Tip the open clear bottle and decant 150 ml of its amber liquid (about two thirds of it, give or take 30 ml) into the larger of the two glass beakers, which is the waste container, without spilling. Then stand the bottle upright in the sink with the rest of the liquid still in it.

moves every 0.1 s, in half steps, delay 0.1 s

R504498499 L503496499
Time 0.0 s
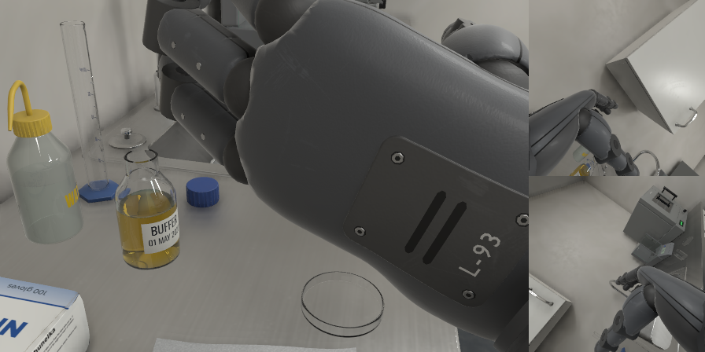C528 R593498409402490484484496599096t517487622i529606624m506607625r482607621e681571407 L506504304499487599597525504096t517513622i529394624m506393625r482393621e570578284

L497504508499500502500
L490516522501498504500
L478528537502494511500
L468540552501488520500
L464548564499482521500
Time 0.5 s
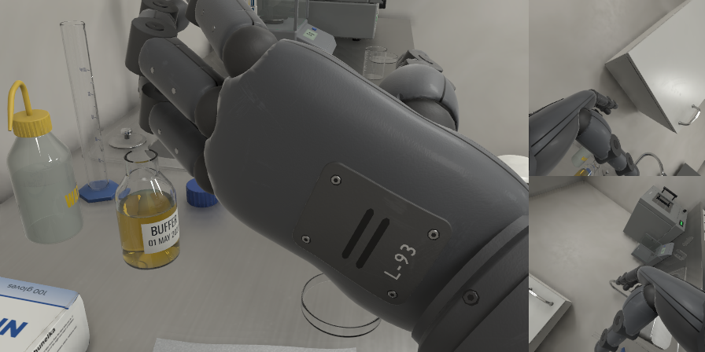C528 R593498409402490484484497599096t517487622i529606624m506607625r482607621e681571407 L502509310497486599595531507096t517513622i529394623m506393625r482393621e572580290

L463554567496478516500
L465556568492474506500e536506583
R503496497 L468554567485472495500e538502573
L471548562481474487500e536502543
R503498499 L477540553481476481500e535506510
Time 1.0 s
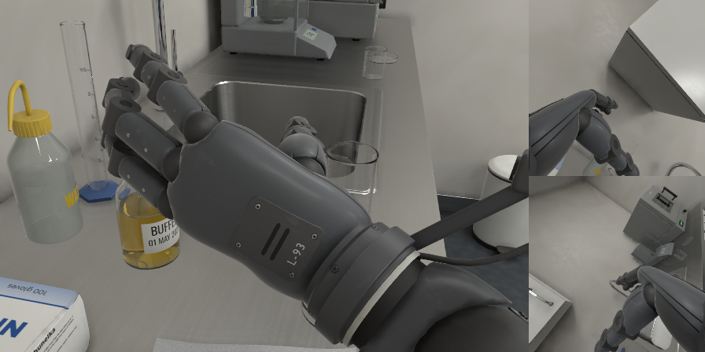C528 R593498409402490484484497599096t517487622i529606624m506607625r482607621e681571407 L491525329475494597589538525096t517513622i529394623m506393625r482393621e581583313

L482536545480478478500e526506499
L486530540480480478500e513502507
L485526537480480478500e502498511
L486524533479482475500e493498508
L487524529477484475500e483496505
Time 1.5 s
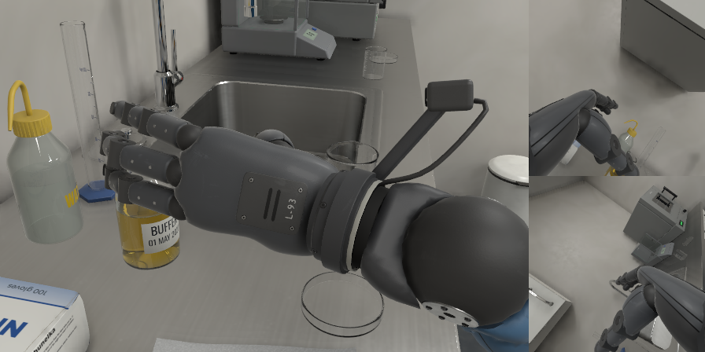C528 R593498409402490484484497599096t517487622i529606624m506607625r482607621e681571407 L485536341458519589589525537096t517513622i529394623m506393625r482393621e587583315

L488522528477484475500e474496501
L488518528479484475500e467496497
L489518526479484475500e458494491
L489518526477486475500e449490488
L489516524477488475500e440486485
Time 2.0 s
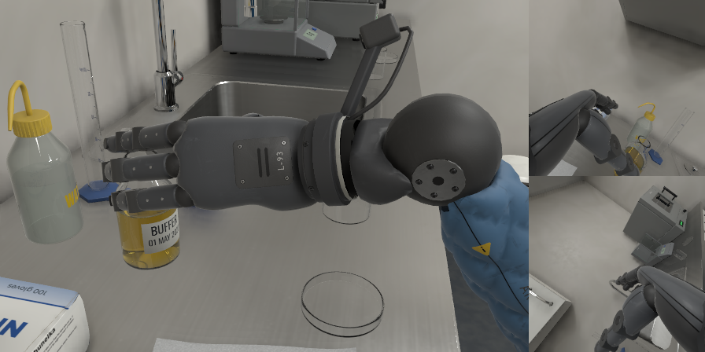C528 R593498409402490484484497599096t517487622i529606624m506607625r482607621e681571407 L481543349453547575588512547096t517513622i529394623m506393625r482393621e579582315

L489514524476488477500e436480488
L490514522476488477500e439476504
L490514522477488475500e446474525
L490514522477488475500e458472547
L490514522480490478500e467472550
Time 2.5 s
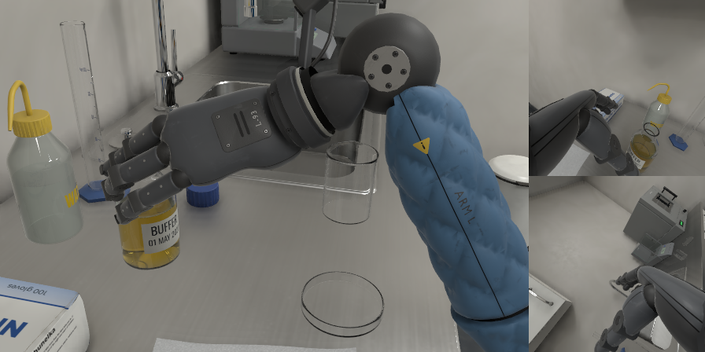C528 R593498409402490484484497599096t517487622i529606624m506607625r482607621e681571407 L478549355460572556583504555096t517513622i529394623m506393625r482393621e563577315

L492514523483494481500e473476539
L491514520486496486500
L489514517492496493500
L493510513497498497500
hold
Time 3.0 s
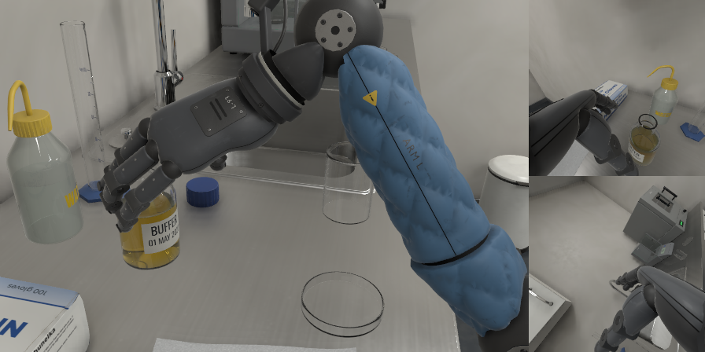C528 R593498409402490484484497599096t517487622i529606624m506607625r482607621e680571407 L475555361467584544580500560096t517513622i529394623m506393625r482393621e557571325

hold
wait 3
L504494499
hold
hold
hold
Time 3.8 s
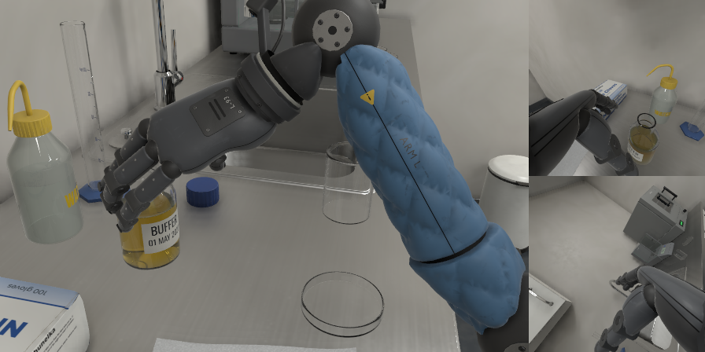C528 R593498409402490484484497599096t517487622i529606624m506607625r482607621e680571407 L475555361467584544580500560096t517513622i529394623m506393625r482393621e557571325

L494508511t500496501i500504501m500505500r500505500
L483524524
L475536535i500504501m500505500r500505500
L471538539t500496501i500503500m500501500r500504500
L475534535t500493502i500504501m500501500
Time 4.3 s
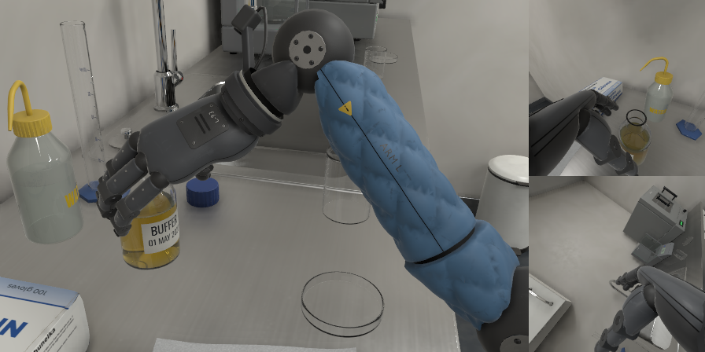C528 R593498409402490484484497599096t517487622i529606624m506607625r482607621e680571407 L470561367468584544580500560094t517509623i529398625m506398625r482398621e557571327

L478530531t500497500i500502500m500502500
L485522524t500496500m500501500
L489514517t500494501i500503501m500502500
L495506509t500502500i500500499
L502500501i500499500
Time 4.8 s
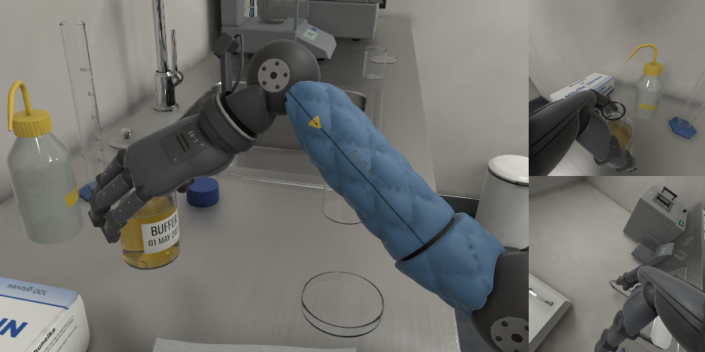C528 R593498409402490484484497599096t517487622i529606624m506607625r482607621e680571407 L464569374467584544580500560084t517501624i528402625m506400625r483401621e557569330

Li500498499
Li500499500
Lt500498500i500503500m500503500r500503500
Lt500496500i500505500m500505500r500505500
Lm500505500
Lt500497499i500505500m500505500r500505500
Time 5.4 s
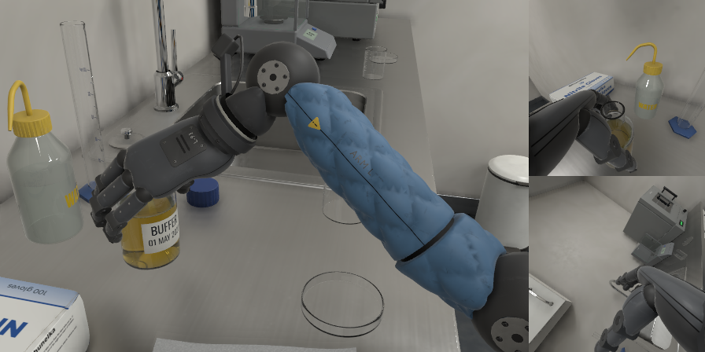C528 R593498409402490484484497599096t517487622i529606624m506607625r482607621e680571407 L465569374467584544580500560081t517502624i528405625m506404624r483404621e557569330

Lt500497499i500505500m500505500r500505500
Lt500496500i500505500m500505500r500505500
Lt499494500i500505500m500505500r500505500
Lt499494500i500505500m500505500r500505500
Li500505500m500505500r500505500
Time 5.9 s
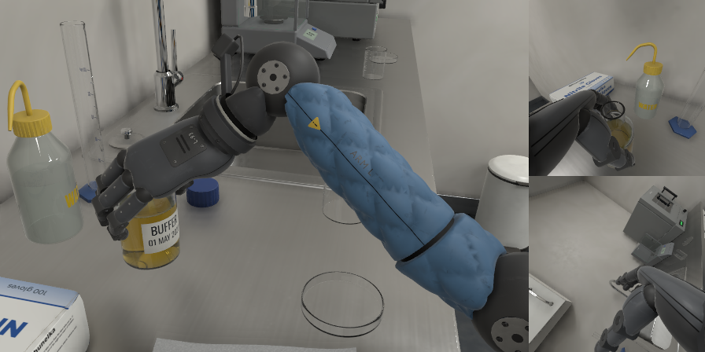C528 R593498409402490484484497599096t517487622i529606624m506607625r482607621e680571407 L465569374467584544580500560068t517496624i527412625m506411625r484411621e557569330

Lt500495500i500505500m500499500r500505500
Lt500499500i500505500m500499500r500505500
Lt500494500i500503500m500502500
Lt501483500i499508500m500506500
Lt502472497i499514499m500509499
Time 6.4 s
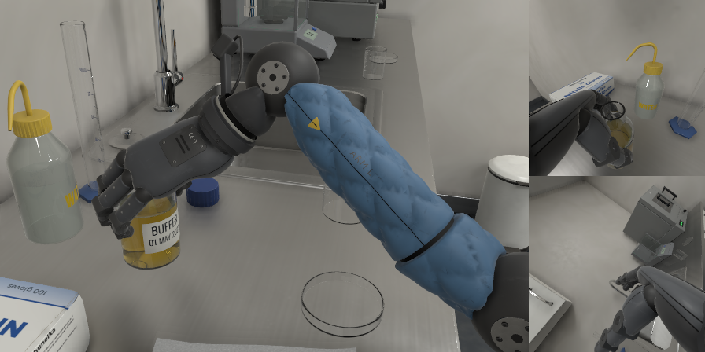C528 R593498409402490484484497599096t517487622i529606624m506607625r482607621e680571407 L464569374467584544580500560063t516493623i527416625m506412625r484418621e557569330

L503492499t502470496i499516499m500509499r500504500
L504476499t502470495i499517498m500511499r500505500
L508456503500500500500i499518498
L524436511494500498500i499517498e480476520
L541428517487502493500e477470528
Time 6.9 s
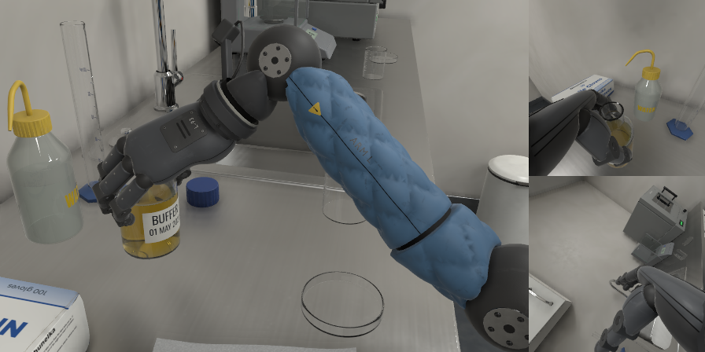C528 R593498409402490484484497599096t517487622i529606624m506607625r482607621e680571407 L466563375468584543580500560060t516491624i527417625m506412625r484418621e556568331

L544444520481510489500
L540468519475516487500
L537482515474522489500
L536486513474524489500
L536488511476524489500
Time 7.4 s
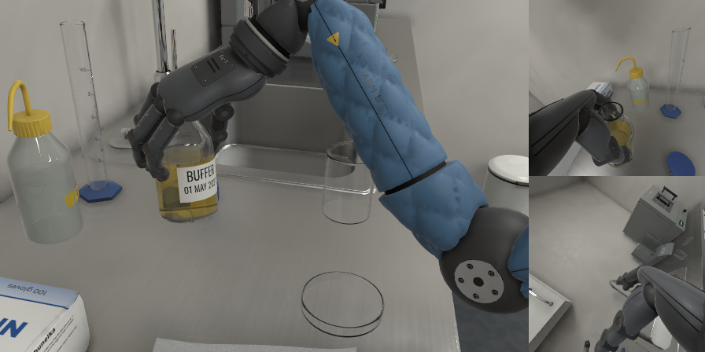C528 R593498409402490484484497599096t517487622i529606624m506607625r482607621e681571407 L477555379482594527588503548060t516491624i527417625m506412625r484418621e551562337

L536488511476526491500
L536490511475526493500
L536490511475524493500e500492513
L538490512474524495500e508494520
L540492512473526497500e513498522
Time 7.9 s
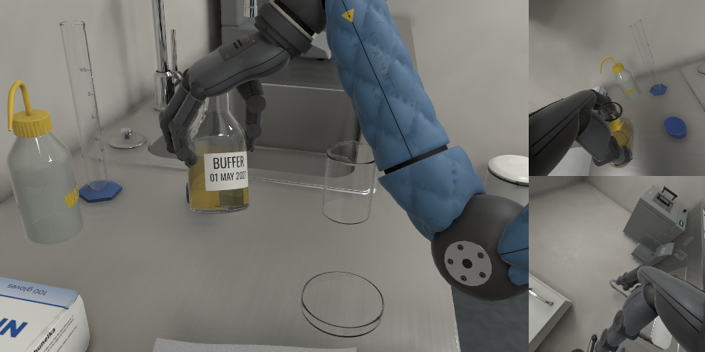C528 R593498409402490484484497599096t517487622i529606624m506607625r482607621e681571407 L486553382493600506597506525060t516491624i527417625m506412625r484418621e550559338

L539494510472526496500e513500517
L540494508473524497500e519502519
L540494508473524499500e528504523
L542496509472524501500e531508522
L542498507474524501500e529510515
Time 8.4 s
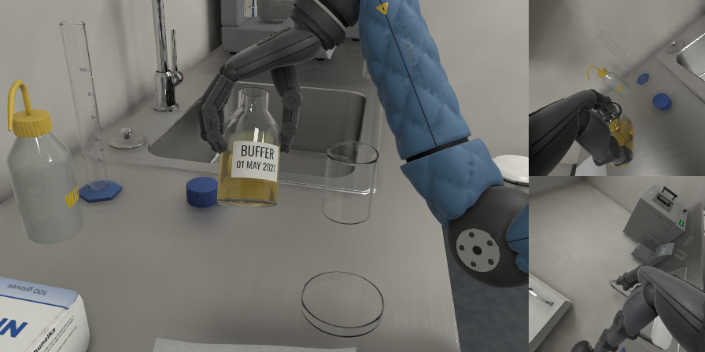C528 R593498409402490484484496599096t517487622i529606624m506607625r482607621e680571407 L497553383493598482600507499060t517491624i527417625m506412625r484419621e555560343

L541500504474526501500e527512508
L541500504473526503500e525514502
L542502502475526506500e523518495
L544506501478526507500e521522488
L545508499482528504500e526524486
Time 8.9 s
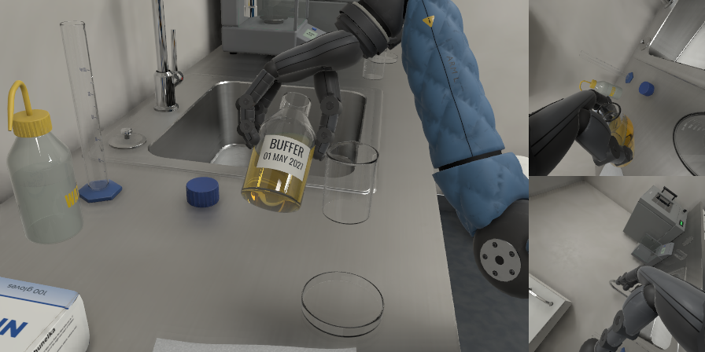C528 R593498409402490484484497599096t517487622i529606624m506607625r482607621e681571407 L507555384482591462596508472060t517491624i527417625m506412625r484419621e563564344

L544508497489526502500e529524483
L543508494496522501500
L537510492498516499500
L528508493498508499500
L516502497
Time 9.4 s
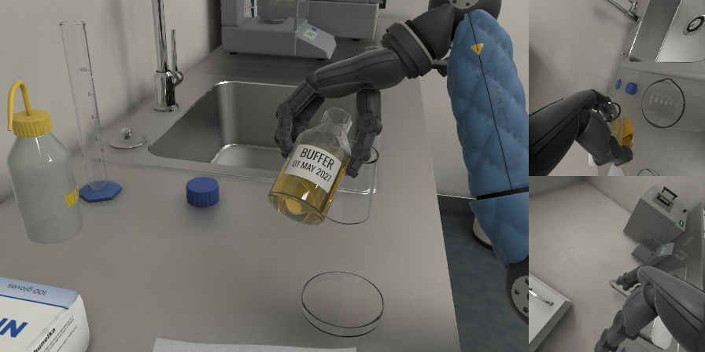C528 R593498409402490484484496599096t517487622i529606624m506607625r482607621e681571407 L518559382472588461588507453060t517491624i527417625m506413625r484419621e569571339

hold
L503494499499500502500
hold
L503496499497500501500
L505496504489500507500
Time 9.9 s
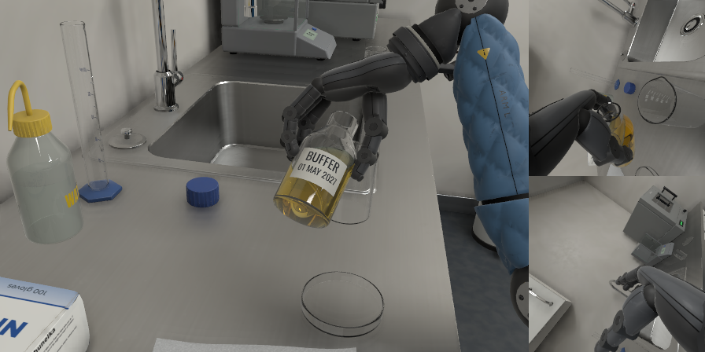C528 R593498409402490484484497599096t517487622i529606624m506607625r482607621e681571407 L519559382471587461588507452059t517491624i527417625m506413625r484419621e571572338

L509496510481500512500
L511496510478500513500
L509494510478500513500
L506494506481500512500
L505496504486500510500
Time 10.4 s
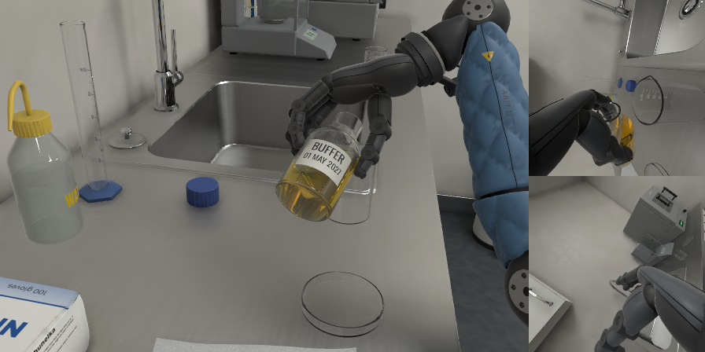C528 R593498409402490484484497599096t517487622i529606624m506607625r482607621e681571407 L520559384463576446587508451059t517491624i527417625m506413625r484419621e569571338

L504496501489500507500
L504494501492500504500
L504496501492500504500
L504496501494500504500
L504494499494500504500t500470495i499517498m500511498r500505499
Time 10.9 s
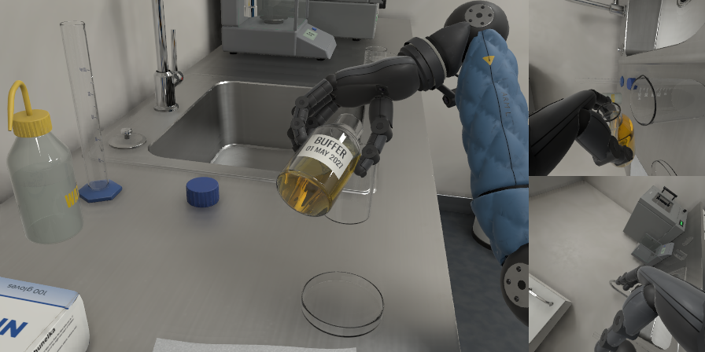C528 R593498409402490484484497599096t517487622i529606624m506607625r482607621e681571407 L520559385459568440586508450059t517491624i527417625m506413625r484419621e568571339

L504494499494500504500
L502494501492500504500
L502494501492500504500
L504494501494500504500
L504494499494500504500
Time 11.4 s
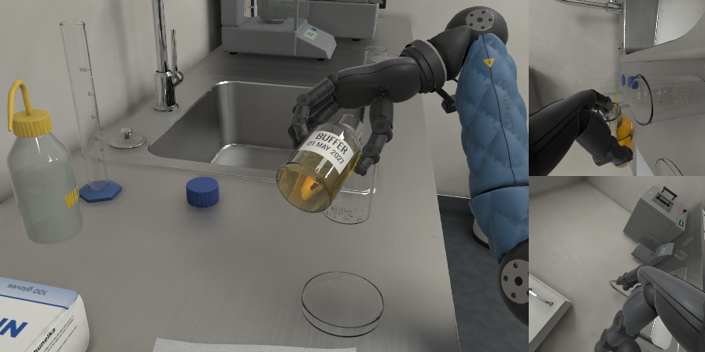C528 R593498409402490484484497599096t517487622i529606624m506607625r482607621e681571407 L520559385457563436586508450059t517491624i527417625m506413625r484420621e568570339

L504494499492500504500
L502494501492500504500
L502494501494500504500
L503494499494500504500e505502504
L504494499494500504500
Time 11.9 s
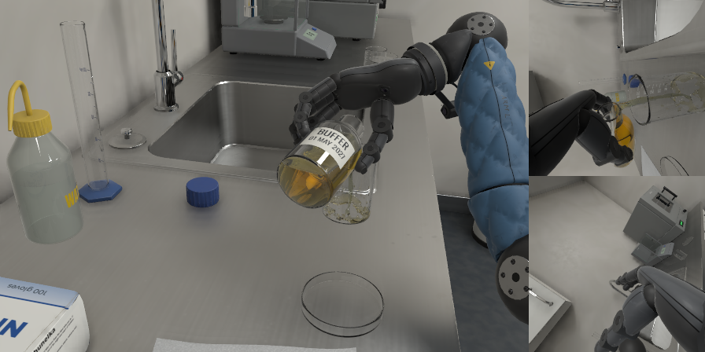C528 R593498409402490484484497599096t517487622i529606624m506607625r482607621e681571407 L520558385454558432586509449059t517491624i527417625m506413625r484420621e567570339

L504496501494500504500
L504494501492500504500
L504494499492500504500t499470495i499516498
L503494499494500504500
L502494501494500504500
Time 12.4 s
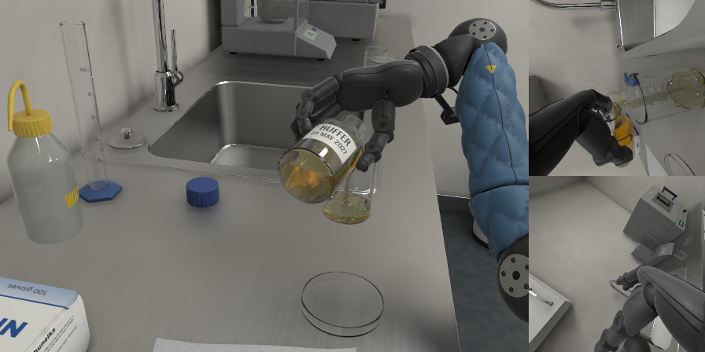C528 R593498409402490484484497599096t517487622i529606624m506607625r482607621e680571407 L521558385453552429586508449059t517491624i527417625m506413625r484420621e568570340

L502494501494500504500e507500505
L504496501492500504500e513502505
L504496499492500504500
L504494499494500504500e511502504
L503492499494500504500e511502504
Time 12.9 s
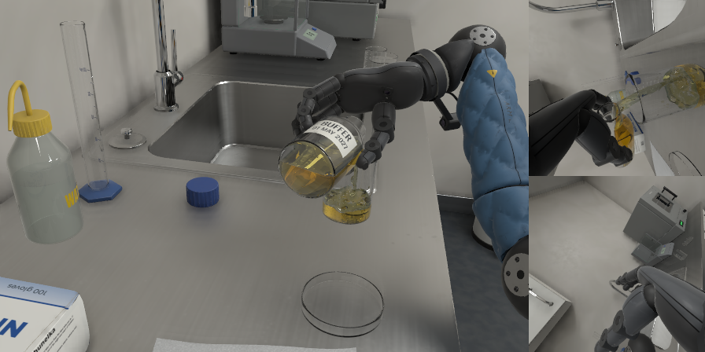C528 R593498409402490484484497599096t517487622i529606624m506607625r482607621e681571407 L521557385451546426585508448059t516491624i527417625m506413625r484419621e569570340

L502492501494500504500
hold
hold
hold
hold
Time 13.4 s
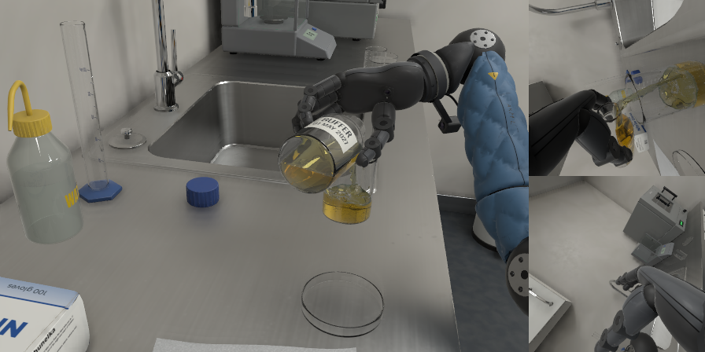C528 R593498409402490484484497599096t517487622i529606624m506607625r482607621e681571407 L521557386450543425585509448059t516491624i527417625m506413625r484419621e570570341

hold
hold
L503496499
hold
hold
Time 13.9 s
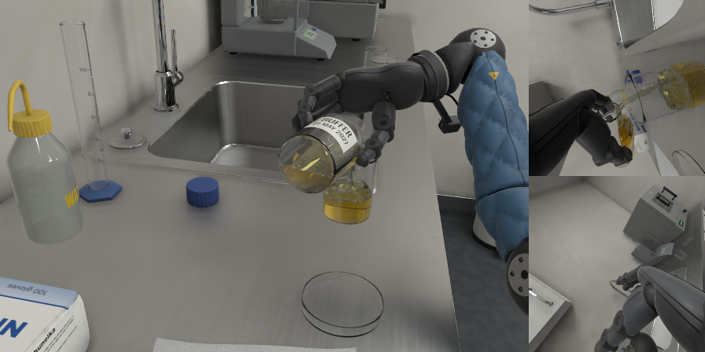C528 R593498409402490484484497599096t517487622i529606624m506607625r482607621e681571407 L521557386450543425585509448059t516491624i527417625m506413625r484419621e570570341

hold
hold
hold
L503496499497500501500
L503494499495500502500
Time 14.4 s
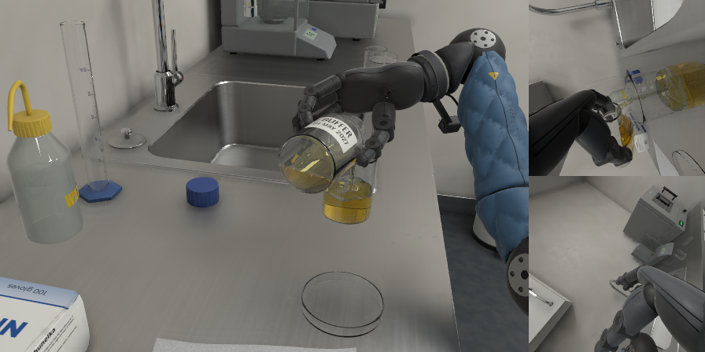C528 R593498409402490484484497599096t517487622i529606624m506607625r482607621e681571407 L521557386450543425585509448059t516491624i527417625m506413625r484419621e570570341

L503494499495500502500
L503494499497500503500
hold
hold
hold
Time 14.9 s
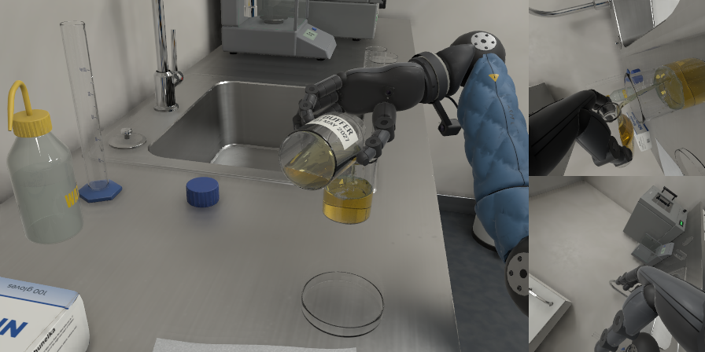C528 R593498409402490484484497599096t517487622i529606624m506607625r482607621e681571407 L521556386449540424585509448059t516491624i527417625m506413625r484419621e570570341

hold
L503498499505500498500
L501500496513500492500
L499502496519500488500
L498502493524500485500
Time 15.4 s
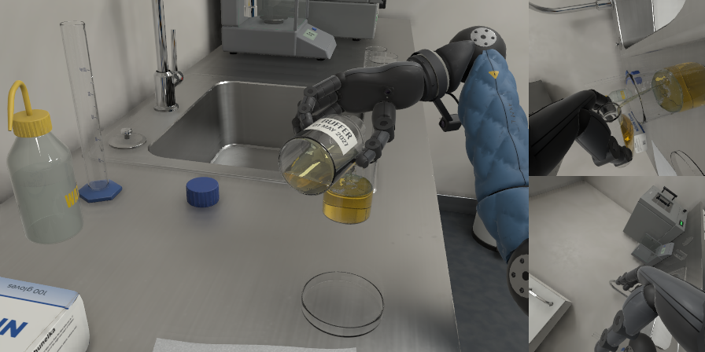C528 R593498409402490484484497599096t517487622i529606624m506607625r482607621e681571407 L521557385451547427585509449059t516491624i527417625m506413625r484419621e571570341

L498500493529500485500
L499498491531500484500
L499496491529500483500
L495492490529500483500
L481482487531500484500t502470495i500516499r500504500
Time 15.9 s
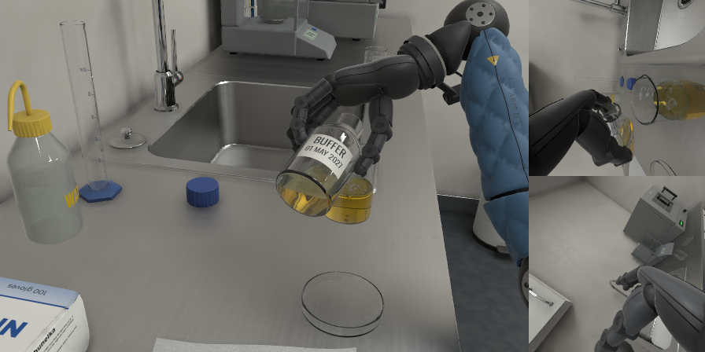C528 R593498409402490484484497599096t517487622i529606624m506607625r482607621e681571407 L520559384461573444587508451059t516491624i527417625m506413625r484419621e574572340

L468470489532500482500
L455460512530500481500
L450458537529500483500
L456464558531500484500e470452547
L465472573531500484500e464454536
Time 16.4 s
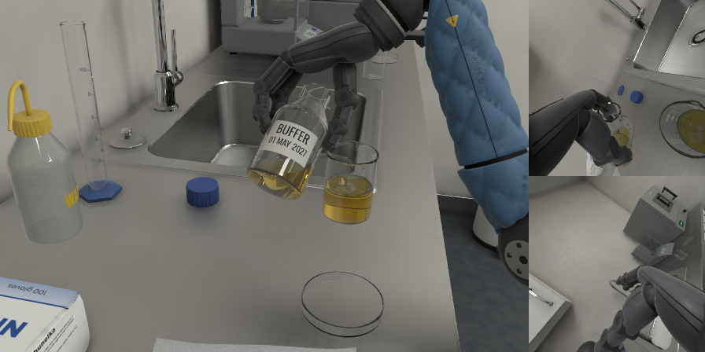C528 R593498409402490484484497599096t517487622i529606624m506607625r482607621e681571407 L509552389477592469588506453059t516491624i527417625m506413625r484419621e570566348

L476478579531500484500e471456532
L483482583531498486500e475460527
L490486586531494486500e484462528
L496490588531490486500e485464524
L502492590531488486500e484466520
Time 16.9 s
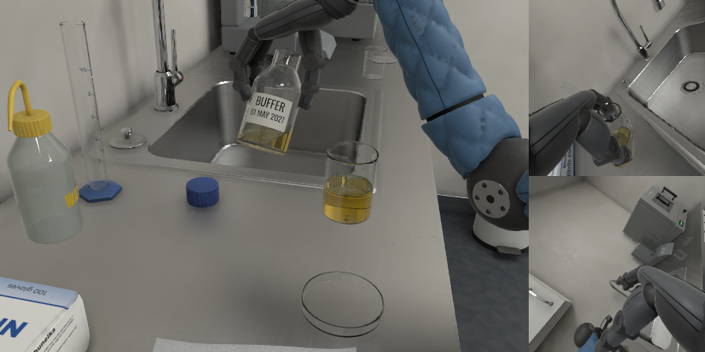C528 R593498409402490484484497599096t517487622i529606624m506607625r482607621e680571407 L504548414494600497590504457059t516491624i527417625m506413625r484419621e563554357

L506494591530486487500e482468515
L509500593529484489500e480470510
L514504596529482489500e482470508
L519512596529482491500e486470510
L521518595528484493500e490470511
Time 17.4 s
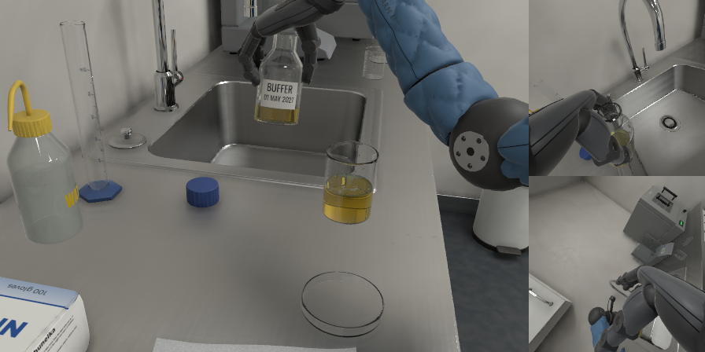C528 R593498409402490484484497599096t517487622i529606624m506607625r482607621e680571407 L507549441506597525596502472059t516491624i527417625m506413625r484419621e559545361

L525526592525484494500e503470520
L527532586523484495500e519470530
L528536576518486496500e518468528
L525534560513490498500e511464523
L519530541508494501500e506466519
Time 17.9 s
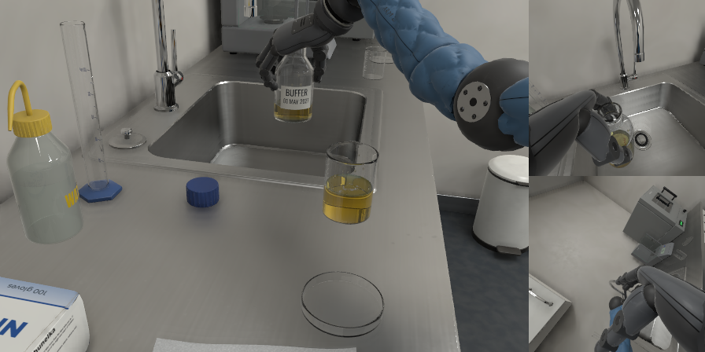C528 R593498410402490484484497599096t517487622i529606624m506607625r482607621e680571407 L514558466507589544599499486059t516491624i527417625m506413625r484419621e560536367

L514522526e505468517
L507510509499498502500e502478511
hold
hold
hold
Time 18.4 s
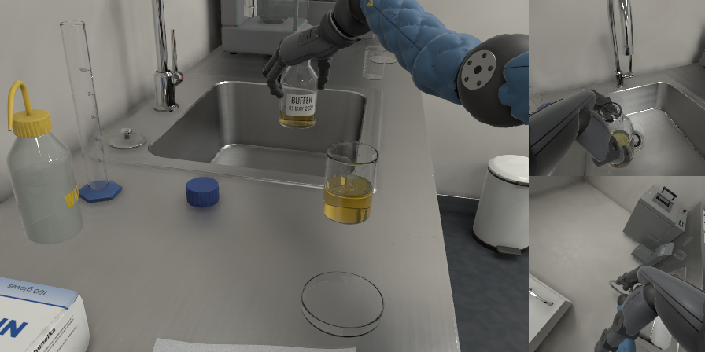C528 R593498409402490484484497599096t517487622i529606624m506607625r482607621e680571407 L516563471505588546599500488059t516491624i527417625m506413625r484419621e561531370

hold
hold
hold
hold
hold
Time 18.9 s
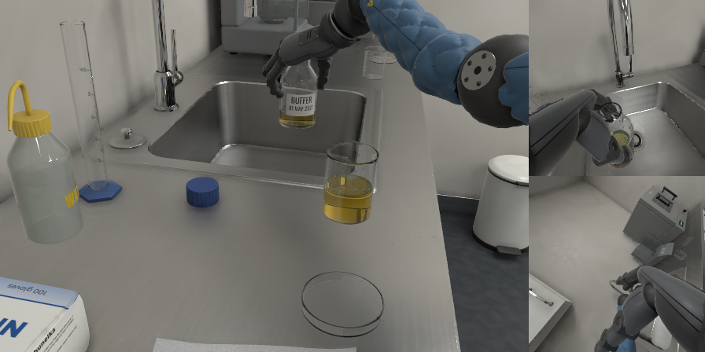C528 R593498409402490484484497599096t517487622i529606624m506607625r482607621e680571407 L516563471505588546599500488059t516491624i527417625m506413625r484419621e561531370

hold
Lt503470495i500516498r499504500e486486497
Le477482494
Le480480495
L501494496501500498500e484478496
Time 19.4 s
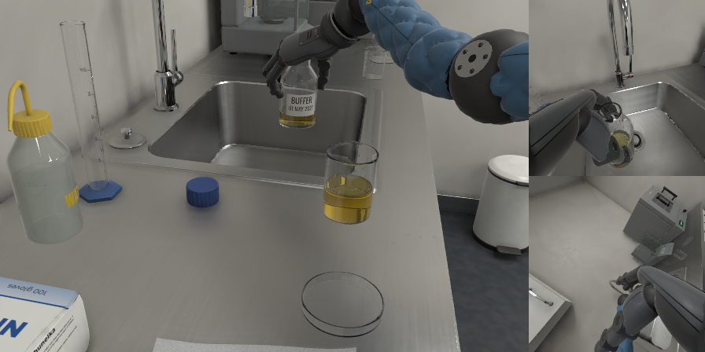C528 R593498409402490484484497599096t517487622i529606624m506607625r482607621e680571407 L516563471505588546599501488059t516491624i527417625m506413625r484419621e558530369

Le484476496
Le484476496
Le488478498
Le490476499
Lt503470495i500516498r499504499e489474500
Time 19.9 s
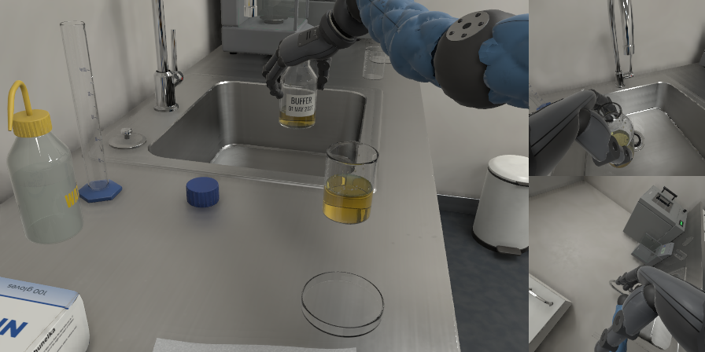C528 R593498409402490484484497599096t517487622i529606624m506607625r482607621e680571407 L516563471506588547599500488059t516491624i527417625m506413625r484419621e553525367

Li500516498r499504499e492474499
Li500516498r499504500e496476501
Li500516498r499504500e497474501
Li500516498r499504500e499472504
Le501474504
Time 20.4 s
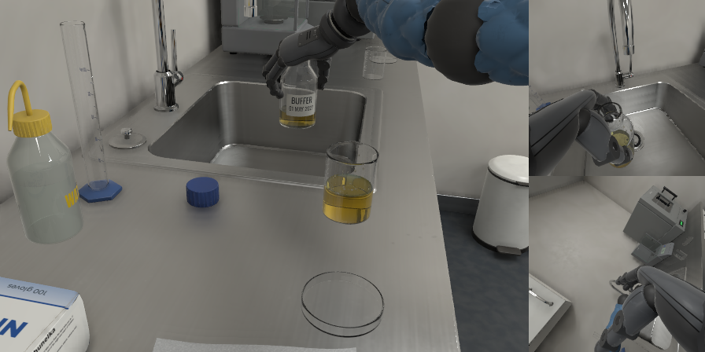C528 R593498409402490484484497599096t517487622i529606624m506607625r482607621e680571407 L516563471506588547599500488059t517491624i527417625m506413625r484419621e550519367

Le502476505
Li500516498r499504500e503474503
Li500516498r499504500e505474504
Li500516498r499504500e506476506
Li500516499r499504500e509480505
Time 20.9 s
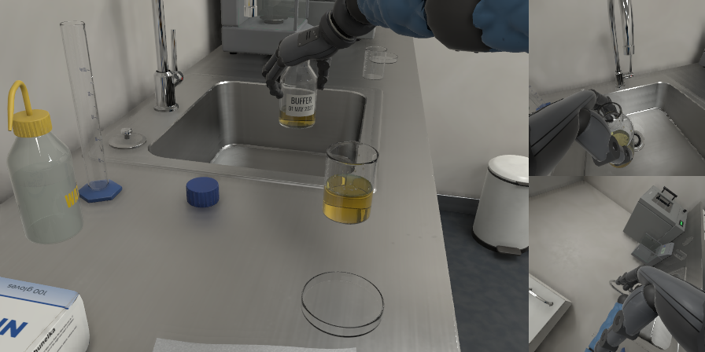C528 R593498409402490484484497599096t517487622i529606624m506607625r482607621e680571407 L516563471506588547599500488059t517491624i527417625m506413625r484419621e549511367

Li500516499r499504500e512476508
Li500516498r499504500e513478511
L504494495i500516498r499504500e512480508
Li500516498r499504499e514482509
Li500516498r499504499e516482510
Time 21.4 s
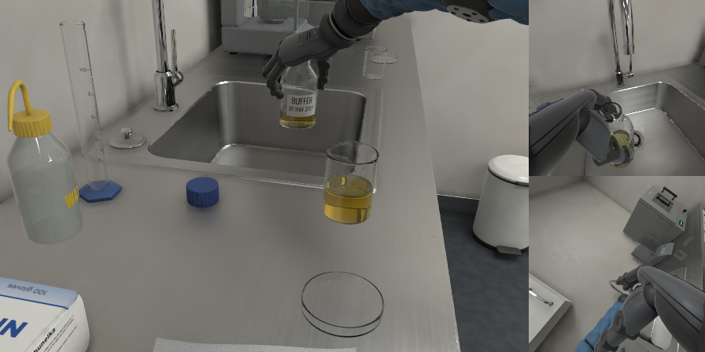C528 R593498409402490484484497599096t517487622i529606624m506607625r482607621e680571407 L516563471506588547599500488059t517491624i527417625m506413625r484419621e550505369

Li500516498r499504500e517484512
Li500516498r499503500e517488512
Li500516498r499503500e517490511
Li500516498r499504500
Li500516498r499504500
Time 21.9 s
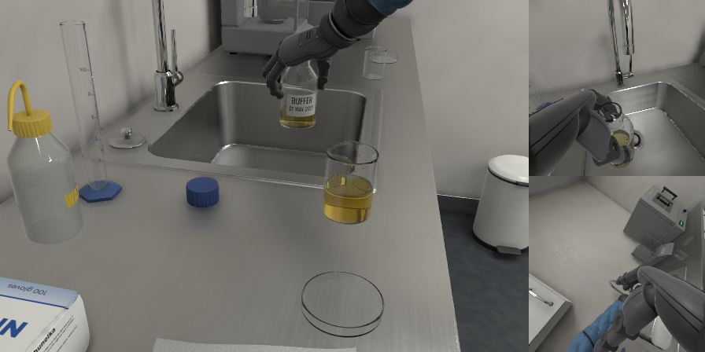C528 R593498409402490484484497599096t517487622i529606624m506607625r482607621e680571407 L516563471506588547599500488059t517491624i527417625m506413625r484419621e554499371

Li500516499r499504500
Li500516499r499504500
Li500516498r499504500
Li500516498r499504500
R503506499e507498528 L501504496i500516498r499504500e492522497
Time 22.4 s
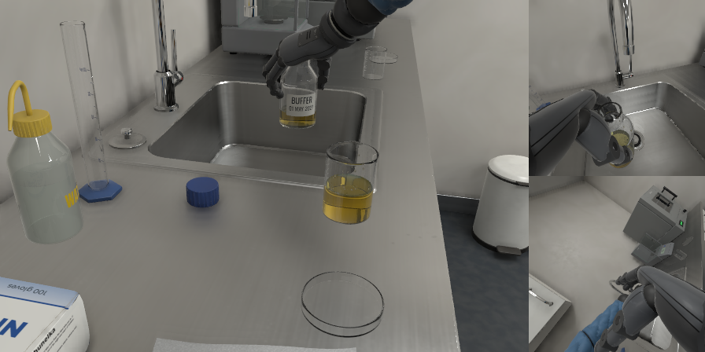C528 R593498409402490484484497599096t517487622i529606624m506607625r482607621e681571407 L516563471506588546599500488059t517491624i527417625m506413625r484419621e554499371

R503520499e513500552 L501520496t502470495i500516498r499504499e481546493
R500534500e512508555 L501536496i500516498r499504499e473562492
R497542501e512514551 L501540498i500516498r499504500e473570492
R497556503498500499500e516532531 L501550496i500516498r499503500e477578494
R496554505e509542512 L501544496i500516498r499503500e480572495
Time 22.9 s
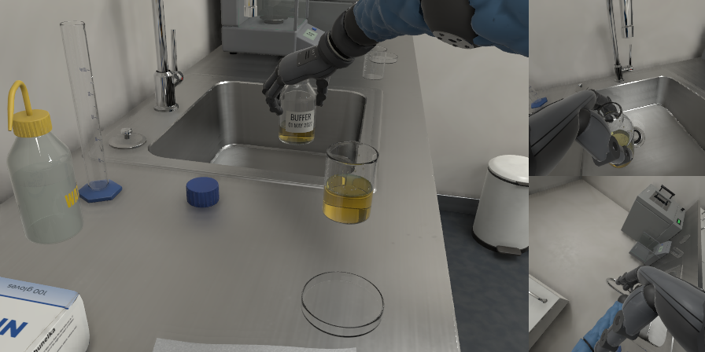C528 R592508410402490484484497599096t517487622i529606624m506607625r482607621e684573418 L516572471506588546599500488059t517491624i527417625m506413625r484419621e548511369

R496550505498500499500e503546503 L503538497i500516499r499504500e482566498
R495548507497500497500e501546504 L503534497i500516499r499504500e484562498
R497548508e501544504 L503536497i500516498r499504500e485562499
R497546508498500499500e500544506 L503532497i500516498r499504500e485560499
R495548507496500499500e501546504 L503534497i500516498r499504500e485564499
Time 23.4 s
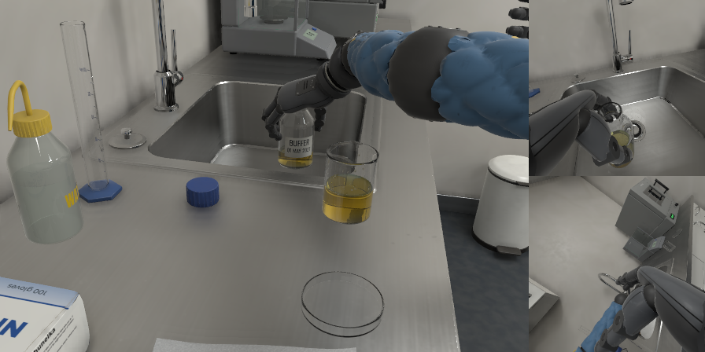C528 R591523413402491484484500599096t517487622i529606624m506607625r482607621e685586419 L516585471506588546599500488059t516491624i527417625m506413625r484419621e542529367

R495546507e496544505 L503532497i500516498r499504500e487564500
R495548507497500497500e498546506 L501532496i500516498r499504500e487568500
R495548507e498544506 L503532497i500516498r499504499e489574500
R497540508498500499500e493542508 L503524497i500516498r499504499e491574501
R498528506498500499500e487534512 L503512497i500516498r499504500e495568502
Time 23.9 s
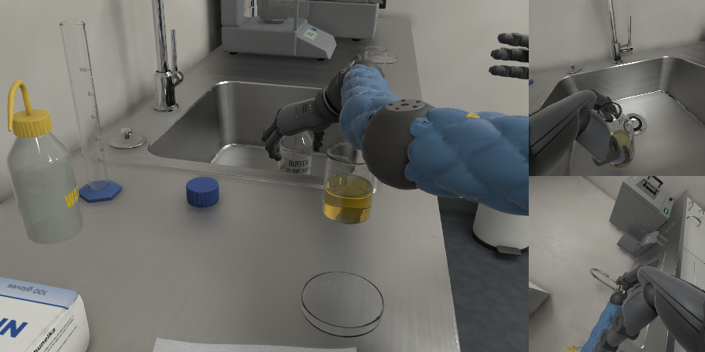C528 R589537415402492484484503599096t517487622i529606624m506607625r482607621e684599420 L516595471506588546599500488059t516491624i527417625m506413625r484419621e537547366

L503500497i500516498r499503500e505548504
R501500498 Li500516499r499503500e511528504
L499500502500500500500i500516499r499504500
Li500516499r499504500
Li500516498r499504500
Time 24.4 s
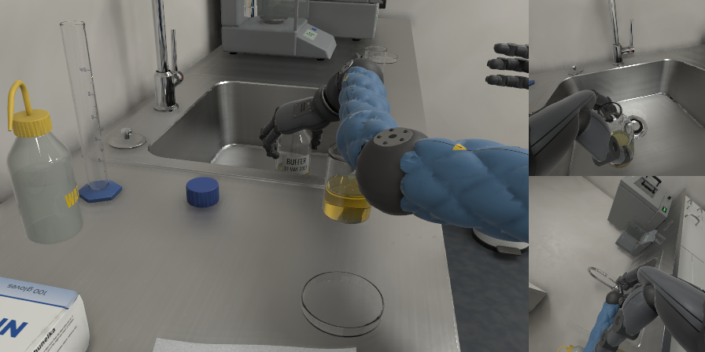C528 R589539416401493485484504599096t517487622i529606623m506607625r482607621e682603422 L515593471505587548599501489059t516491624i527417625m506413625r484419621e536555366

Li500516498r499504500
Li500516498r499504500
L503496499500500500500i500516498r499504500
Li500516498r499504500e499488504
Li500516498r499504500e499480504
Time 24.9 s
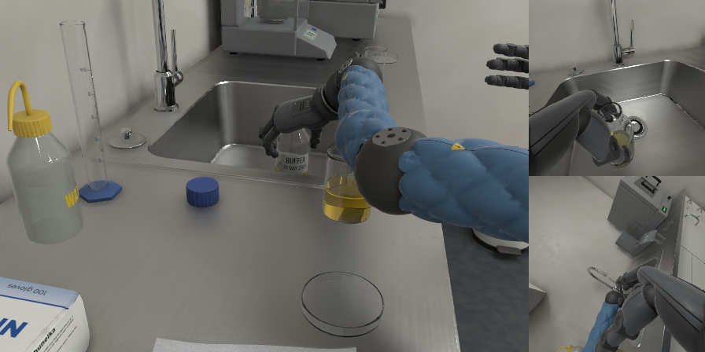C528 R589539416401493484484504599096t517487622i529606623m506607625r482607621e682603422 L515593471505587548599500489059t516491624i527417625m506413625r484419621e536555366

Li500516498r499504499
Li500516498r499504499
R503498497 Li500516498r499504500
Li500516498r499503500
L501496498i500516498r499503500
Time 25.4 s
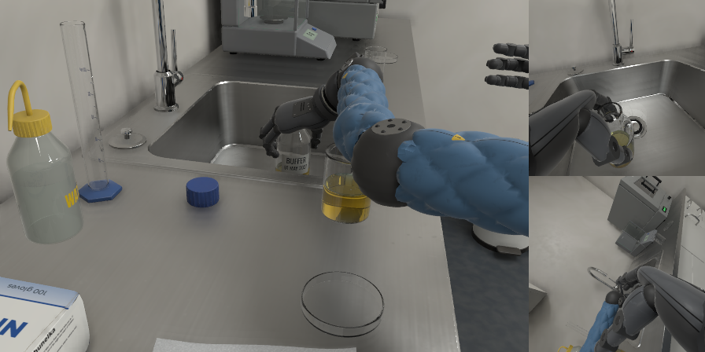C528 R589539416401493484484504599096t517487622i529606623m506607625r482607621e682603422 L515593471505587548599500489059t516491624i527417625m506413625r484419621e535552366

L503494497i500516499r499504500
Li500516499r499504500e501484504
Li500516498r499504500e498466506
Li500516498r499504500e499460508
Li500516498r499504500e503462510
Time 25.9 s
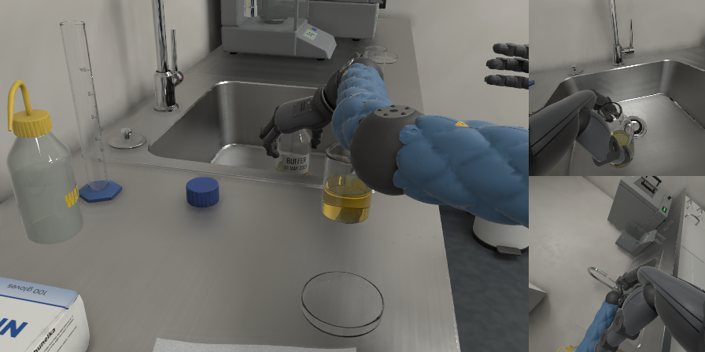C528 R589539416401493484484504599096t517487622i529606623m506607625r482607621e682603422 L515593471505587548599501489059t516491624i527417625m506413625r484419621e534549366

Li500516498r499504500e505464510
Li500516498r499504500e507464511
Li500516498r499504500e510462514
Li500516498r499504499e512464513
Li500515498r499504499e514466514
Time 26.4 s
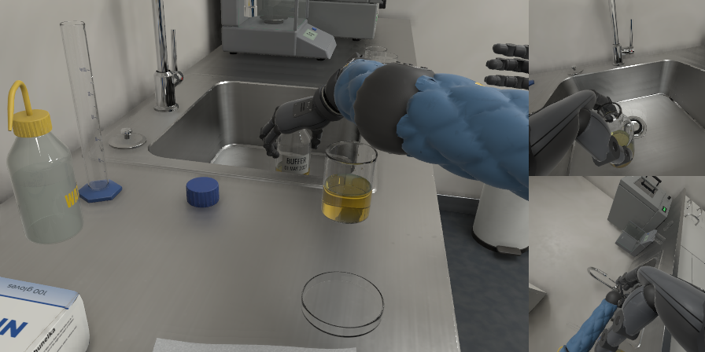C528 R589539416401493484484504599096t517487622i529606623m506607625r482607621e682603422 L515593471505587548599500489059t516491624i527417625m506413625r484419621e534537367

Li500515499r499504500e516468514
Li500516499r499503500e518470515
Li500516499r499503500e520472516
Li500516498r499504500e524470517
Li500516498r499504500e526472518
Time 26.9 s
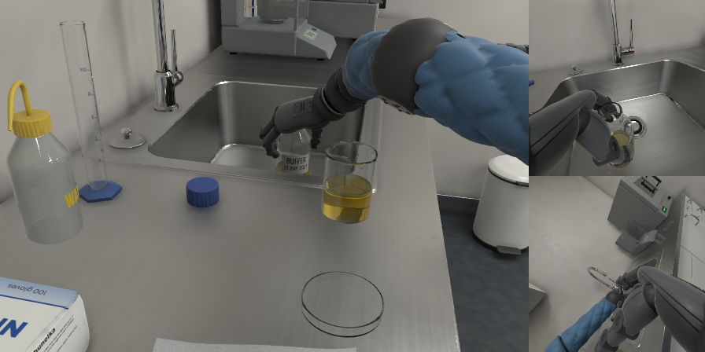C528 R589539416401493484484504599096t517487622i529606623m506607625r482607621e683603422 L515593471505587548599500489059t516491624i527417625m506413625r484419621e538527369

Li500516498r499504500e526478518
Li500516498r499504500e527480518
Li500516498r499504500e521488514
Li500515498r498504500
L501496496i500515498r498504500
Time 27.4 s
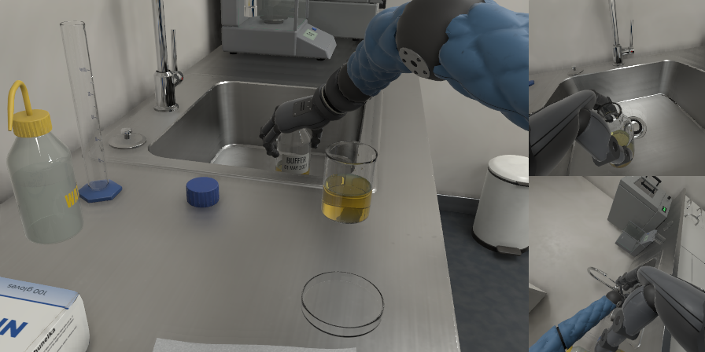C528 R589540416401493484484504599096t517487622i529606623m506607625r482607621e683603422 L515593471505587548599500489059t516491624i527417625m506413625r484419621e544520373

Li500516499r498504499
Li500516499r498504499
L501496496i500516499r498504500
L498498495500496500500i500516498r498503500
L494502492500488500500i500516498r498503500
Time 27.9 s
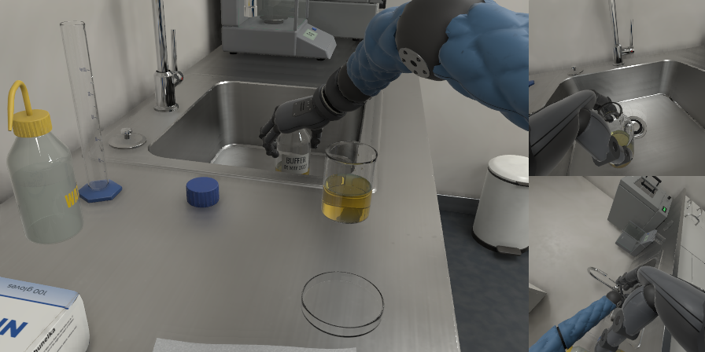C528 R589539416401493484484504599096t517487622i529606623m506607625r482607621e682603422 L515593471505587548599500489059t516491624i527417625m506413625r484419621e544520373

L491506488500480500500i500516498r498504500e503524510
L486510485500474500500i500516498r498504500e500534511
L481512482498470499500i500515498r498504500e504540512
L481512482498468499500i500515498r498504500e508546513
L483514483500470500500i500515498r498504500e509548516
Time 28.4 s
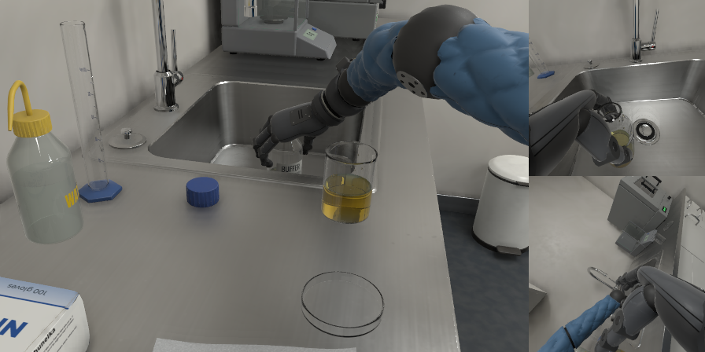C528 R589539416401493484484504599096t517487622i529606623m506607625r482607621e682603422 L510596468494588547599500512059t516491624i527417625m506413625r484419621e545525375

L485512484499474502500i500516499r498504500e511546517
L488508487499478502500i500516499r498504500e514538514
L491504488500484500500i501516499r498504500e512532513
L496500492500490500500i501516498r498504500e512522508
Li501516498r498504500
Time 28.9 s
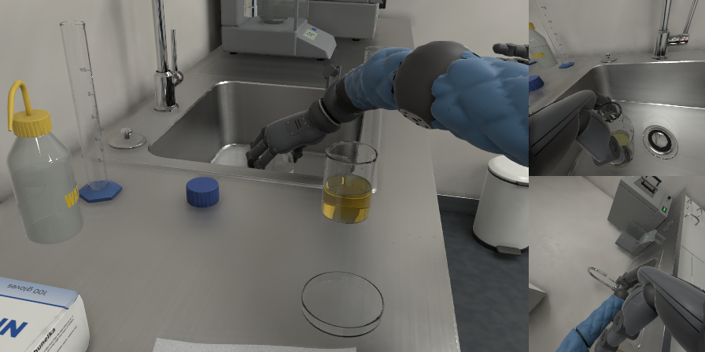C528 R589539416401493484484504599096t517487622i529606623m506607625r482607621e683603422 L505600465484588544594500533059t516491624i527417625m506413625r484419621e547534377

Li501516498r498504500
Li501515498r498504499
Li501515498r498504499
Li501515499r498504500
Li501515499r498503500
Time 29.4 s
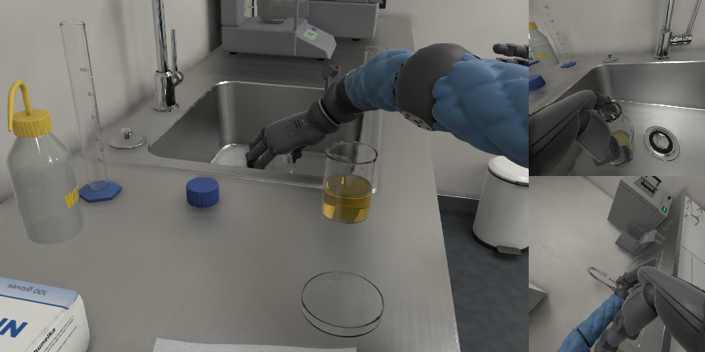C528 R589539416401493484484504599096t517487622i529606623m506607625r482607621e683603422 L505600465484588544594500534059t516491624i527417625m506413625r484419621e547535377

Li501516499r498503500e510500508
Li501516498r498504500e514494509
Li501516498r498504500e517490511
Li501516498r498504500e517492511
Li501515499r498504500
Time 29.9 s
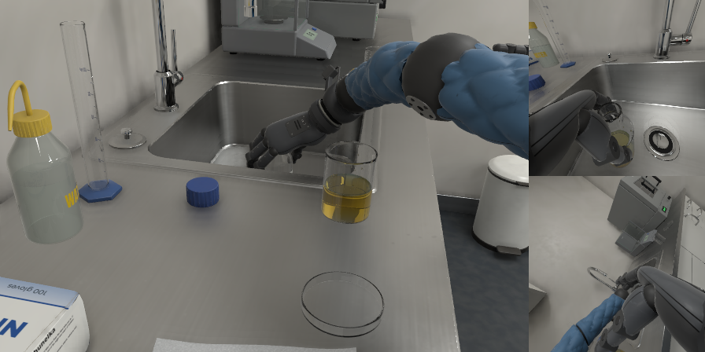C528 R589539416401493484484504599096t517487622i529606623m506607625r482607621e683603422 L505600465484588544594500534059t516491624i527417625m506413625r484419621e549533379

Li501515499r498504500
Li501515499r498504500e508506507
Li501516498r498504500
Li501516498r498504500
Li501516498r498504500
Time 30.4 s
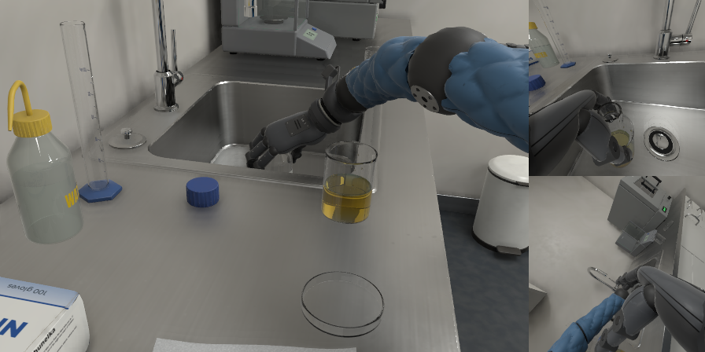C528 R589539416402493484484504599096t517487622i529606623m506607625r482607621e683603422 L505600465484588544594500534059t516491624i527417625m506413625r484419621e551531379

L501500496i501515499r498504500
L503522497i501515499r498504500
L503542497i501515499r498504499e499556502
L503542497i501516498r498504499e498560499
L498530493i501516498r498504500e502544501
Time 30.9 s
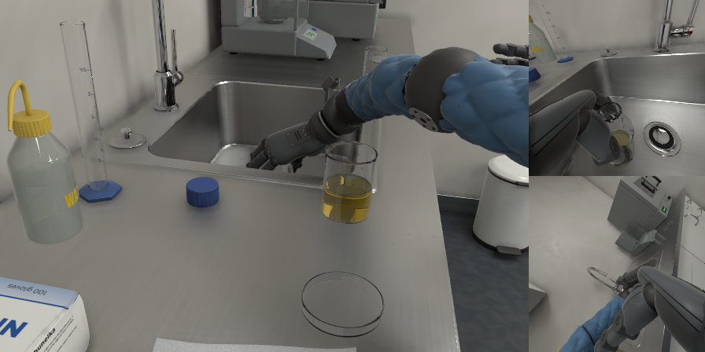C528 R589540416401493484484504599096t517487622i529606623m506607625r482607621e683603422 L505607465484588544594500534059t516491624i527417625m506413625r484419621e551537380

L502516494i501516498r498503500e504528501
L504508495i501515499r498503500
Li501515499r498504500
Li501515499r498504500
Li501516498r498504500
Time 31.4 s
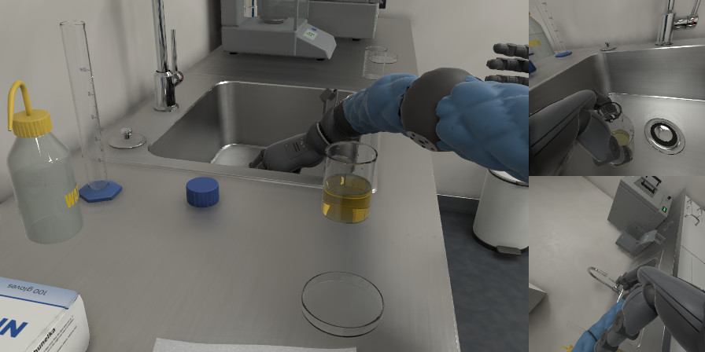C528 R589539416401493484484504599096t517487622i529606623m506607625r482607621e682603422 L505611465484588545594500534059t517491624i527417625m506413625r484419621e550542379

Li501516498r498504500
Li501516498r498504500
Li501516499r498504500
Li501516499r498504500e515502512
Li501516499r498504500
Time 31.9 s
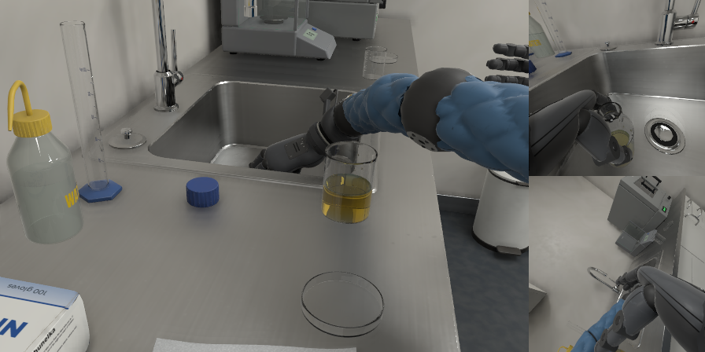C528 R589539416401493484484504599096t517487622i529606623m506607625r482607621e683603422 L505611465484588544594500534059t517491624i527417625m506413625r484419621e550542379

Li501516498r498504500e515502512
Li501516498r498504500
Li501516498r498504500
Li501516499r498504500
Li501516499r498504500
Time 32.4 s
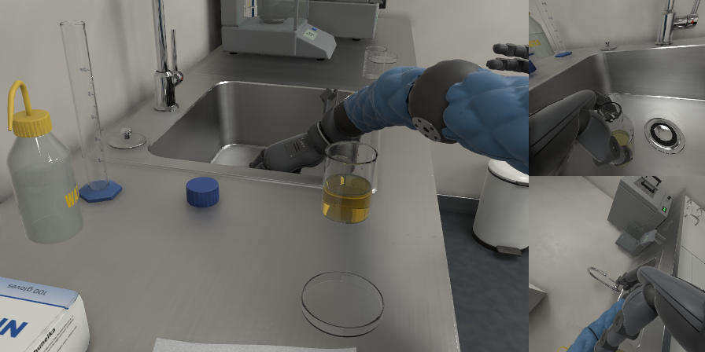C528 R589539416401493484484504599096t517487622i529606623m506607625r482607621e683603422 L505611465484588544594500534059t517491624i527417625m506413625r484419621e553540381

Li501516499r498504500
L501500496t501475496i500514498m500509498r499503500
Lt500489500i501506500m500504500r499501500
L501498496500498500500t500501500i500499500m500499500r500499500
L503496497500496500500t500501500
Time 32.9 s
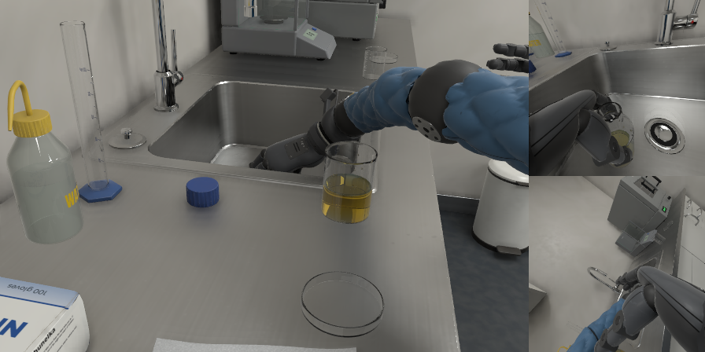C528 R589539416401493484484504599096t517487622i529606623m506607625r482607621e683603422 L505611465484588544594500534061t517492624i527417625m506412625r484419621e553540381

L503494497t500501500i500498500m500498500r500498500
L501492496500498500500t500501500i500498500m500498500r500497500e499516502
L501488496500496500500t500504500i500496500m500495500r499494500e500518500
L501476492t500510500i501490500m500491500r499487500e493498495
L503456491t500513500i501486500m500486500r499486500e481476489
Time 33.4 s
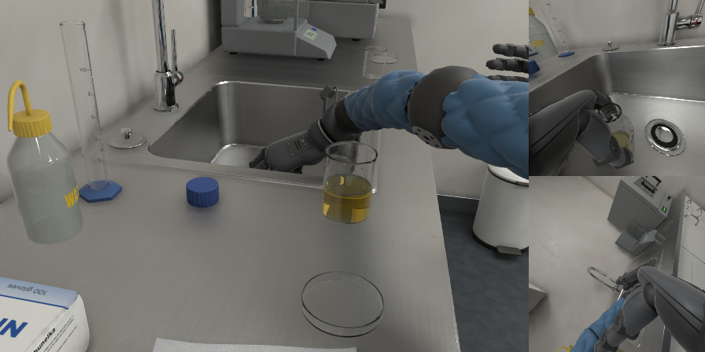C528 R589539416401493484484504599096t517487622i529606623m506607625r482607621e683603422 L505610465483588543593500537069t516495624i527412625m506408625r484414621e553542381

L505434487t501516498i501487499m500487499r498482500e469462478
L509420482i501492499e463458474
L509404480i501494498e462460469
L509400480t500502499e468462470
L507402481
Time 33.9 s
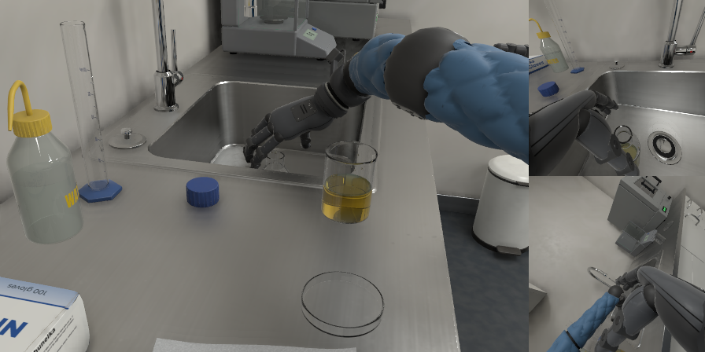C528 R589539416402493484484504599096t517487622i529606623m506607625r482607621e683603422 L507589461482588544593500537096t517513622i529396624m506393624r482394622e543531374

L509406482i500499500
L508416484
L507430486
L506448489
L505464493
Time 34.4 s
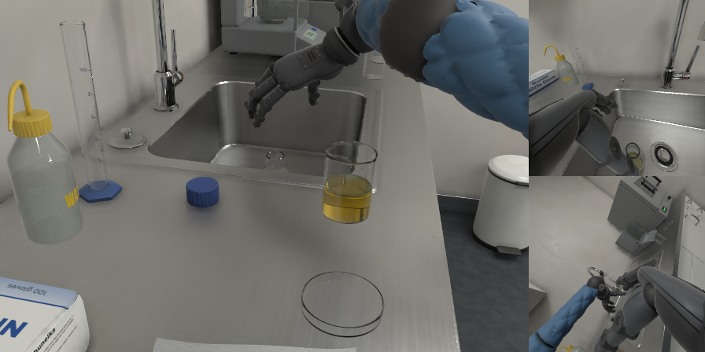C528 R589539416402493484484504599096t517487622i529606623m506607625r482607621e683603422 L508567457482588544593500537096t517513622i529394623m506393624r482394621e538518367

L503480497
hold
hold
hold
L501498496
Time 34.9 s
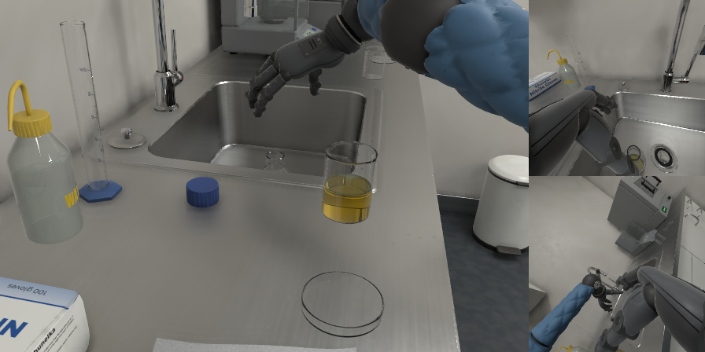C528 R589539416401493484484504599096t517487622i529606623m506607625r482607621e683603422 L508564457482588544593500537096t517513622i529394623m506393624r482394621e538516367

hold
hold
hold
hold
hold
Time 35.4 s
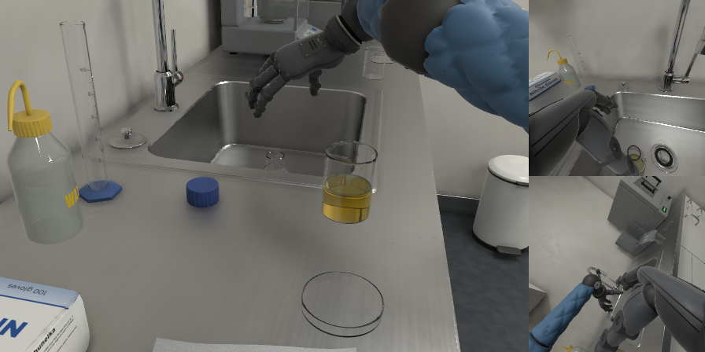C528 R589539416401493484484504599096t517487622i529606623m506607625r482607621e683603422 L508564457482588544593500537096t517513622i529394623m506393624r482394621e538516366

hold
hold
hold
hold
hold
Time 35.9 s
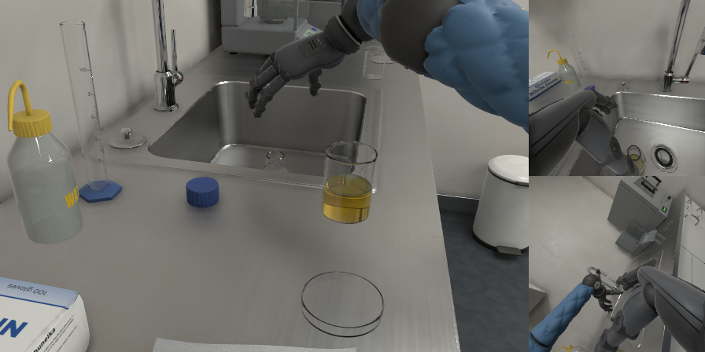C528 R589539416401493484484504599096t517487622i529606623m506607625r482607621e683603422 L508564457482588544593500537096t517513622i529394623m506393624r482394621e538516366

hold
hold
hold
hold
hold
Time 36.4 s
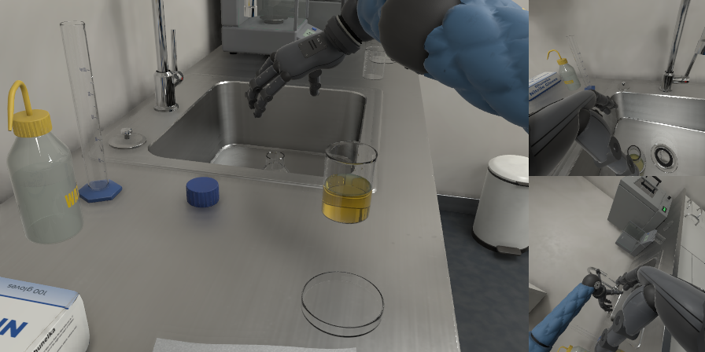C528 R589539416401493484484504599096t517487622i529606623m506607625r482607621e683603422 L508564457482588544593500537096t517513622i529394623m506393624r482394621e538516366

hold
hold
hold
hold
hold
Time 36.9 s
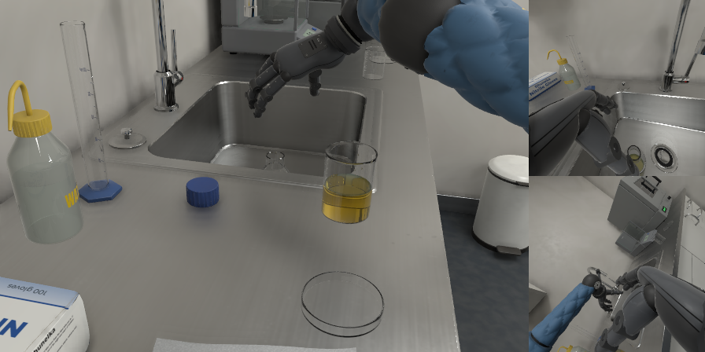C528 R589539416401493484484504599096t517487622i529606623m506607625r482607621e683603422 L508564457482588544593500537096t517513622i529394623m506393624r482394621e538516366

hold
hold
hold
hold
hold
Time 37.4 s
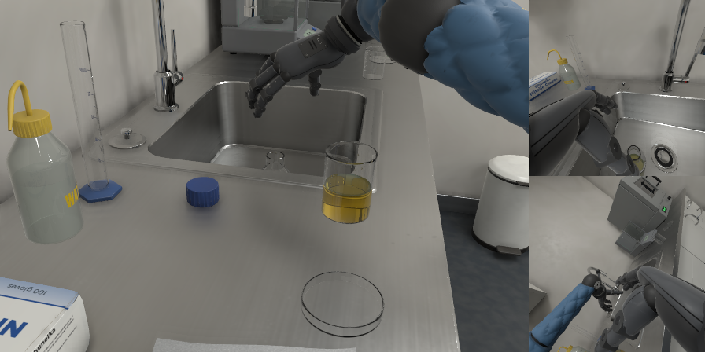C528 R589539416401493484484504599096t517487622i529606623m506607625r482607621e683603422 L508564457482588544593500537096t517513622i529394623m506393624r482394621e538516366

hold
hold
hold
hold
hold
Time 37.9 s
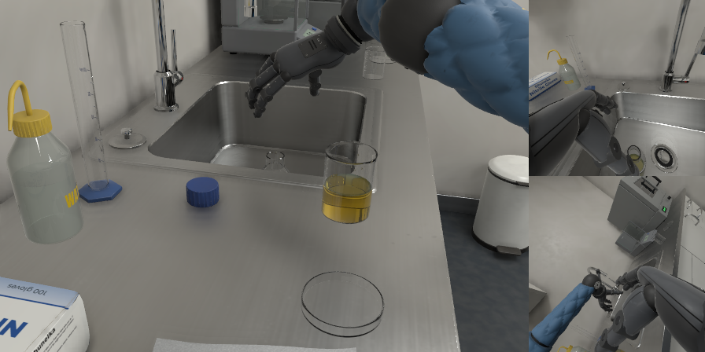C528 R589539416401493484484504599096t517487622i529606623m506607625r482607621e683603422 L508564457482588544593500537096t517513622i529394623m506393624r482394621e538516366

hold
hold
hold
hold
hold
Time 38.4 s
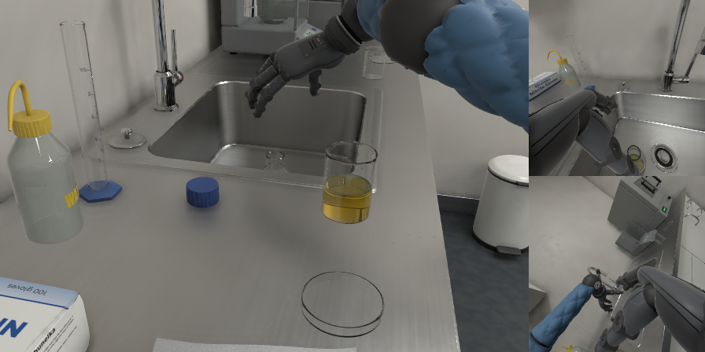C528 R589539416401493484484504599096t517487622i529606623m506607625r482607621e683603422 L508564457482588544593500537096t517513622i529394623m506393624r482394621e538516366

hold
hold
hold
hold
hold
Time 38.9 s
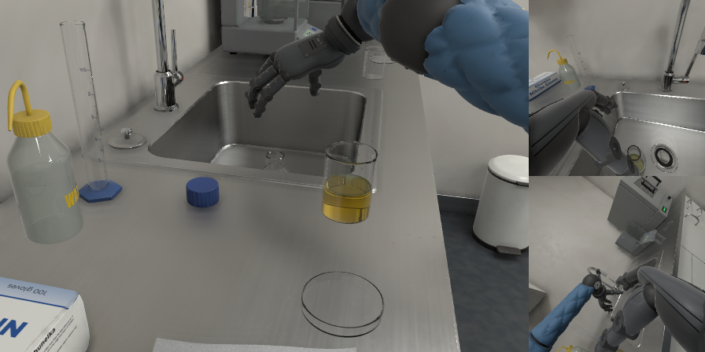C528 R589539416401493484484504599096t517487622i529606623m506607625r482607621e683603422 L508564457482588544593500537096t517513622i529394623m506393624r482394621e538516366

hold
hold
hold
hold
hold
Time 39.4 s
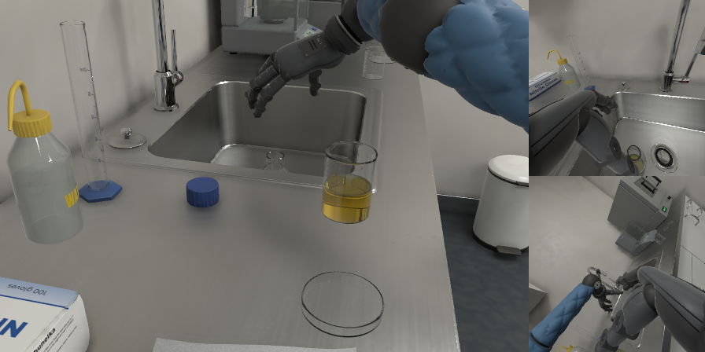C528 R589539416401493484484504599096t517487622i529606623m506607625r482607621e683603422 L508564457482588544593500537096t517513622i529394623m506393624r482394621e538516366

hold
hold
hold
hold
hold
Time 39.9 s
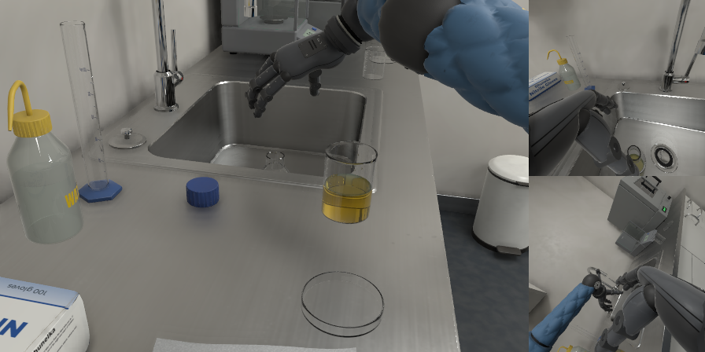C528 R589539416401493484484504599096t517487622i529606623m506607625r482607621e683603422 L508564457482588544593500537096t517513622i529394623m506393624r482394621e538516366

hold
hold
hold
hold
hold
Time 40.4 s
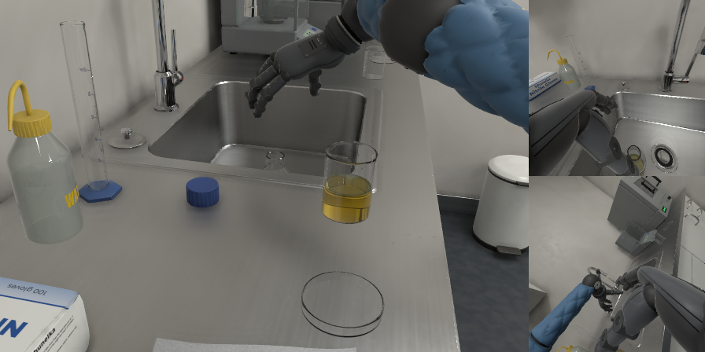C528 R589539416401493484484504599096t517487622i529606623m506607625r482607621e683603422 L508564457482588544593500537096t517513622i529394623m506393624r482394621e538516366

hold
hold
hold
hold
hold
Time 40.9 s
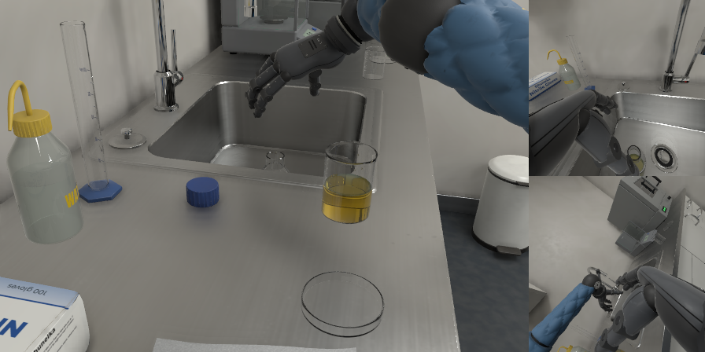C528 R589539416401493484484504599096t517487622i529606623m506607625r482607621e683603422 L508564457482588544593500537096t517513622i529394623m506393624r482394621e538516366

hold
hold
hold
hold
hold
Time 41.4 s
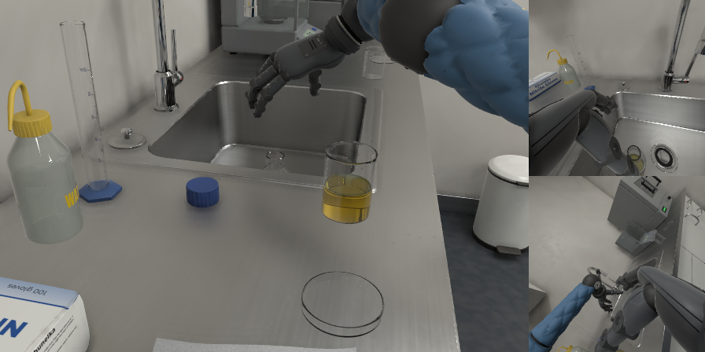C528 R589539416401493484484504599096t517487622i529606623m506607625r482607621e683603422 L508564457482588544593500537096t517513622i529394623m506393624r482394621e538516366

done
